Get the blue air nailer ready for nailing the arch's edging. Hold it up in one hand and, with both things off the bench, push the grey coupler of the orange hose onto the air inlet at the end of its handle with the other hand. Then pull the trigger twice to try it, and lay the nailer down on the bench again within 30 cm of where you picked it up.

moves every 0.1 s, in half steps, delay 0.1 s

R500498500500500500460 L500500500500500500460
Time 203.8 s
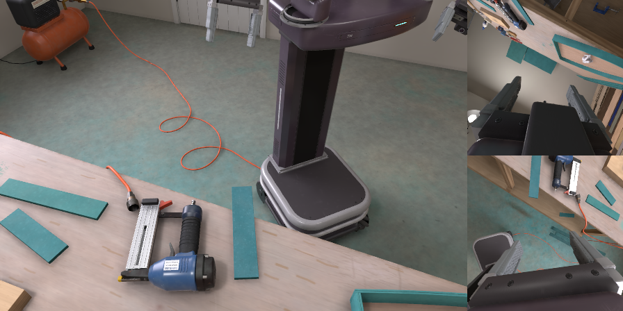C546 R491605448483591462408471473094e545502490 L614600425448534421585530457094e637516495

R495504497500500500460 L497500501502500501460
R484512492500500500460 L494500498506500506463
R466522483499500497477 L484502495512498510500
R449534472498500496500 L474506493517498514500
R433544464498500496500 L468508491521496518500
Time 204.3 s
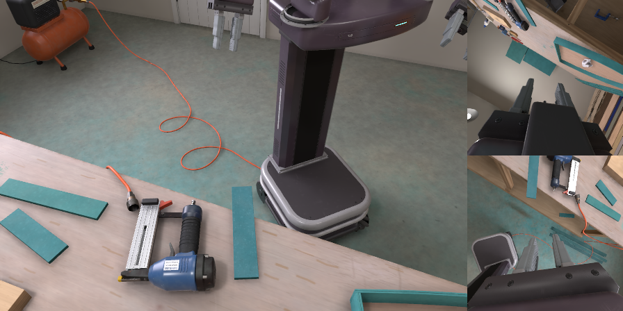C546 R486609445484591462408473473031e539503487 L612600424447536423583537459046e637516494

R425550461498500496500 L464506489525496521500
R422552459498500496500 L462508490526496522500
R420552458498502496500 L460508491528496523500
R420552458498502496500 L462508492529496521500
R420552458498500496500 L465506492528496520500
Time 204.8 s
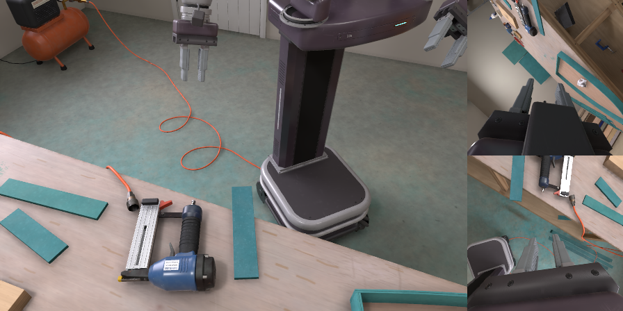C546 R466624434489591461406477474031e512512475 L601603421442542430575561474046e633516491

R420550458498500496500 L465508492528494520500
R422550459497502498500 L465508492529494518500
R423552460497502498500 L463506491529494518500
R423554460498500496500 L462508492529494518500
R423556460498500496500 L464508493529494518500
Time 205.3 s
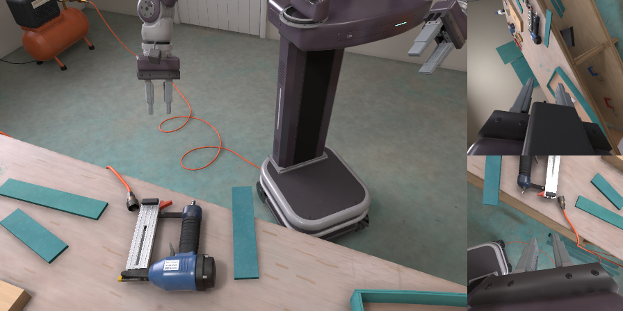C546 R445639423493591460405482474031e490528465 L591605418437549440564577497046e629516486

R425560461 L465508492530492517500
R428564464497502498500 L465508492530492517500
R430566465497502498500 L462506492530492517500
R432564466497502498500 L464506493529492514500
R437560469498500499500 L468506494527492513500
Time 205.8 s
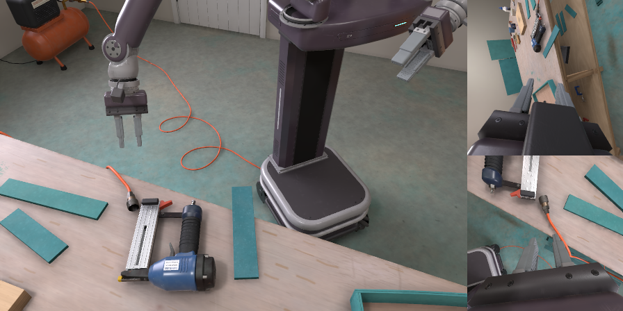C546 R426657413497591458404485474031e474552458 L581608416433555449550583524046e624517482

R451546476498500499500 L477504495521494511500
R468530484 L485502497515496507500
R483514494 L493500500507498504500
R494504498 L499498502503500502500
hold
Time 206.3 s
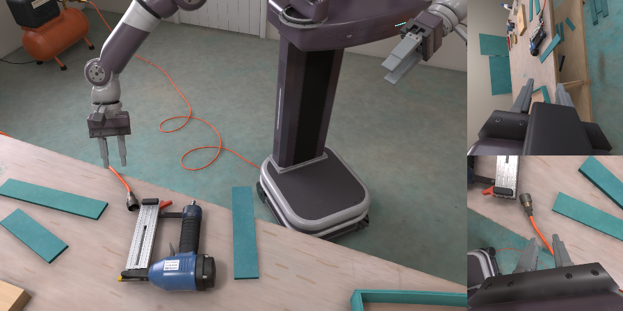C546 R416667408499591458404487474031e469573456 L575609414432557455543582538046e622518479

hold
hold
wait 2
R502494504 L502498504
hold
hold
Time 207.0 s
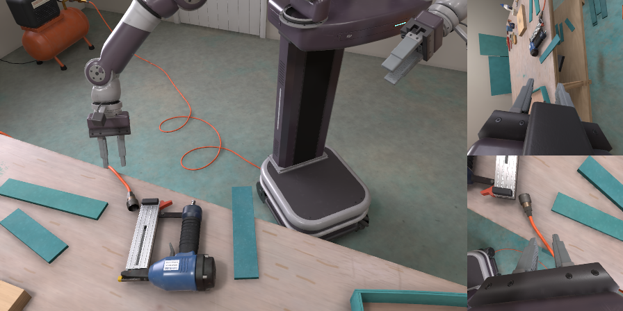C546 R416666408498591458404486474031e469572456 L575609414432557455543582538046e622518478

R502498501
hold
R502500501
R503508499
R504518498
R505528496
R504534493
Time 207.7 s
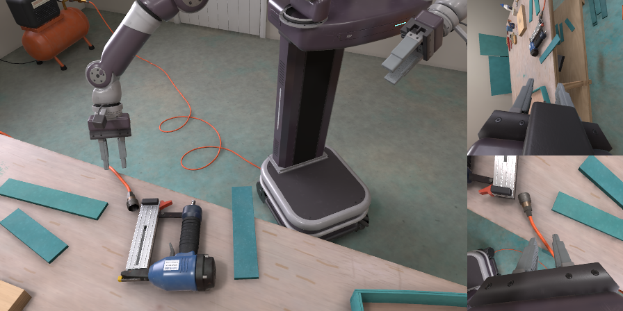C546 R416669408498591458404486474031e469575456 L576609414432557455543582538046e622518479

R506536494501500498500
R505530496
R504518498
R503510499
R503502499
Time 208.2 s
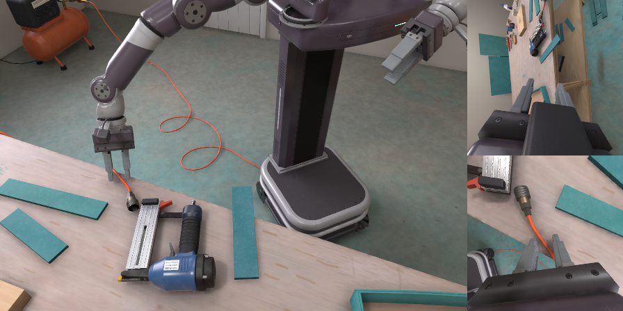C546 R417677406499591458404488474031e469583455 L575609414432557455543582538046e622518479

R502500501
hold
R502498501498500499494
hold
R503496502499500502494
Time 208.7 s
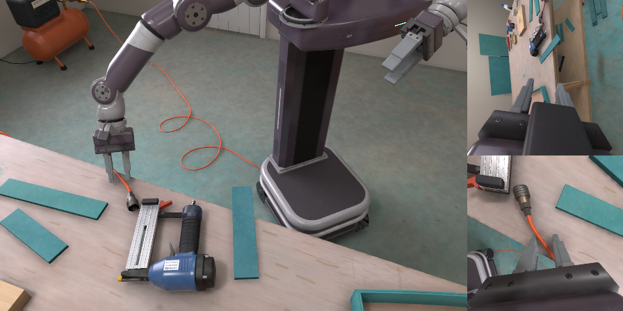C546 R417678406499591458404487474025e469584455 L575609414432557455543582538046e622518479

hold
R503498502500500500494
hold
R501498503500500500496
hold
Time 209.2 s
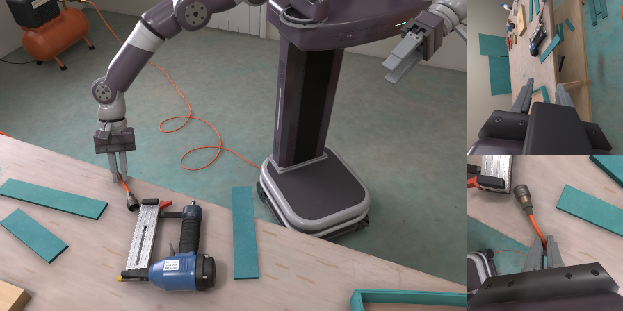C546 R417678406499591457404487474013e469584455 L576609414432557455543582538046e622518479

R502496501500500500497
R502496501
hold
R502500501
hold
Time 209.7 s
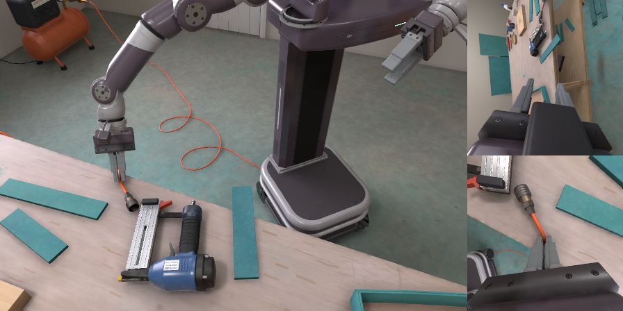C546 R417678406499591458404487474007e469584455 L575609414432557455543582538046e622518479

hold
hold
hold
hold
hold
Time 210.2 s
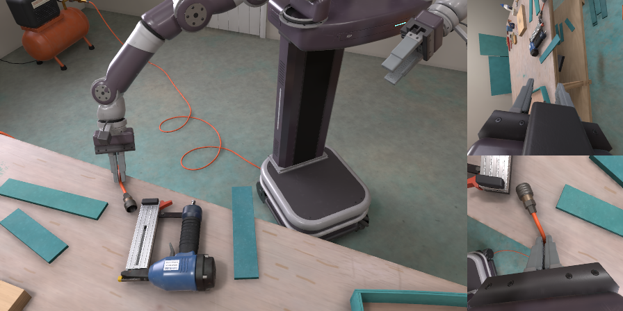C546 R417678406499591458404487474007e469585455 L575609414432557455543582538046e622518479

hold
R503490502
R503480502
R503466502
R503454502
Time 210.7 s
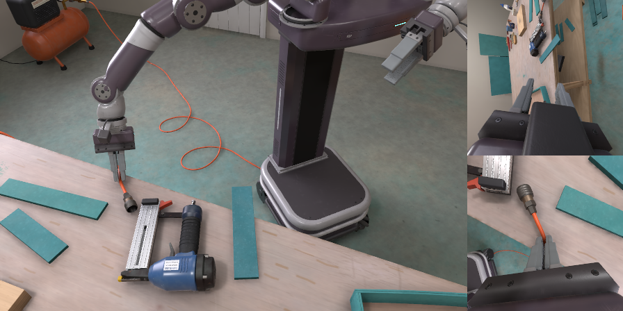C546 R417677406499591458404487474007e469583455 L575609414432557455543582538046e622518479

R506442502
R509436501500498500500
R516434501
R522434502500496500500
R529434502500492500500
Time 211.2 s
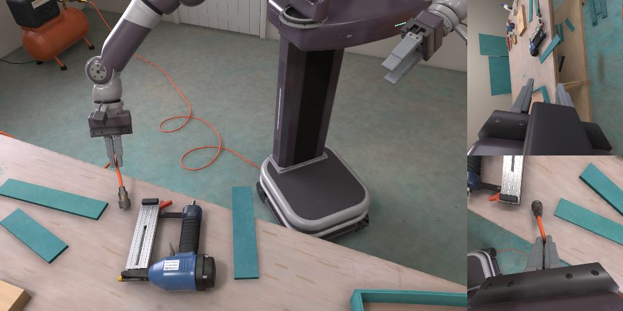C546 R419662406499591457404487474007e470568455 L575609414432557455543582538046e622518479

R534436503501490498500
R538434503501490498500
R540434504498488499500
R537440502498490499500
R532448502501492498500
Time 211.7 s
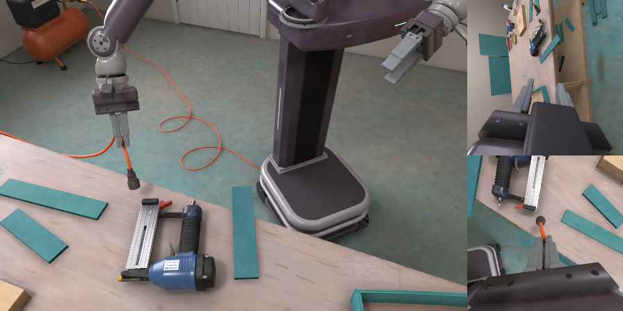C546 R427646406502591458407486466007e476550456 L575609414432557455543582538046e622518479

R523462501501494498500
R516476501
R509488504500496500500
R503494502500498500500
hold
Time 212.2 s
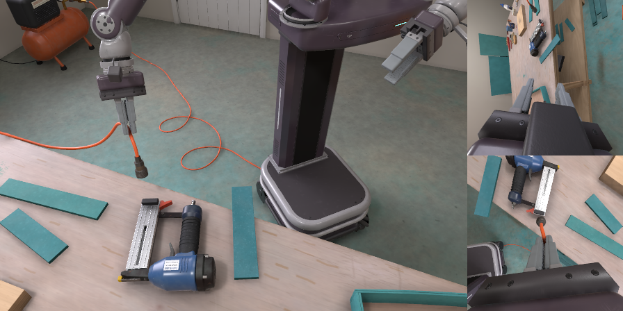C546 R432637406505591458409487461007e480542456 L575609414432557455543582538046e622518479

hold
hold
hold
hold
hold
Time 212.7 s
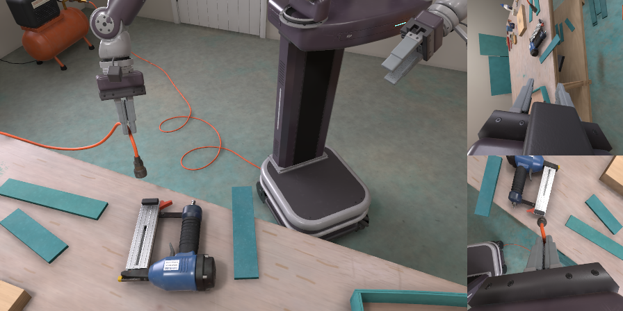C546 R432637406505591458409487461007e480542456 L575609414432557455543582538046e622518479

hold
hold
hold
hold
hold
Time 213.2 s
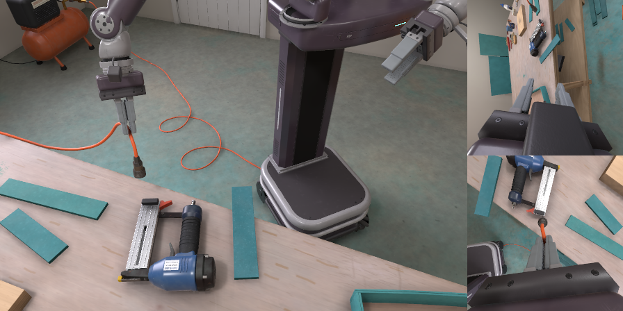C546 R432637406505591458409487461007e479542456 L575609414432557455543582538046e622518479

hold
hold
hold
hold
hold
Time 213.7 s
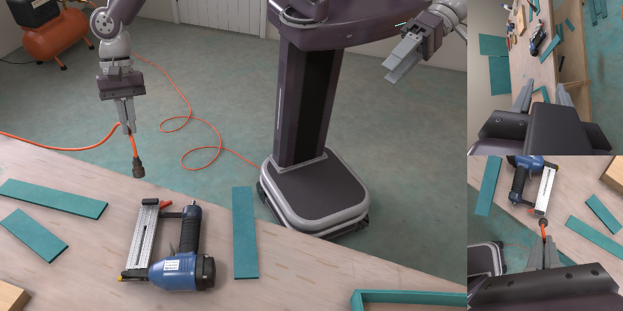C546 R432637406505591458409487461007e479542456 L575609414432557455543582538046e622518479

hold
hold
hold
hold
hold
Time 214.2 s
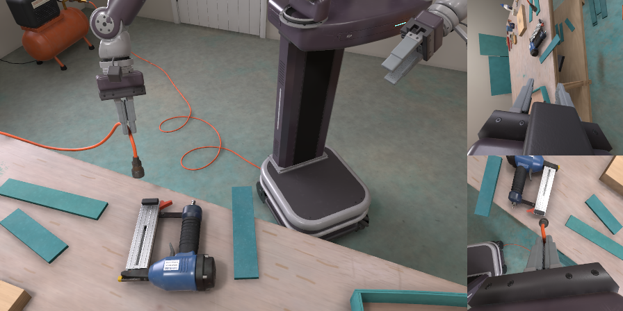C546 R432637406505591458409487461007e479542456 L575609414432557455543582538046e622518479

hold
hold
hold
hold
hold
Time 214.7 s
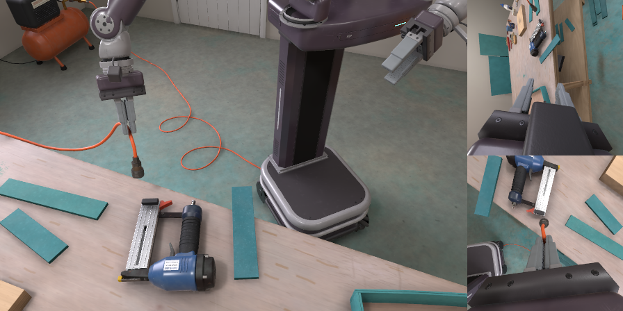C546 R432637406505591458409487461007e479542456 L575609414432557455543582538046e622518479

hold
hold
hold
hold
hold
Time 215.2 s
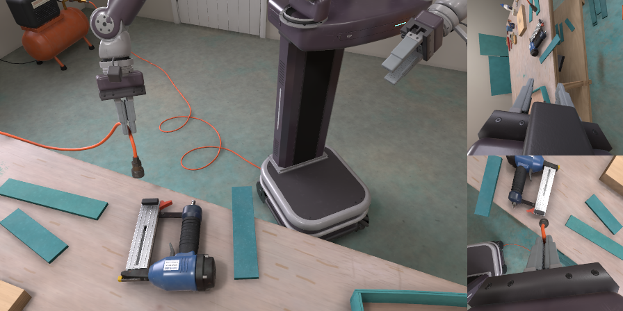C546 R432637406505591458409487461007e479542456 L575609414432557455543582538046e622518479

hold
hold
hold
hold
hold
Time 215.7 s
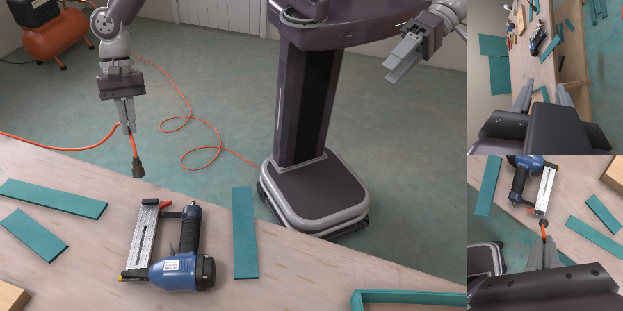C546 R432637406505591458409487461007e479542456 L575609414432557455543582538046e622518479

hold
hold
hold
hold
hold
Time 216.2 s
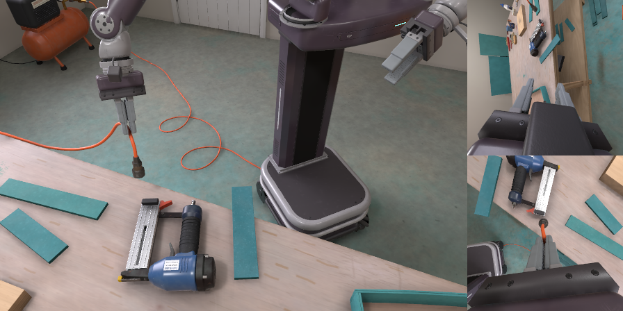C546 R432637406505591458409487461007e479542456 L575609414432557455543582538046e622518479

R512494503498498499500 L496500502502498501500
R525492506500494500500 L488504500508496503500
R538488508501490498500 L478506498515494503500
R551484509502488497500 L469508497519492503500
R569482511502484497500 L457512496524490503500
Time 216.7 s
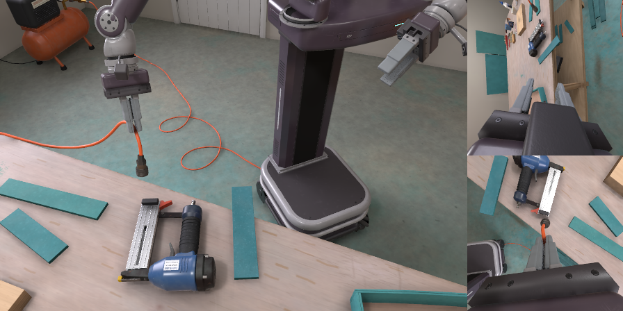C546 R437636407507591459410487458007e481540457 L573610414432559457541580544046e620518478

R584480513504480498500 L448516495530488505500
R590476515504478498500 L444518495533486504500
R596476517505478496500 L441518496533484504500
R597476515505478496500 L440518497533482504500
R597478515505476496500 L438520496534482503500
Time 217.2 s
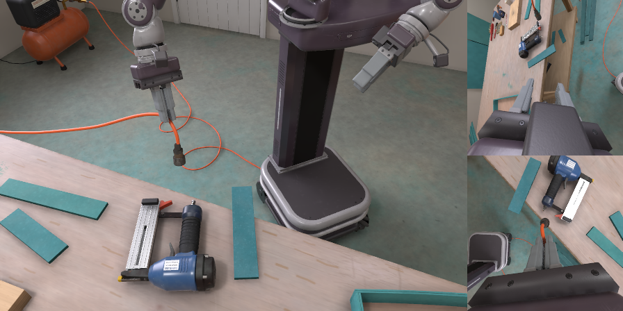C546 R458631410515592463419490443007e492528458 L558615412434568466532565569046e611522473

R597480512503476495500 L439520494535482501500
R596482509503476495500 L439520494535482501500
R597482508505476496500 L441520496532482502500
R599484509505476496500 L440522497533480500500
R597484508503478495500 L440522497532480499500
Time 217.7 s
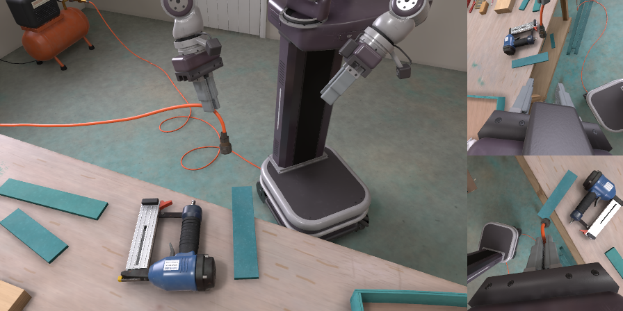C546 R483626412524593471433494426007e505519458 L542621410438576479518540590046e601529468

R590486508503478495500 L446522496530480498500
R577488506503482495500 L454520497526482500500
R563490505503486495500 L462516497520486499500
R544492505502490497500 L474512500514490500500
R530492505501492498500 L482508503510494499500
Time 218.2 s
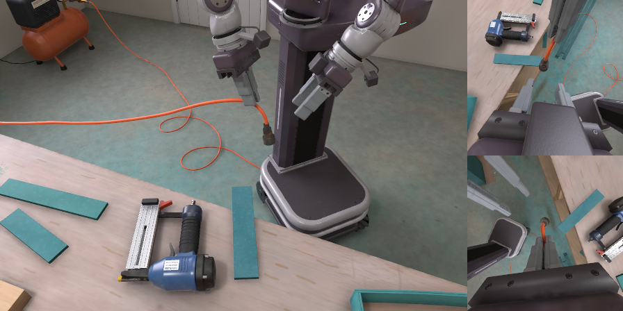C546 R504623413531593479446499416007e515514458 L528627409443581489504515599046e592540464

R517494504 L492502502504496500500
L499498502
hold
hold
hold
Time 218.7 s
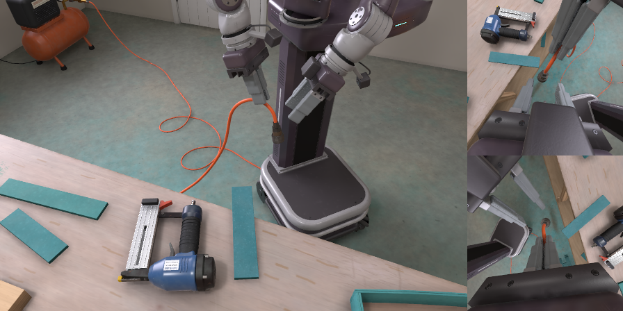C546 R508623413532593481449500414007e517514458 L525628409443582491500511599046e590543463

hold
hold
hold
hold
hold
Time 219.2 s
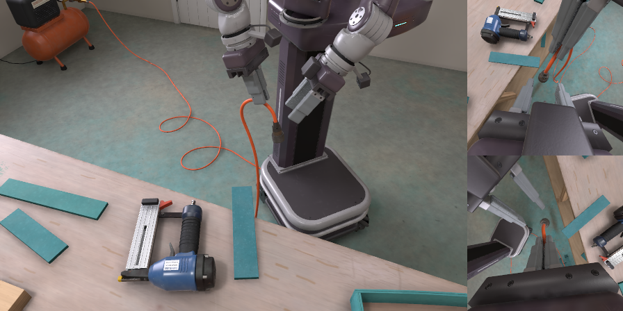C546 R508623413532593481449500414007e517514458 L525628409443582491500511599046e590543463

hold
hold
hold
hold
hold
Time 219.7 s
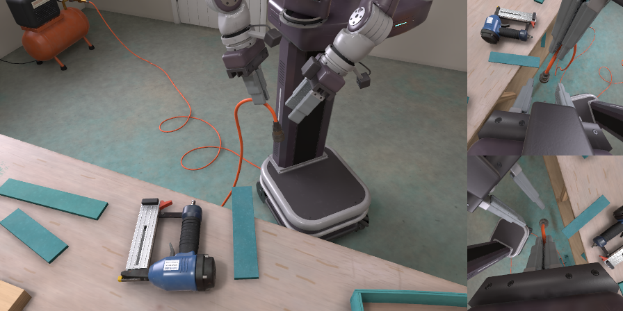C546 R508623413532593481449500414007e517514458 L525628409443582491500511599046e590543463

hold
hold
hold
hold
hold
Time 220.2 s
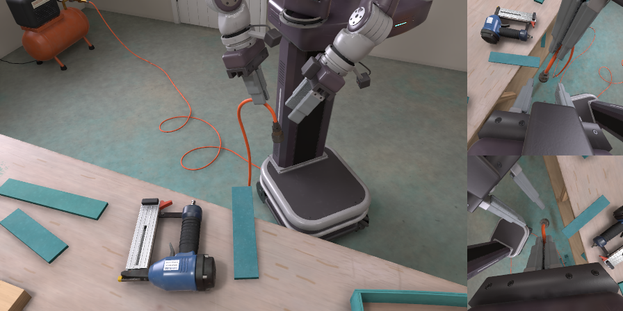C546 R508623413532593481449500414007e517514458 L525628409443582491500511599046e590543463

hold
hold
hold
hold
hold
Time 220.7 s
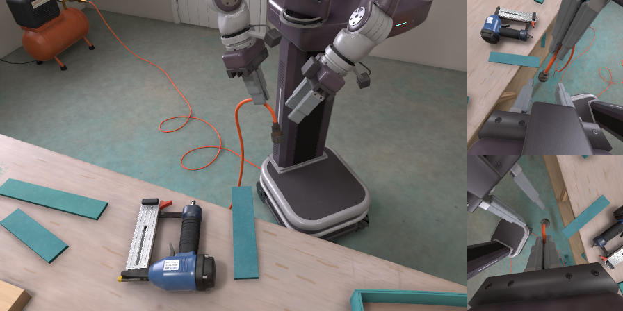C546 R508623413532593481449500414007e517514458 L525628409443582491500511599046e590543463

hold
hold
hold
hold
hold
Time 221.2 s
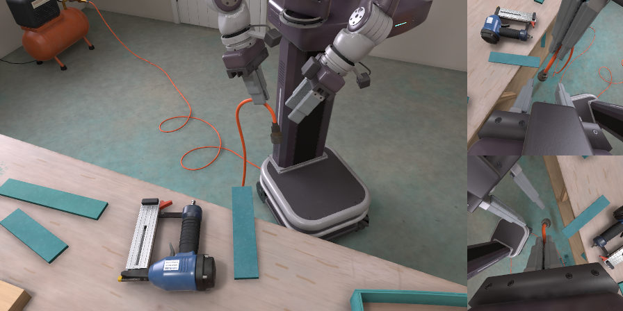C546 R508623413532593481449500414007e517514458 L525628409443582491500511599046e590543463

hold
hold
hold
hold
hold
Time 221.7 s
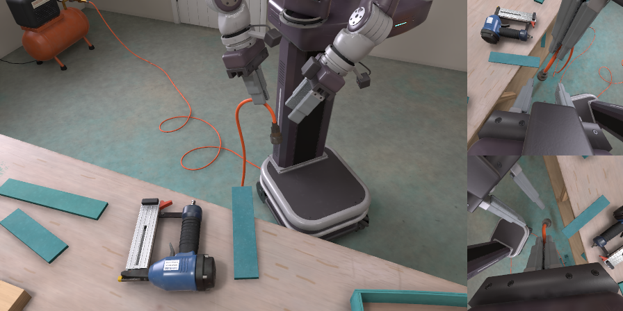C546 R508623413532593481449500414007e517514458 L525628409443582491500511599046e590543463

hold
hold
hold
hold
hold
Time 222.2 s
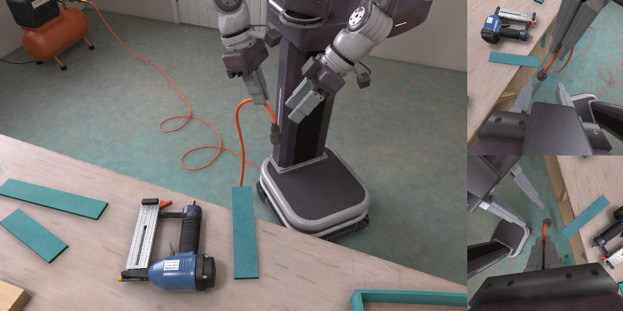C546 R508623413532593481449500414007e517514458 L525628409443582491500511599046e590543463

hold
hold
hold
hold
hold
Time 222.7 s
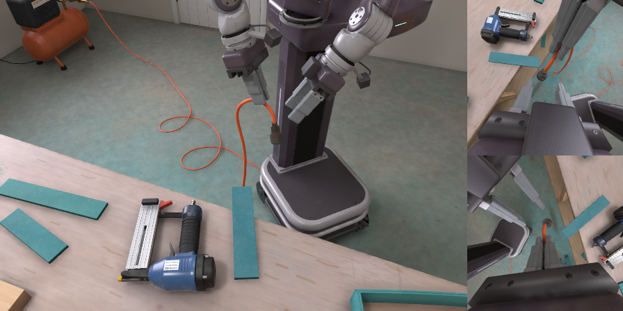C546 R508623413532593481449500414007e517514458 L525628409443582491500511599046e590543463

hold
hold
hold
hold
hold
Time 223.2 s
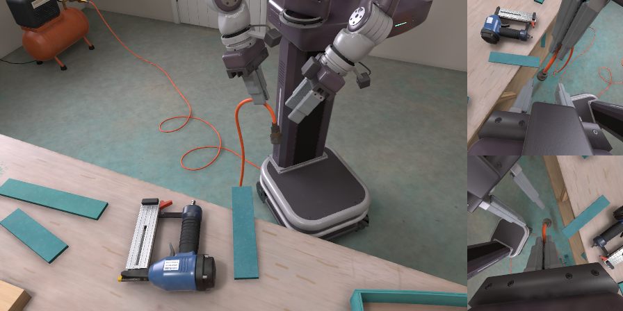C546 R508623413532593481449500414007e517514458 L525628409443582491500511599046e590543463

hold
hold
hold
hold
hold
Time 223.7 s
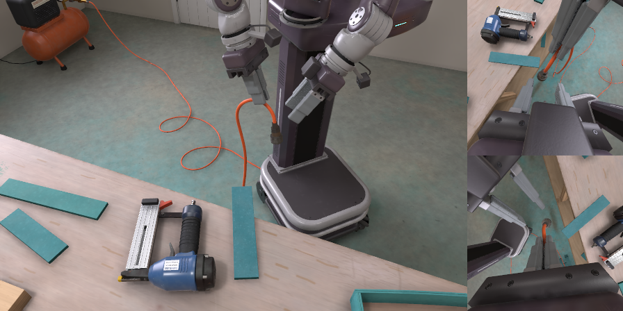C546 R508623413532593481449500414007e517514458 L525628409443582491500511599046e590543463

hold
hold
hold
hold
hold
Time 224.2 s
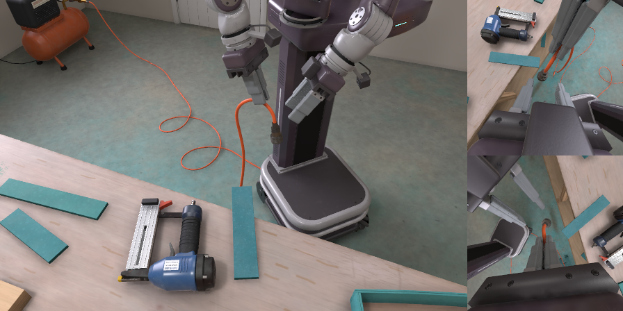C546 R508623413532593481449500414007e517514458 L525628409443582491500511599046e590543463

hold
hold
hold
L494506501497500501500
L488514500493502503500
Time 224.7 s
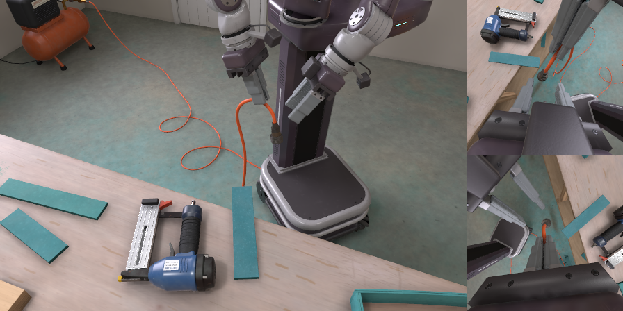C546 R508623413532593481449500414007e517514458 L525628409443582491500511599046e590543463

L481526497490502505500
L474532495488502507500
L472532496491500506500
L476526497493500503500
L485518497
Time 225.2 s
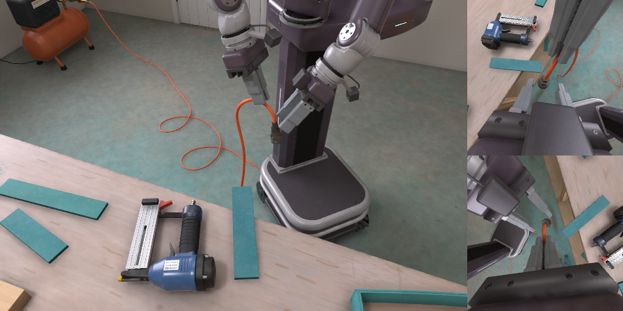C546 R508623413532593481449500414007e517514458 L519636407440579486501518598046e587549462

L491512499
hold
hold
L501496503
L501498503500500500460
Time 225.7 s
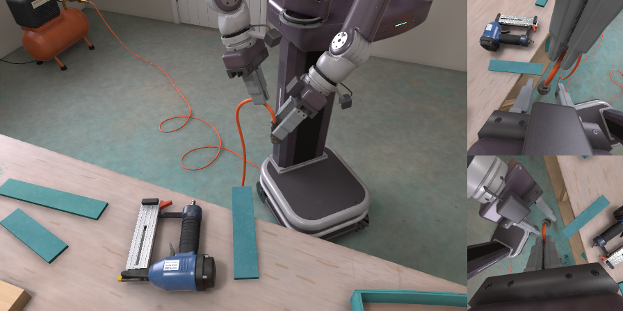C546 R508623413532593481449500414007e517514458 L517639407439578485501519598046e585553462

L501498503500500500460
L501498503499500502460
L501498503499500502479
L502498504500500500500
hold
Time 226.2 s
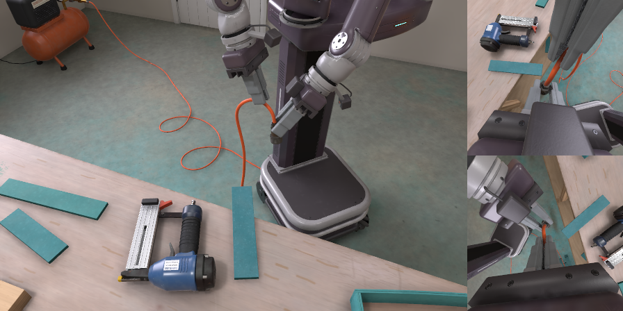C546 R508623413532593481449500414007e517514458 L517639407439578485501520598021e585553462

hold
hold
hold
hold
R502498504500500500540
R501492503500500500540
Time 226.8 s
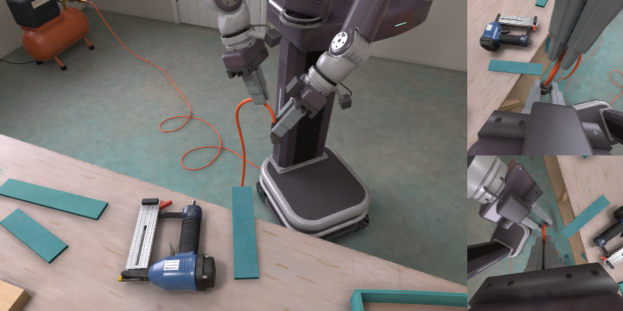C546 R508623413532593481449500414007e517514458 L517639407439578485501519598021e585553462

R499484502500500500540
R495480497500502500515 L505494503
R491478492498506499500 L511492502502500501500
R481482481498512499500 L525486502504498500500
R473492471497518498500 L539480502506496499500
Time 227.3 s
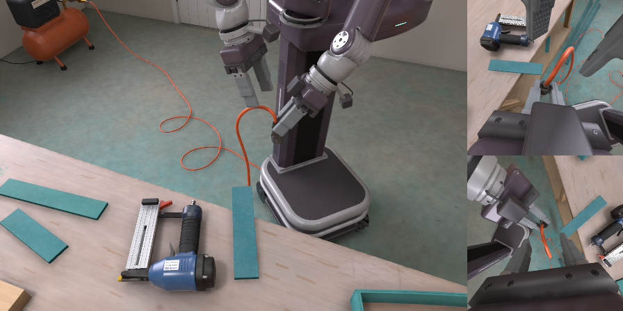C546 R507619412532592480448500415058e518512460 L518639407439578485501519598021e585552461

R467508460496526495500 L555472500507496497500
R459522450496532495500 L567466500508496498500
R455530445495536497500 L572462499511496498500
R453532444493538496500 L574460500514496497500
R453534444493538496500 L571458500515494498500
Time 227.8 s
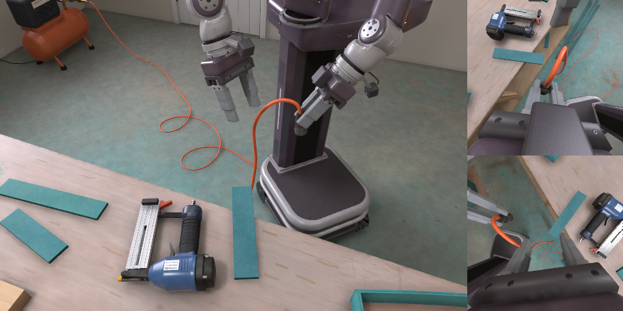C546 R497623400529591470428500430058e511518454 L532632406441580488497512599021e594543461

R453536444492536497500 L568454501517492496500
R453544444492536497500 L564450501520492494500
R452552445493538496500 L559448500523490493500
R450560444493538496500 L556446498525488495500
R451566443492538497500 L553444498525488495500
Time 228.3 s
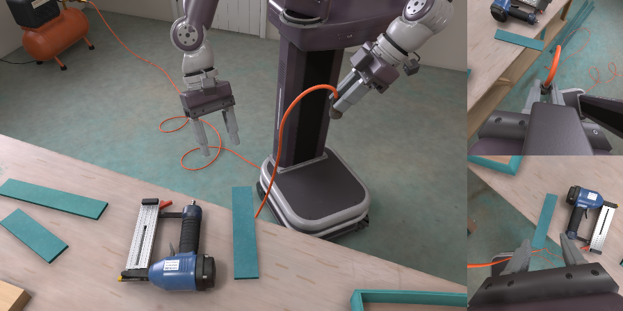C546 R484635385521588457409501458058e502530444 L549620405444583498490496599021e604534462

R453570444494538498500 L550444499525488495500
R452570448495536497500 L548448500524490496500
R458564454495532497500 L542456501521492497500
R464554460494528498500 L533464500517494496500
R473538471496522500500 L523474501511494498500
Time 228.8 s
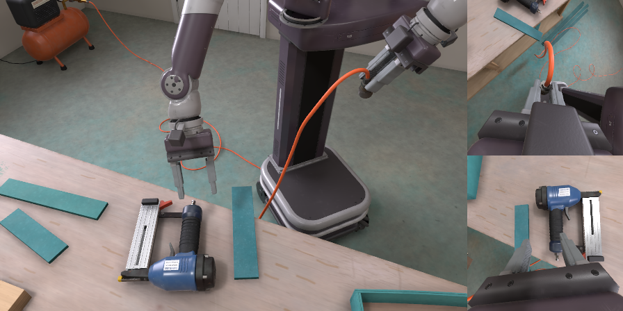C546 R471653370509586449401504489058e495549434 L562607404448585510479476595021e611532461

R482524484496514500500 L512486503
R493510493 L507492504
R498500499499502502500 L502494504502500501500
hold
hold
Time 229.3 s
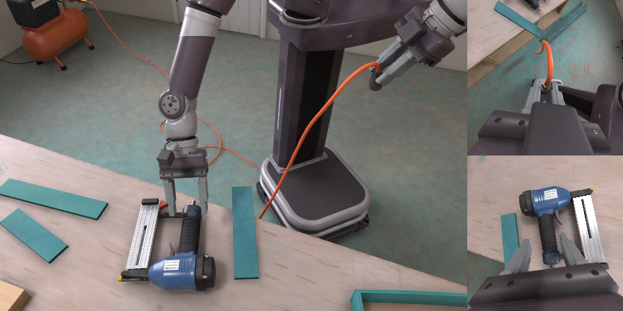C546 R467660366504584447400505500058e494557431 L565603404448584514477471593021e612532460

R502498504
L502498504
L502498504
hold
hold
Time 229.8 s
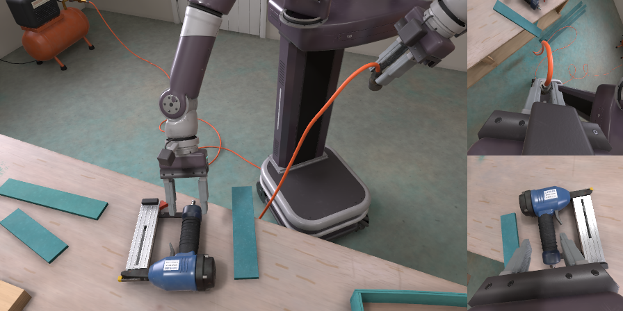C546 R467660366504585447400504500058e494557431 L565603404448584514477470593021e612533460

hold
hold
hold
R500506500
R498518499
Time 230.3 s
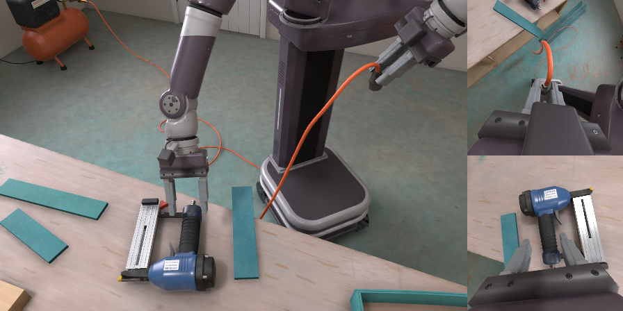C546 R467660366504585447400504500058e494557431 L565603404448584514477470593021e612533460

R499530497500502500500
R499538494
R500540493
R500536493499500502500
R500532496
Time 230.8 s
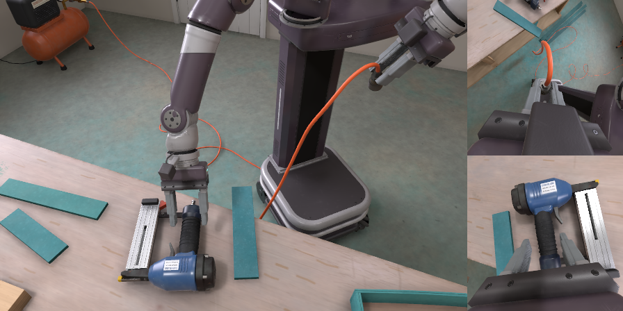C546 R466669364504585447400505501058e493565429 L565603404448584514477470593021e612533460

R500528496
R501522498
R501512498
hold
hold
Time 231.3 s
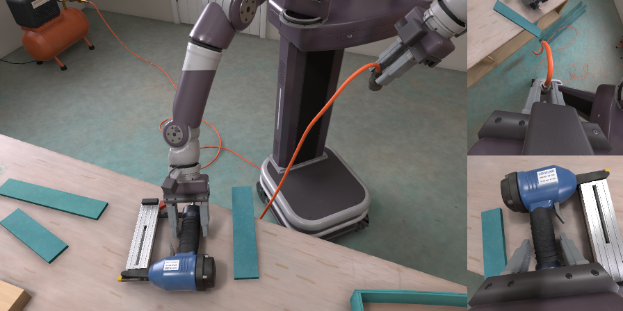C546 R467676362503585447400504500058e493572428 L565603404448584514477470593021e612533460

R501496503
R501498503500500500460
R501498503500500500460
R501498503500500500460
R501496503500500500490
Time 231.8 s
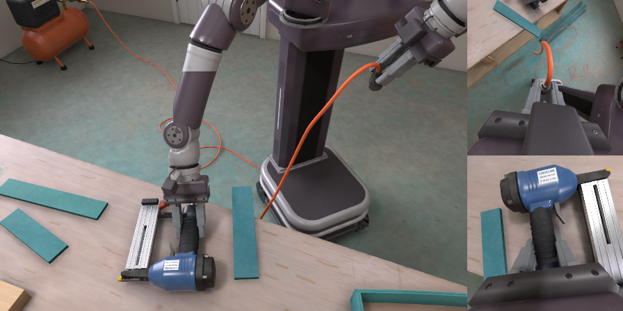C546 R467676362503585447400504500041e493573428 L565603404448584514477470593021e612533460

R501496503500500500490
R501496503500500500490
hold
hold
hold
hold
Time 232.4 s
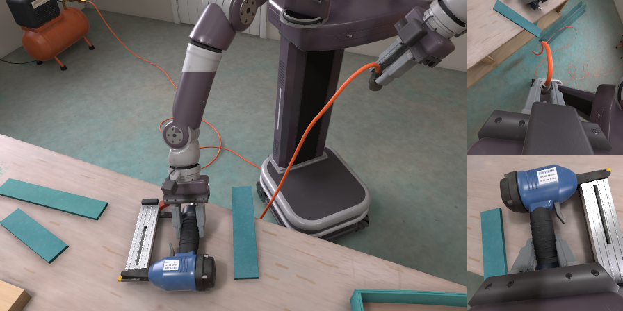C546 R466676362503585447400504500041e492573428 L565603404448584514477470593021e612533460

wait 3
R500496504
hold
hold
R502492504501502506500
R504488505504502512500
R505480503507500519500
R506474502509496527500
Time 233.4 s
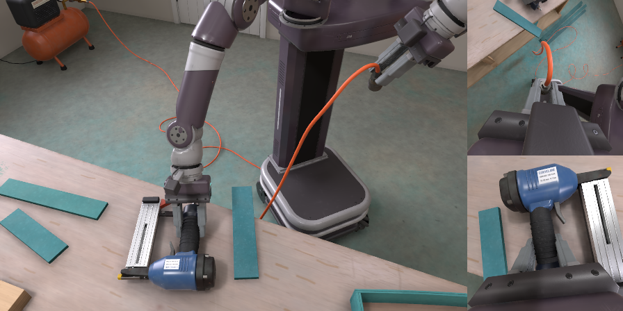C546 R467676363499586450400500502041e494571427 L565603404448584514477470593021e612533460

R506470502510494533500
R506472502508490536500
R504474498505486537500
R501476498502484537500
R501476498500484538500
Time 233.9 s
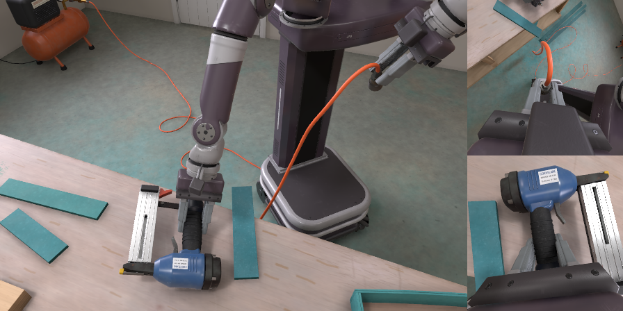C546 R467671363476587456405471494041e502564425 L565603404448584514477470593021e612533460

R503476499497484538500
R504476498497484538500
R504478498497486538500
R504478498500486538500
R501476498501486539500
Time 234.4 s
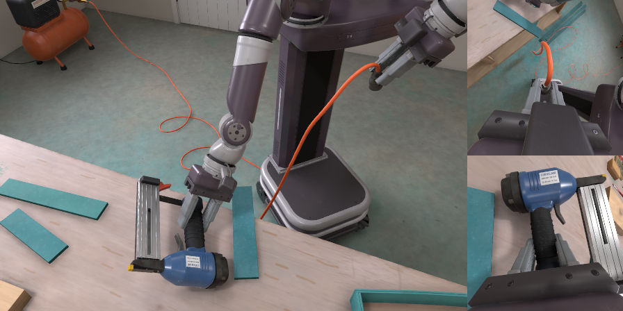C546 R468667362455575451422441482041e513570431 L565603404448584514477470593021e612533460

R501476498502488537500
R503476499502490537500
R504474500506494539500
R506472502508496539500
R504468500509494534500
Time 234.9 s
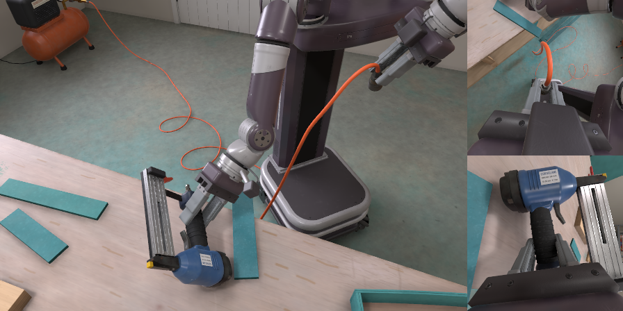C546 R468662361437559449448420471041e520572432 L565603404448584514477470593021e612533460

R502468501507490533500e512506500
R496466502505484529500e504504512
R493462503504476527500e494498520
R488458504504472524500e488492526
R487460506502472523500
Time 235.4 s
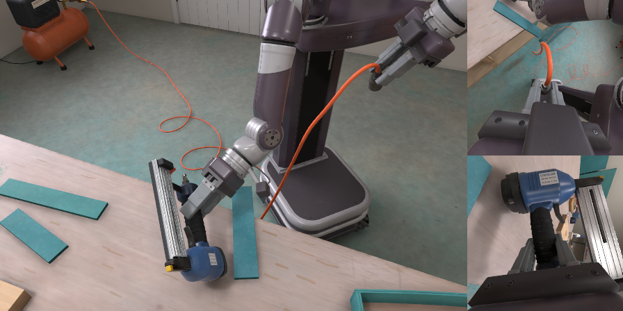C546 R467655361432547444478413455041e522572433 L565603404448584514477470593021e612533460

R487460506500472522500
R488456507503470521500
R488456507503470521500
R488462507503472521500
R490466508503472521500
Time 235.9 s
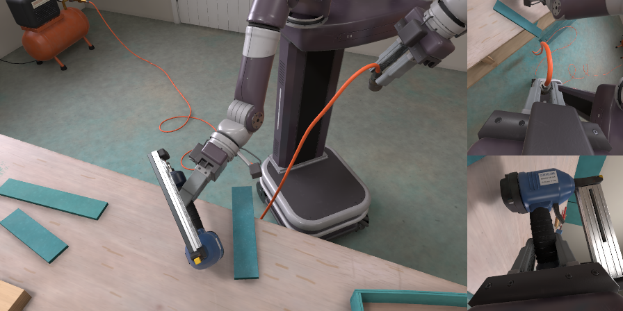C546 R464646361443539428510416447041e518568440 L565603404448584514477470593021e612532460

R493468507504470519500
R496470509505470518500
R500472512505472518500e475486510 Le501504498
R501474513505472518500e476486508
R502476511506472516500e476488508 Le498504496
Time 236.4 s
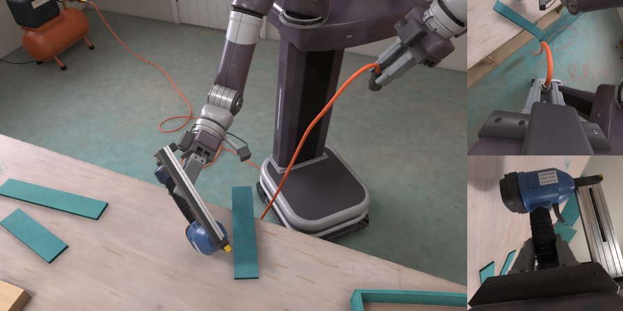C546 R463641363459538417541426446041e512564446 L565603404448584514477470593021e612533460

R504478512506470516500
R503478514506470516500
R503476514506472516500
R503476514506470516500
R503478514507470514500
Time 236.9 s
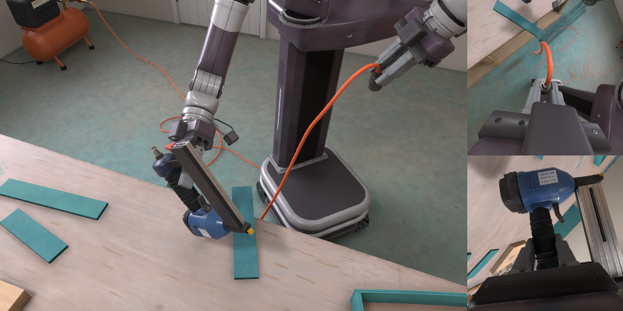C546 R464638365478543412567442454041e507558449 L565603404448584514477470593021e612532460

R501478513507472514500
R503478514506472516500
R505480515506470516500
R503480514507472514500
R501482513507478512500
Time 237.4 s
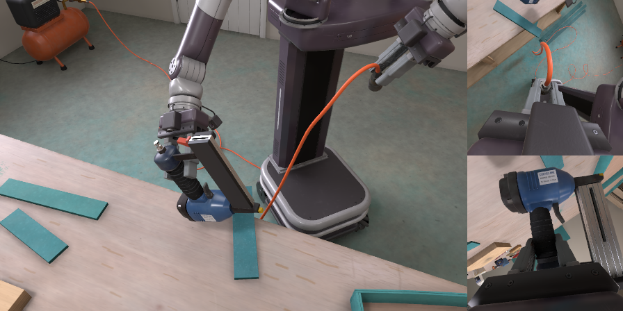C546 R465634368497551414587459473041e502553451 L565603404448584514477470593021e612532460

R501482510503484507500
R500486507501490503500
R501488506
R502490504498500499500
R502492504498500496500
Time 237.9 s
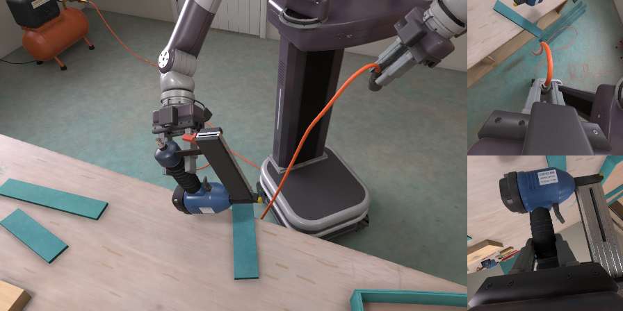C546 R465633370503554416592466481041e500551451 L565603404448584514477470593021e612532460

hold
R501490506
R503490507498500496500
R507490514498496496500
R513492527497490498500
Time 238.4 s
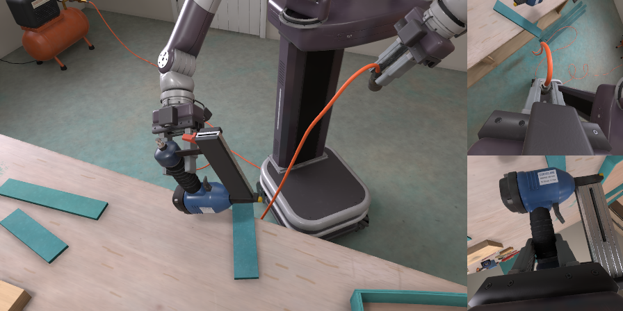C546 R465633370504554416592466482041e500551451 L565603404448584514477470593021e612532460

R520494543497484501500
R526496559496478502500
R534496574497470505500
R537498583497464505500
R543498582497464505500
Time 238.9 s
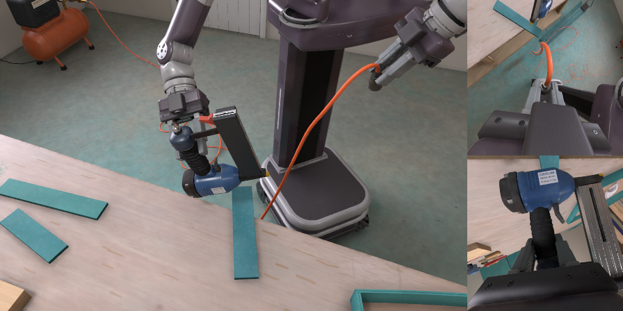C546 R472633384519554418595470502041e498549457 L565603404448584514477470593021e612533460

R549496576497464505500
R554492563495462504500e501496520
R561490556494462501500e503498514
R566490545494462501500e506496506
R570486540493462500500e507494500
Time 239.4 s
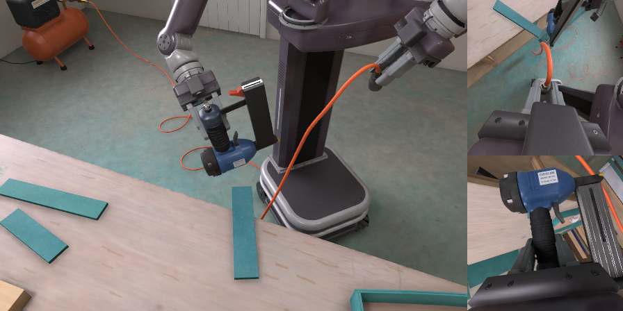C546 R485633400543554427590476536041e497547464 L565603404448584514477470593021e612533460

R572486536493462500500e510496499
R572486536494462498500
R572488536496462500500 L498496503
R572490536498462499500 L492494502499500502500
R573494535500460500500 L479490499498500503500
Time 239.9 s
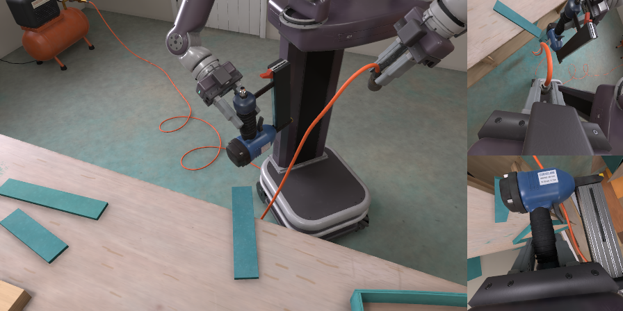C546 R503631409564552443573482566041e501545464 L564603404448584514477470593021e612533460

R571496534501460498500 L467486496494500506500
R569496533503462499500 L450482492493500507500
R569498533503462499500 L437480491494500510500
R566498530504464498500 L432478492492500512500
R558496528506468499500 L433480497492500512500
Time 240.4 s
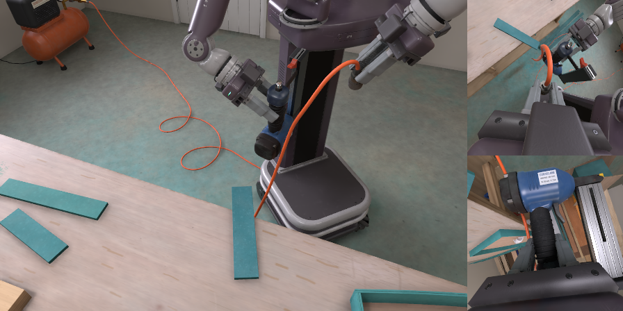C546 R521632416579554470546482587041e505543460 L552600401443582511479473594021e608536459

R543494523504476500500 L437482509491502513500
R530494519503482499500 L442484520491502513500
R519494515502490497500 L451488535491500513500
R509494508 L458492544490500515500
L466494542491500513500
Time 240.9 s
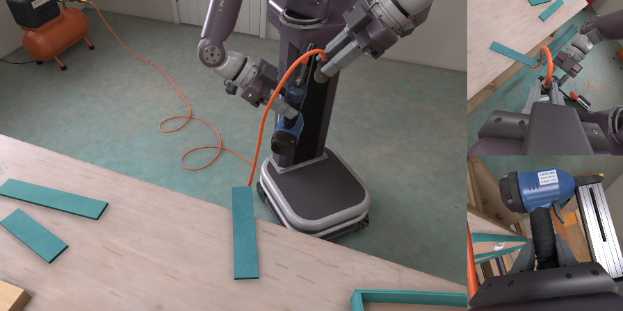C546 R530632420582555484530481593041e509542456 L536597405435575505482478596021e602535463

R502494504503498499500 L474496538494502510500
L481496530495502508500
R501492503504500498500 L487496520
Re504502505 L495496511498500503500
R500492504503500499500
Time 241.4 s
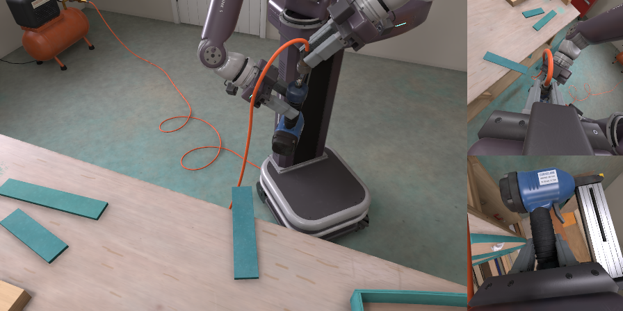C546 R530632420582555486530480593041e509542456 L530596412429571502484481597021e601529468

hold
L502496504
hold
hold
L501496506
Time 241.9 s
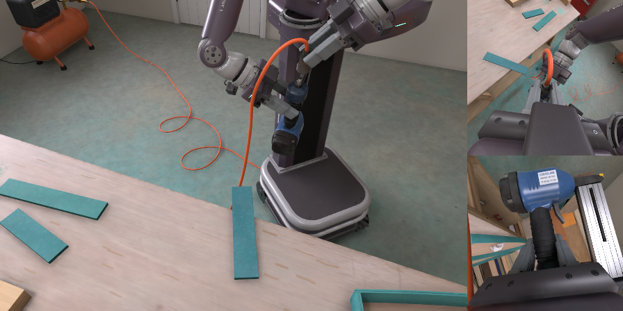C546 R530632420582555486530480593041e510542456 L530596412429570502484482597021e601528469

L501494506
hold
hold
hold
hold
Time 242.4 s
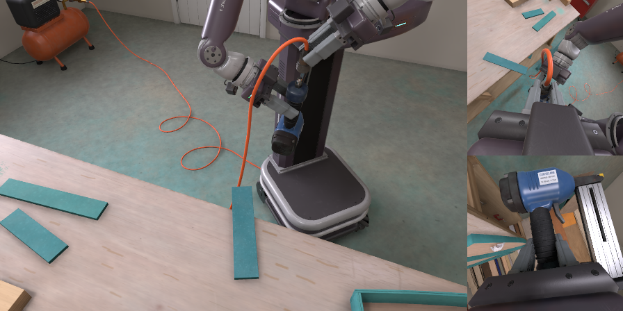C546 R530632420582555486530480593041e510542456 L530596413429570502484482597021e601528469

hold
hold
hold
hold
hold
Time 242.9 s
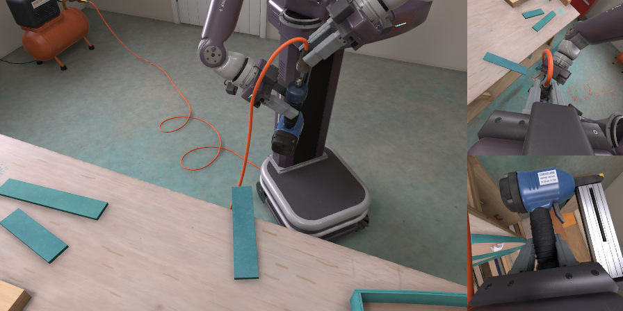C546 R530632420582555486530480593041e510542456 L530596413429570502484482597021e601528469

hold
hold
hold
hold
hold
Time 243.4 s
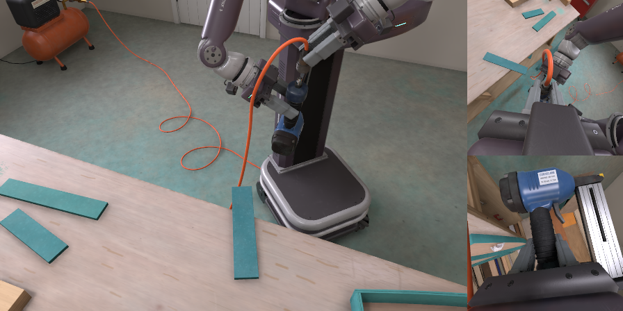C546 R530632420582555486530480593041e510542456 L530596413429570502484482597021e601528469

hold
hold
hold
hold
hold
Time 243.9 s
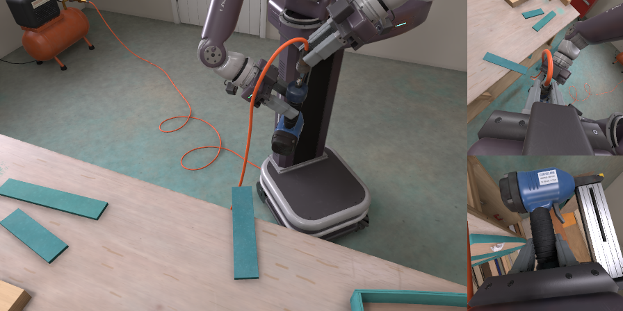C546 R530632420582555486530480593041e510542456 L530596413429570502484482597021e601528469

hold
hold
hold
hold
hold
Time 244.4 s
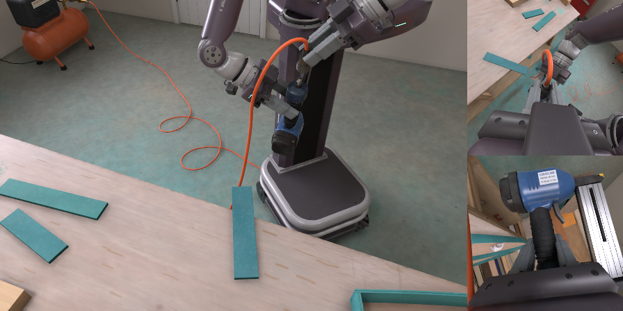C546 R530632420582555486530480593041e510542456 L530596413429570502484482597021e601528469

hold
hold
hold
hold
hold
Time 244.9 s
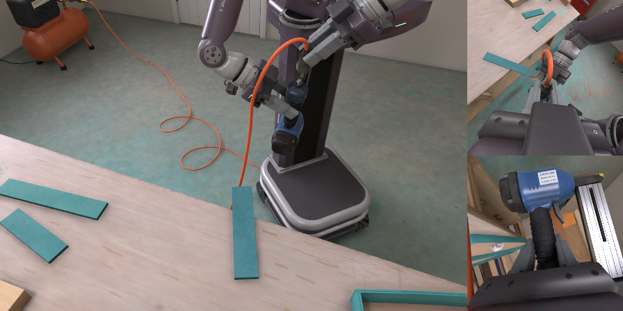C546 R530632420582555486530480593041e510542456 L530596413429570502484482597021e601528469

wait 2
L501502506501500503500
L501508506
L501516506500500504500
L500522507500498504500
L499524509500498504500
L499520509
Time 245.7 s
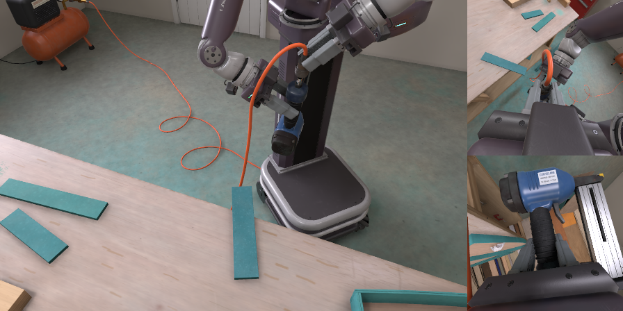C546 R530632420582555486530480593041e510542456 L529600413427569502484481597021e600529468

L501520510
L502520508
R502492504504500498500 L503522509
L504528512
L503528514
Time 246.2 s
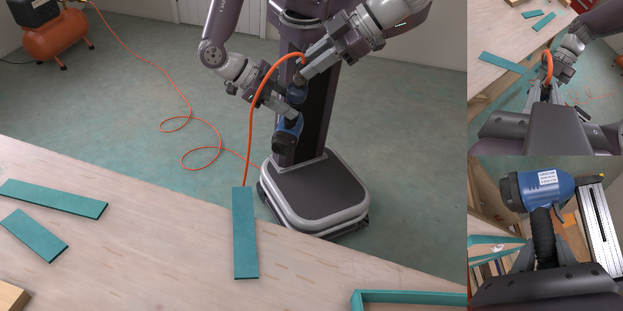C546 R530633420582555486530479593041e510542456 L529605414426567501484482597021e600530467

L504532517
L504532517
L504528517
L503520514
hold
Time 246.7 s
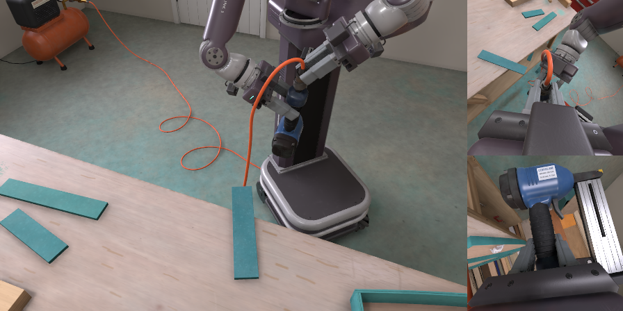C546 R531634420582556487529479593041e510542456 L529608415425566500484482597021e600531467

hold
hold
L502518511
L501522510504502498500
L497524508
L498528506506500499500
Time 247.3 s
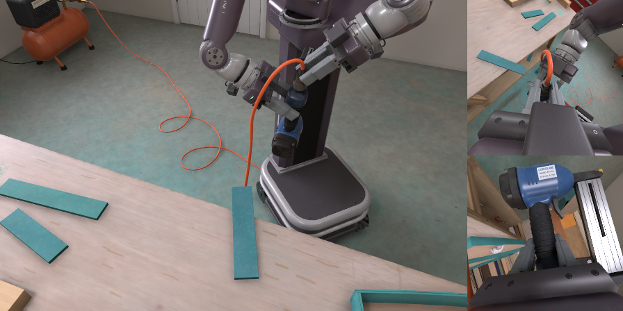C546 R531634420582556487529479593041e510543456 L529609415425566500484482597021e600531467

L498528506
L497526508504502498500
hold
hold
hold
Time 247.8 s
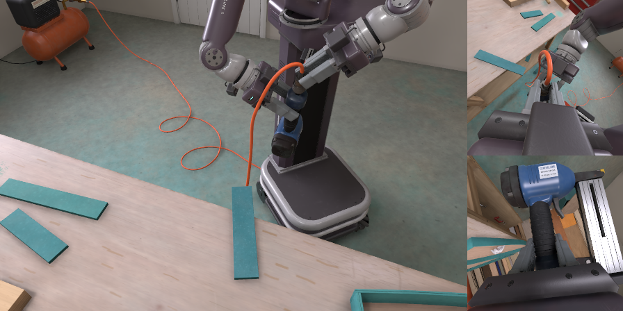C546 R530634420582556487530478593041e510543456 L529610414424565502485479597021e600533465

hold
hold
R499480502
L499520509
hold
hold
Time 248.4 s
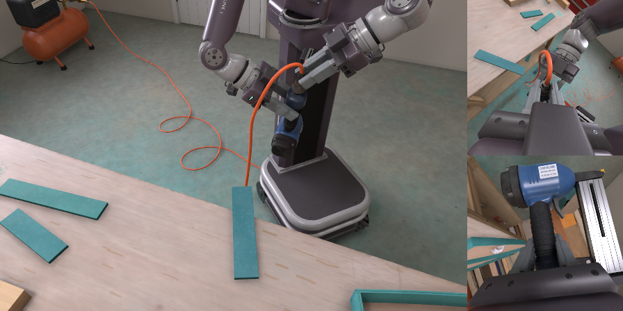C546 R530634420582556487530478593041e510543456 L529610414424565502485479597021e599534465

hold
hold
hold
hold
L500512507
L498506506499500497500
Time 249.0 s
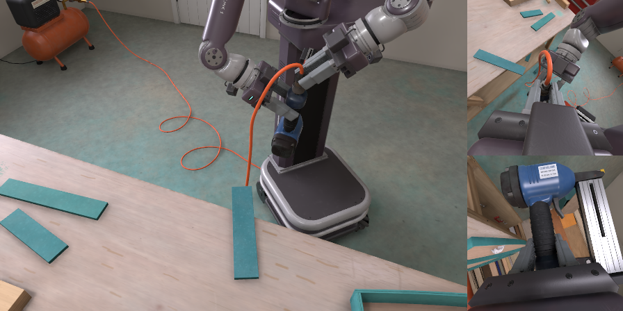C546 R530634420582556487530478593041e510543456 L529610414424565502485479597021e599534465

L500496504
R501484503499500497500 L499488502
L500484500
R500492504 L500484500
L500486500
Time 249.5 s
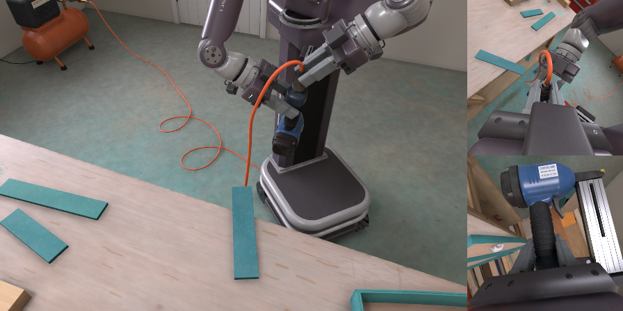C546 R530632420582555486530479593041e510542456 L528609414425566502485480597021e599533465

L502488501499498502500
hold
hold
L502490501499500502523
L502492501
L503494502
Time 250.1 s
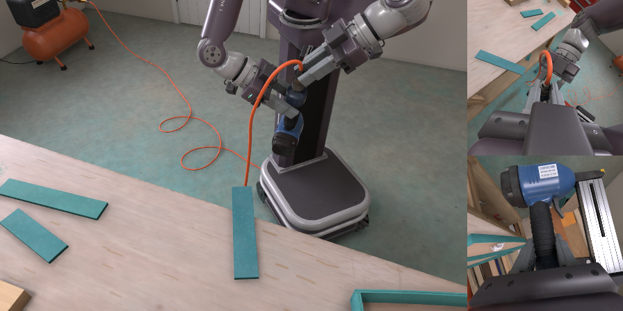C546 R530632419582555486530479593041e510542456 L528608414425566502485480597021e599533466

L507496504
L514492504
L525490506500502500500
L535502508500508500500
L540524511500516500500
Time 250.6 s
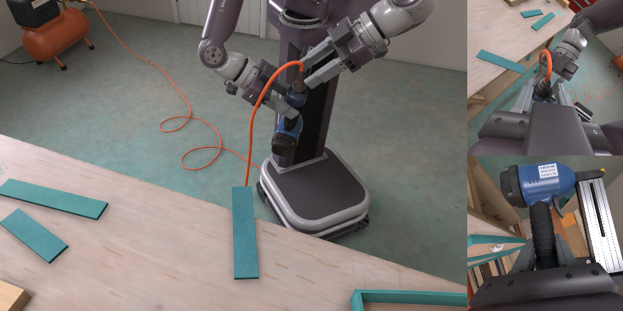C546 R530632420582555486530479593041e510542456 L532608414425566503486480597044e601532466

L544554514503526499500
L541578517503534499500
L529592518502538501500
L514594519502540501540
L499590521500538500500
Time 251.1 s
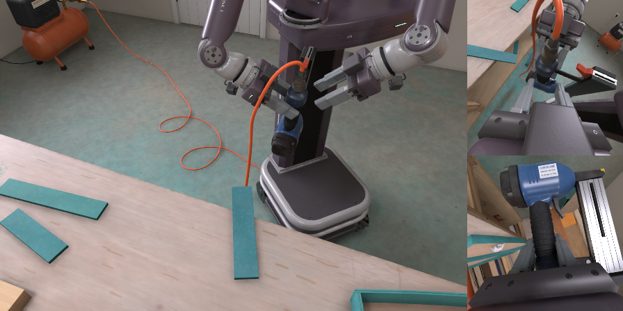C546 R530632420582555486530479593041e510542456 L541626417428565525513478597044e603544457

L490582520500534500500
L490562515500524500500
L494540510500516500500
L497516508
L500504504
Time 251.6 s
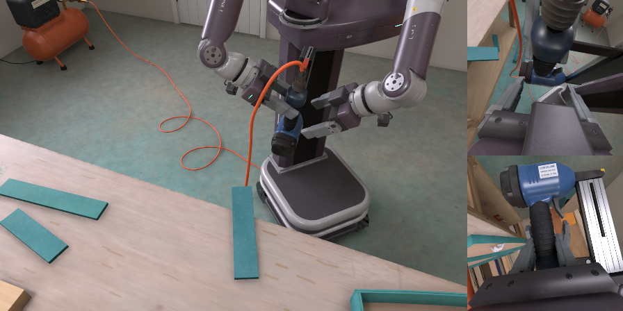C546 R530632420582555486530479593041e510542456 L539643421437565542537477590084e598566450

hold
hold
L496498507
L489502510
L482504513499500502500
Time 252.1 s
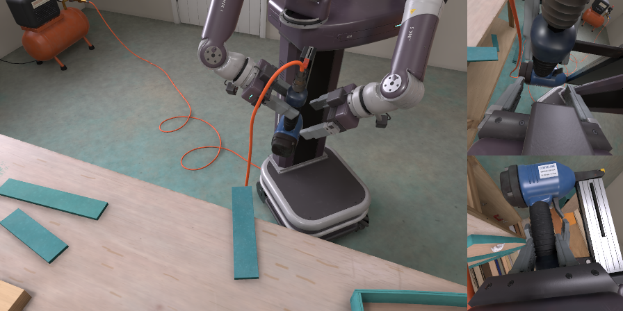C546 R530632420582555486530479593041e510542456 L538644421436565542536478590084e598567450

L478506516
L476508515
L479508515
L482504513
L489500510500500500460
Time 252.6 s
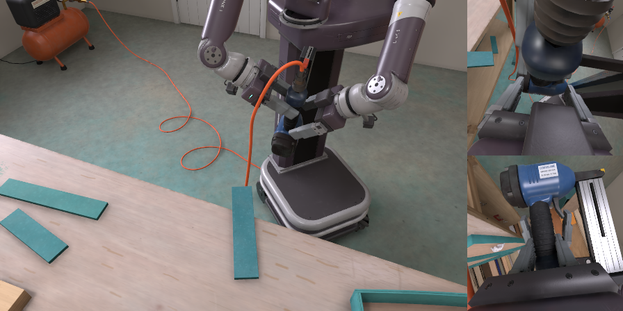C546 R530632420582555486530479593041e510542456 L532646424436565542537478590084e594569451

L495498504500500500460
L498498499499500502460
L499498502499500502490
L501498503497500501490
L501498503497500501490
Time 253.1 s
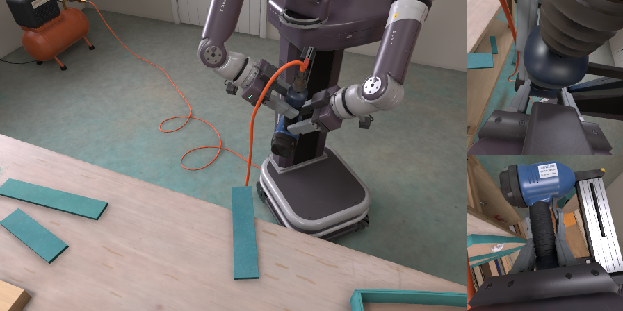C546 R530632420582555486530480593041e510542456 L530647424436564542536478590053e593570452

L502498504499500502490
hold
hold
hold
hold
L501496503497500501527
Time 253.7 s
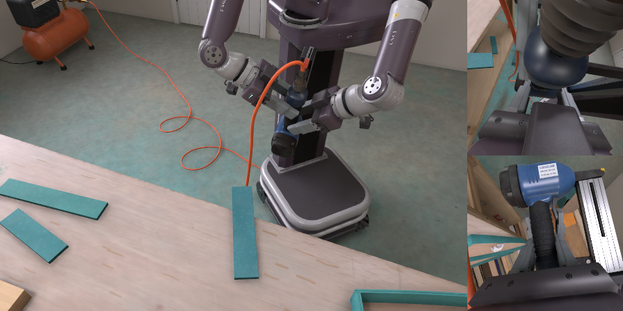C546 R530632420582555486530480593041e510542456 L530647424436564542536478590053e593570452

hold
hold
L502498504500500500500
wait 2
L501498503500500500460
L501498503500500500460
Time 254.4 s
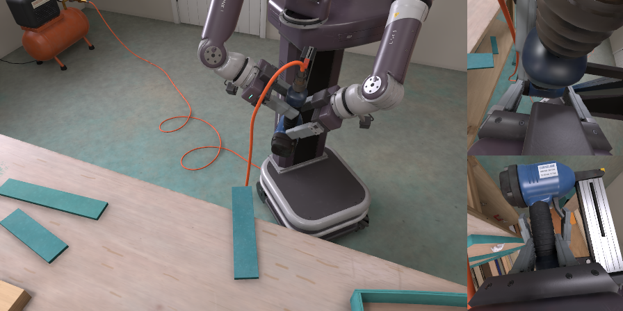C546 R530632420582555486530479593041e510542456 L530647424436565541536478591080e593570452

L501498503500500500460
L502498504499500502490
L502498504497500501490
L502498504497500501490
hold
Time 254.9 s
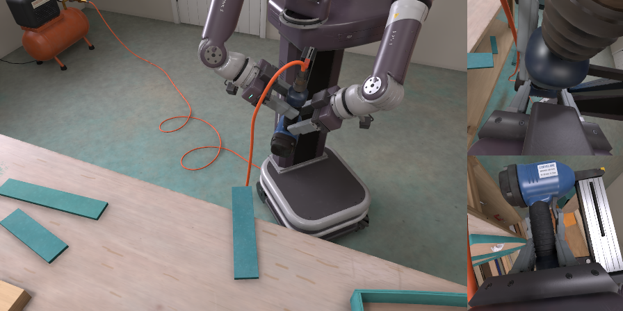C546 R530632420582555486530480593041e510542456 L530647424436565542536477591053e593570452

hold
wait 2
L501498503497500501531
hold
L500496500
hold
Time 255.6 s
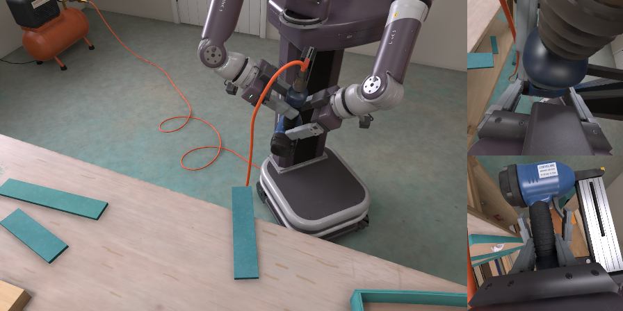C546 R530632420582555486530479593041e510542456 L530647424436565541536478591084e593570452

hold
hold
L506496502
L513492499
L525486495
L535482489500498500500
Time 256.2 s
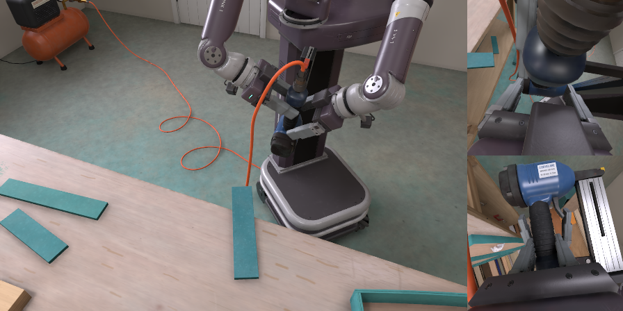C546 R530632420582555486530479593041e510542456 L531646424436565541536478591084e594569452

R500492504 L544480488500494500500
R496490502501504498500 L547480490500486500500
R487488501501510498500 L543482492500478500500
R477488502501516498500 L537486498500470500500
R465484499503522499500 L532488502500464500500
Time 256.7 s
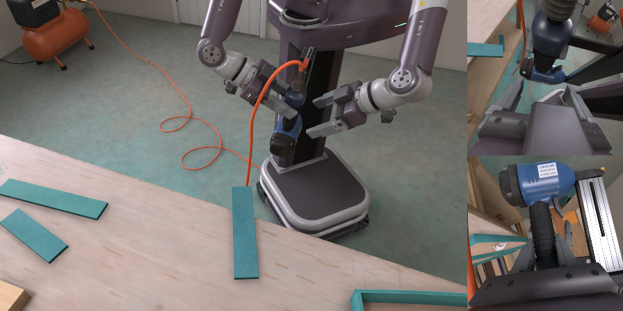C546 R529632419582555483533480592041e509542457 L542642420432565534527478594084e601560451

R454482497502530497500 L531490503500462500500
R448480495502536497500 L531490503500464500500
R446482496501536498500 L531490503500464500500
R442480494501538498500 L534490503500462500500
R442480494499538497500 L534490503500462500500
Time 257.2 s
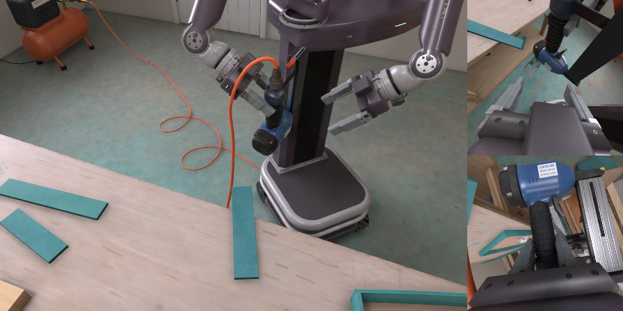C546 R517629417574554460557480579041e506540464 L550640420424564509493478597084e607547455

R439482492500536496500e490504522 L534490503500464500500e505482510
R431486485500536496500 L534492503500464500500
R427488477502536494500 L532492502500462500500
R421490471502538494500 L534490503500462500500
R420492465502538494500 L534490503500464500500
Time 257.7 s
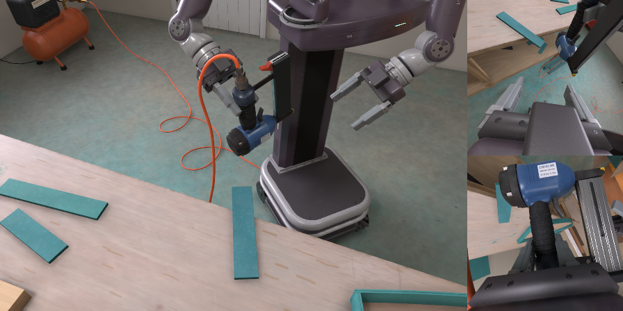C546 R499627413557552437581478555041e503540469 L559638419426564482460478589084e611538460

R423492460503538492500 L532490502500464500500
R432492454502536489500 L528492501500470500500
R442492446501534487500 L522494502500478500500
R448494440501536487500 L517496504500486500500
R452494438501536487500 L509498501498492499500
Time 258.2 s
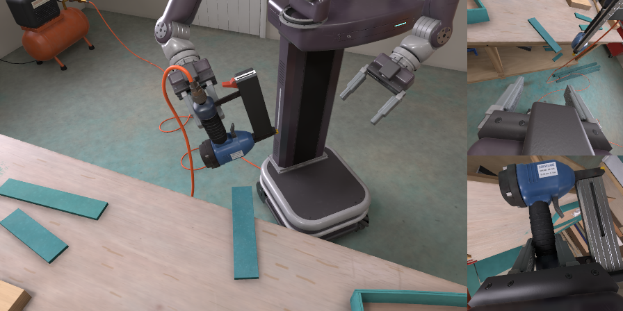C546 R479627401536550422593471524041e497544466 L566636419434565462436478574084e612533465

R454492438503534485500
R454492438501534484500 L502496504
R457492441501534484500
R465494451499532483500 L502498504
R474496459496532481500
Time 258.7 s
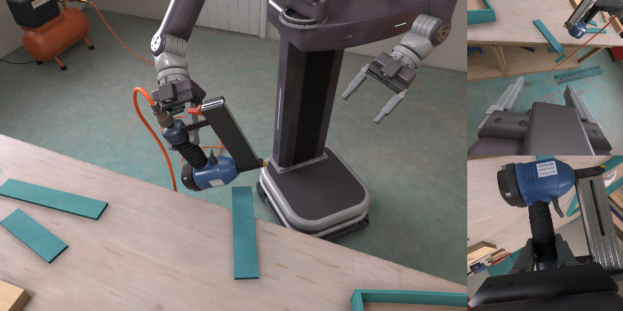C546 R466629383514549414591460492041e496547459 L567636419436565459433479571084e612532465

R484500469492530479500
R491504477491530477500e508530488 Le497500498
R495504482491530477500e509528489
R498504485488528478500e506522487
R500504486488528478500
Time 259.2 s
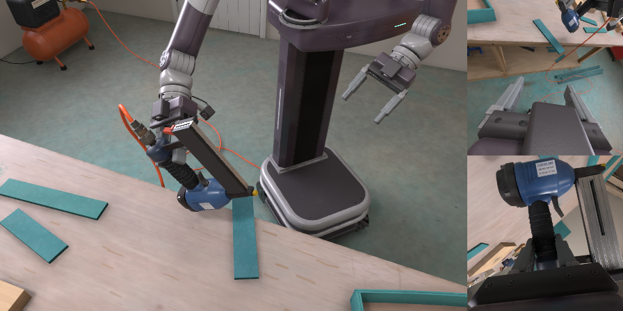C546 R460632374495544410577445468041e499553455 L567636419436565459433479571084e612533465

R499506487489528476500
R500506486487528475500
R500506486486528477500
R498506485486528477500
R500506486486528477500
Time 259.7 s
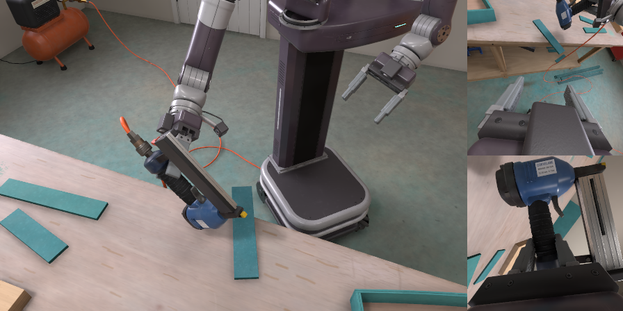C546 R458637370476539411554429455041e502558451 L567636419436565459433479571084e612533465

R500504486486528477500
R500504488487526480500
R500502488486524481500
R502500489489518484500
R503494492490512486500
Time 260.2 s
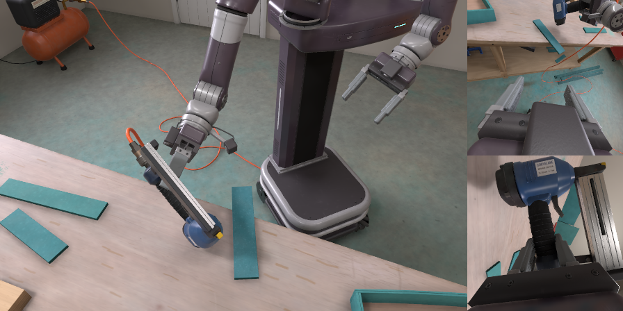C546 R456642367459537417528418450041e506563446 L567636419436565459433479571084e612533465

R502492497491508492500
R504490500
hold
hold
hold
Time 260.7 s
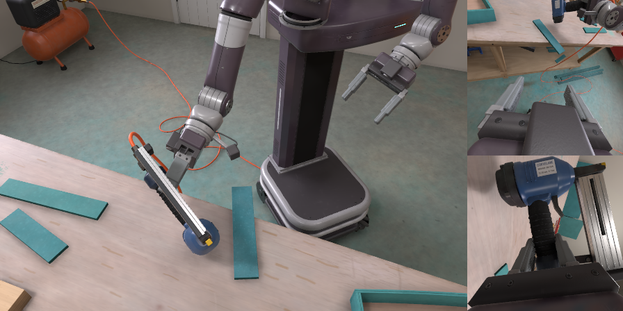C546 R456643365455538419520416450041e507563444 L567636419436565459433479571084e612533465

hold
hold
R503488502
hold
hold
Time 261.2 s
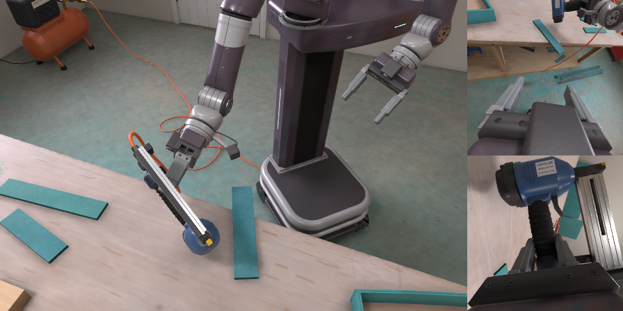C546 R456643365455538419520416450041e507563444 L567636419436565459433479571084e612533465

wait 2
R505494503493504496500
R506500502491510492500
R510508499489518488500
R514514497486522484500
R517522499487526482500
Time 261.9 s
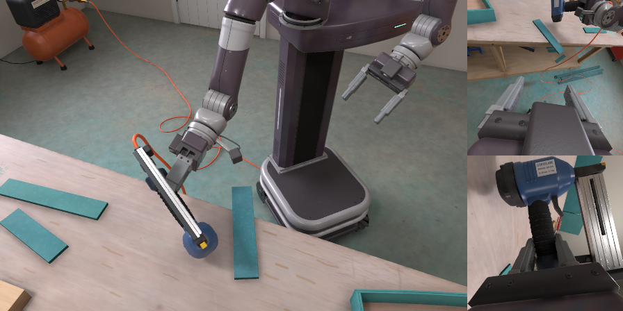C546 R457645365450537422513414451041e509565442 L567636419436565459433479571084e612533465

R517522499487528480500
R520522499485528479500
R518522497484528480500
R517524499487528480500
R515522498487526480500
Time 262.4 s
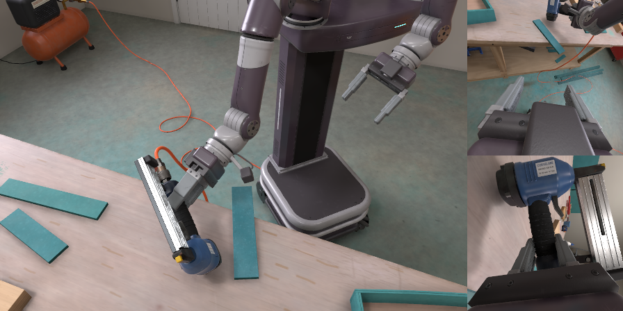C546 R460654364436541435485410458041e515571435 L567636419436565459433479571084e612532465

R512520500486520474500
R506520502488512471500
R500518504492508469500
R500518507493504467500
R502516508496506466500
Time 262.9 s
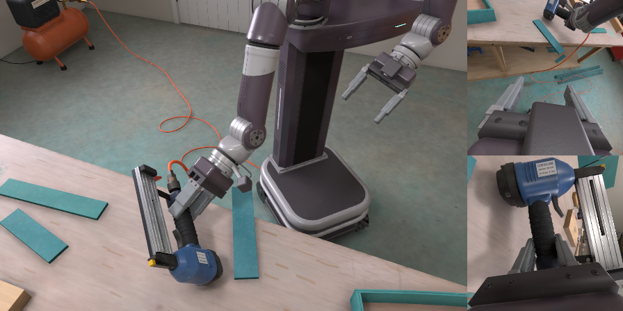C546 R462661363437552443456415471041e515573432 L567636419436565459433479571084e612533465

R502514508497510467500
R505510508501510469500
R507508507501512469500
R506508509502514471500
R505506508502514471500
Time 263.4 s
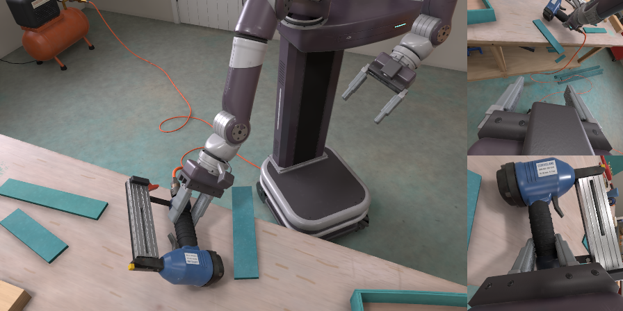C546 R462666365452570448428434478041e511570433 L567636419436565459433479571084e612533465

R505506508502512471500
R504504505502512471500
R504502505502516471500
R505500503501516472500
R505500503500516474500
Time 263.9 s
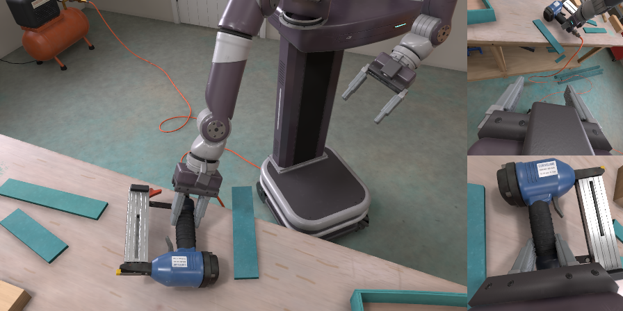C546 R463670366469585456409461488041e504566428 L567636419436565459433479571084e612533465

R502500501497514475500
R498500499496510476500
R495500497492506479500
R492502497491504480500
R489502498490502482500
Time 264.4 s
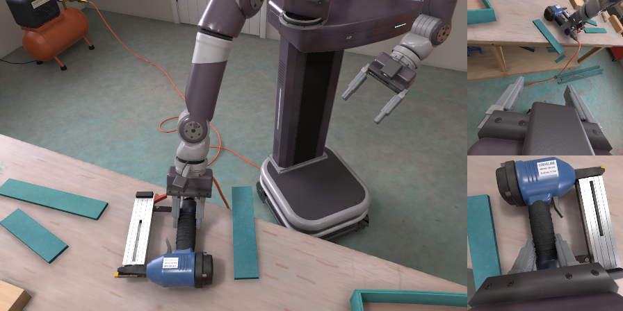C546 R464674367489590458401487499041e496565426 L567636419436565459433479571084e612533465

R491500499491502487500
R496498500494502494500
R497494501497502498500
hold
hold
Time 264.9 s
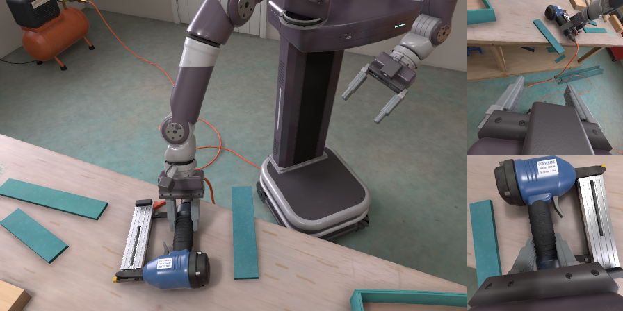C546 R463676366500589454400499500041e492570428 L567636419436565459433479571084e612533465

hold
hold
hold
hold
hold
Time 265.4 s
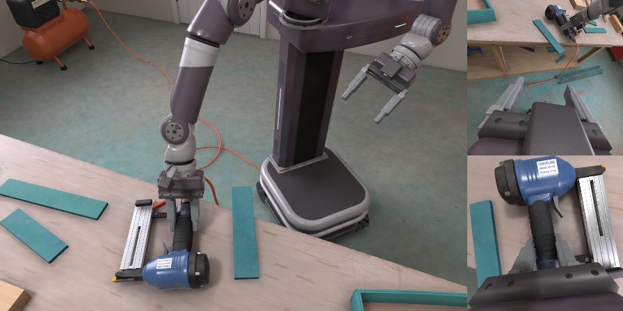C546 R463676366499589454400499500041e492570428 L567636419436565459433479571084e612533465

hold
hold
hold
hold
hold
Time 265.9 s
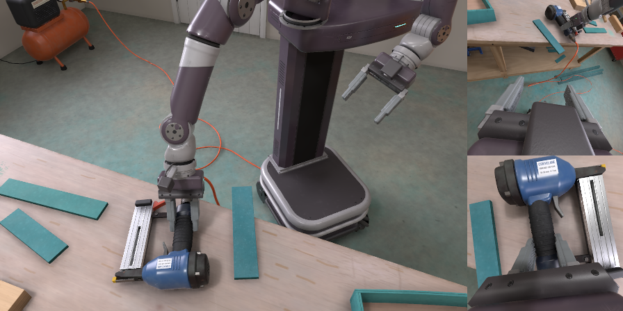C546 R463676366499589454400499500041e492570428 L567636419436565459433479571084e612533465

hold
hold
hold
hold
R500500500496500502518
hold
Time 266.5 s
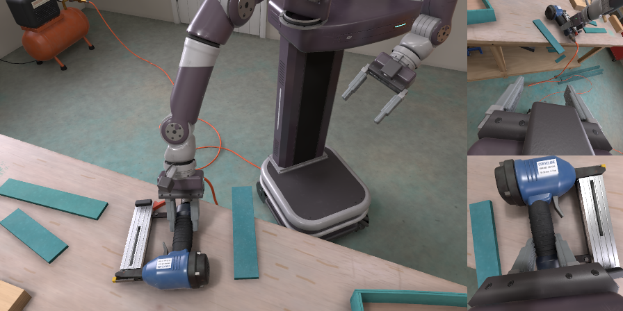C546 R463676366499589454400499500041e492570428 L567636419436565459433479571084e612533465

hold
R502500504
hold
hold
R502492504
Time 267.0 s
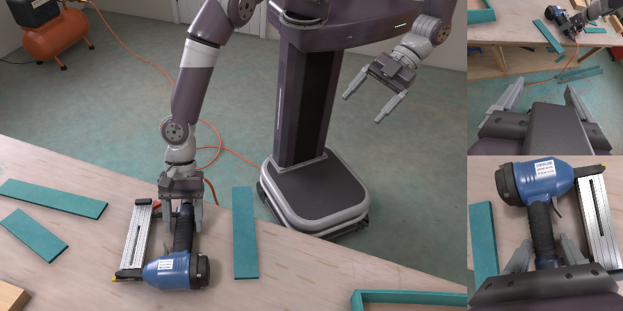C546 R462676366498588453400498500059e492571428 L567636419436565459433479571084e612533465

R503484507
R502472511
R503458514
R503444518
R503432521
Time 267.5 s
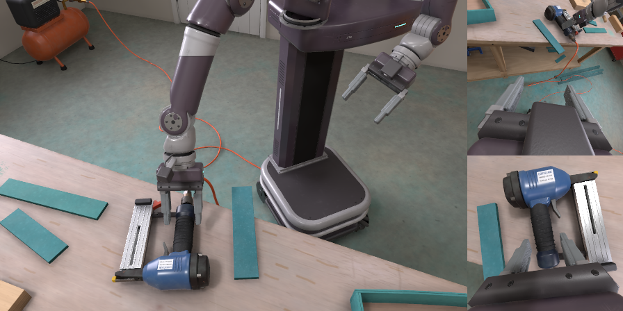C546 R463669368498588452400498500059e492565430 L567636419436565459433479571084e612533465

R504424524
R503418525
R503412528
R502410530
R503422528
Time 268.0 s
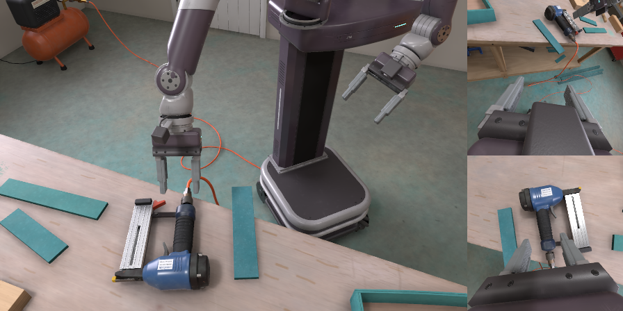C546 R463648373498588452400498500059e495547436 L567636419436565459433479571084e612533465

R503442521
R501462513
R500482507
hold
hold
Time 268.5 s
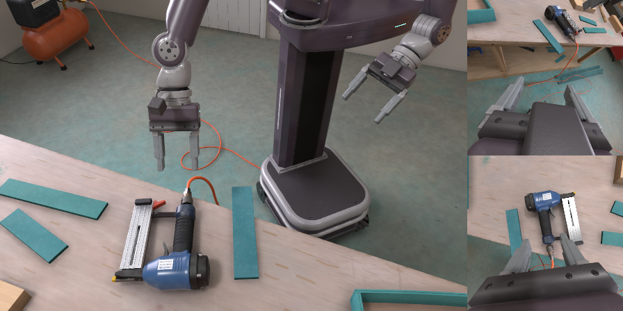C546 R463637377499588452400498500059e498536441 L567636419436565459433479571084e612533465

hold
hold
hold
hold
hold
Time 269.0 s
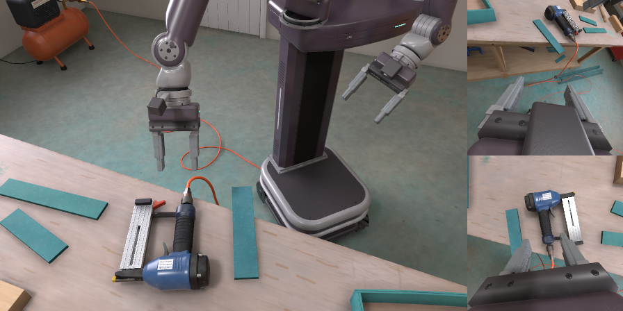C546 R463637377499588452400498500059e498536441 L567636419436565459433479571084e612533465

hold
R501498503
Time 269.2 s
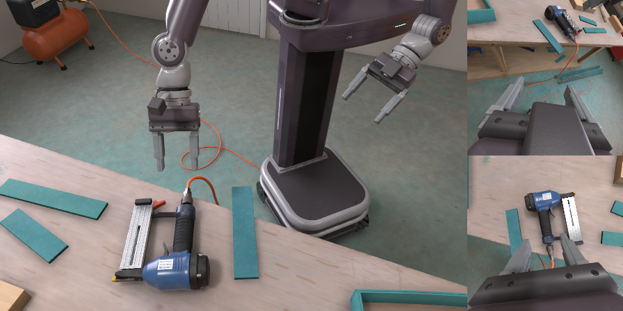C546 R463637377499588452400498500059e498536441 L567636419436565459433479571084e612533465

done
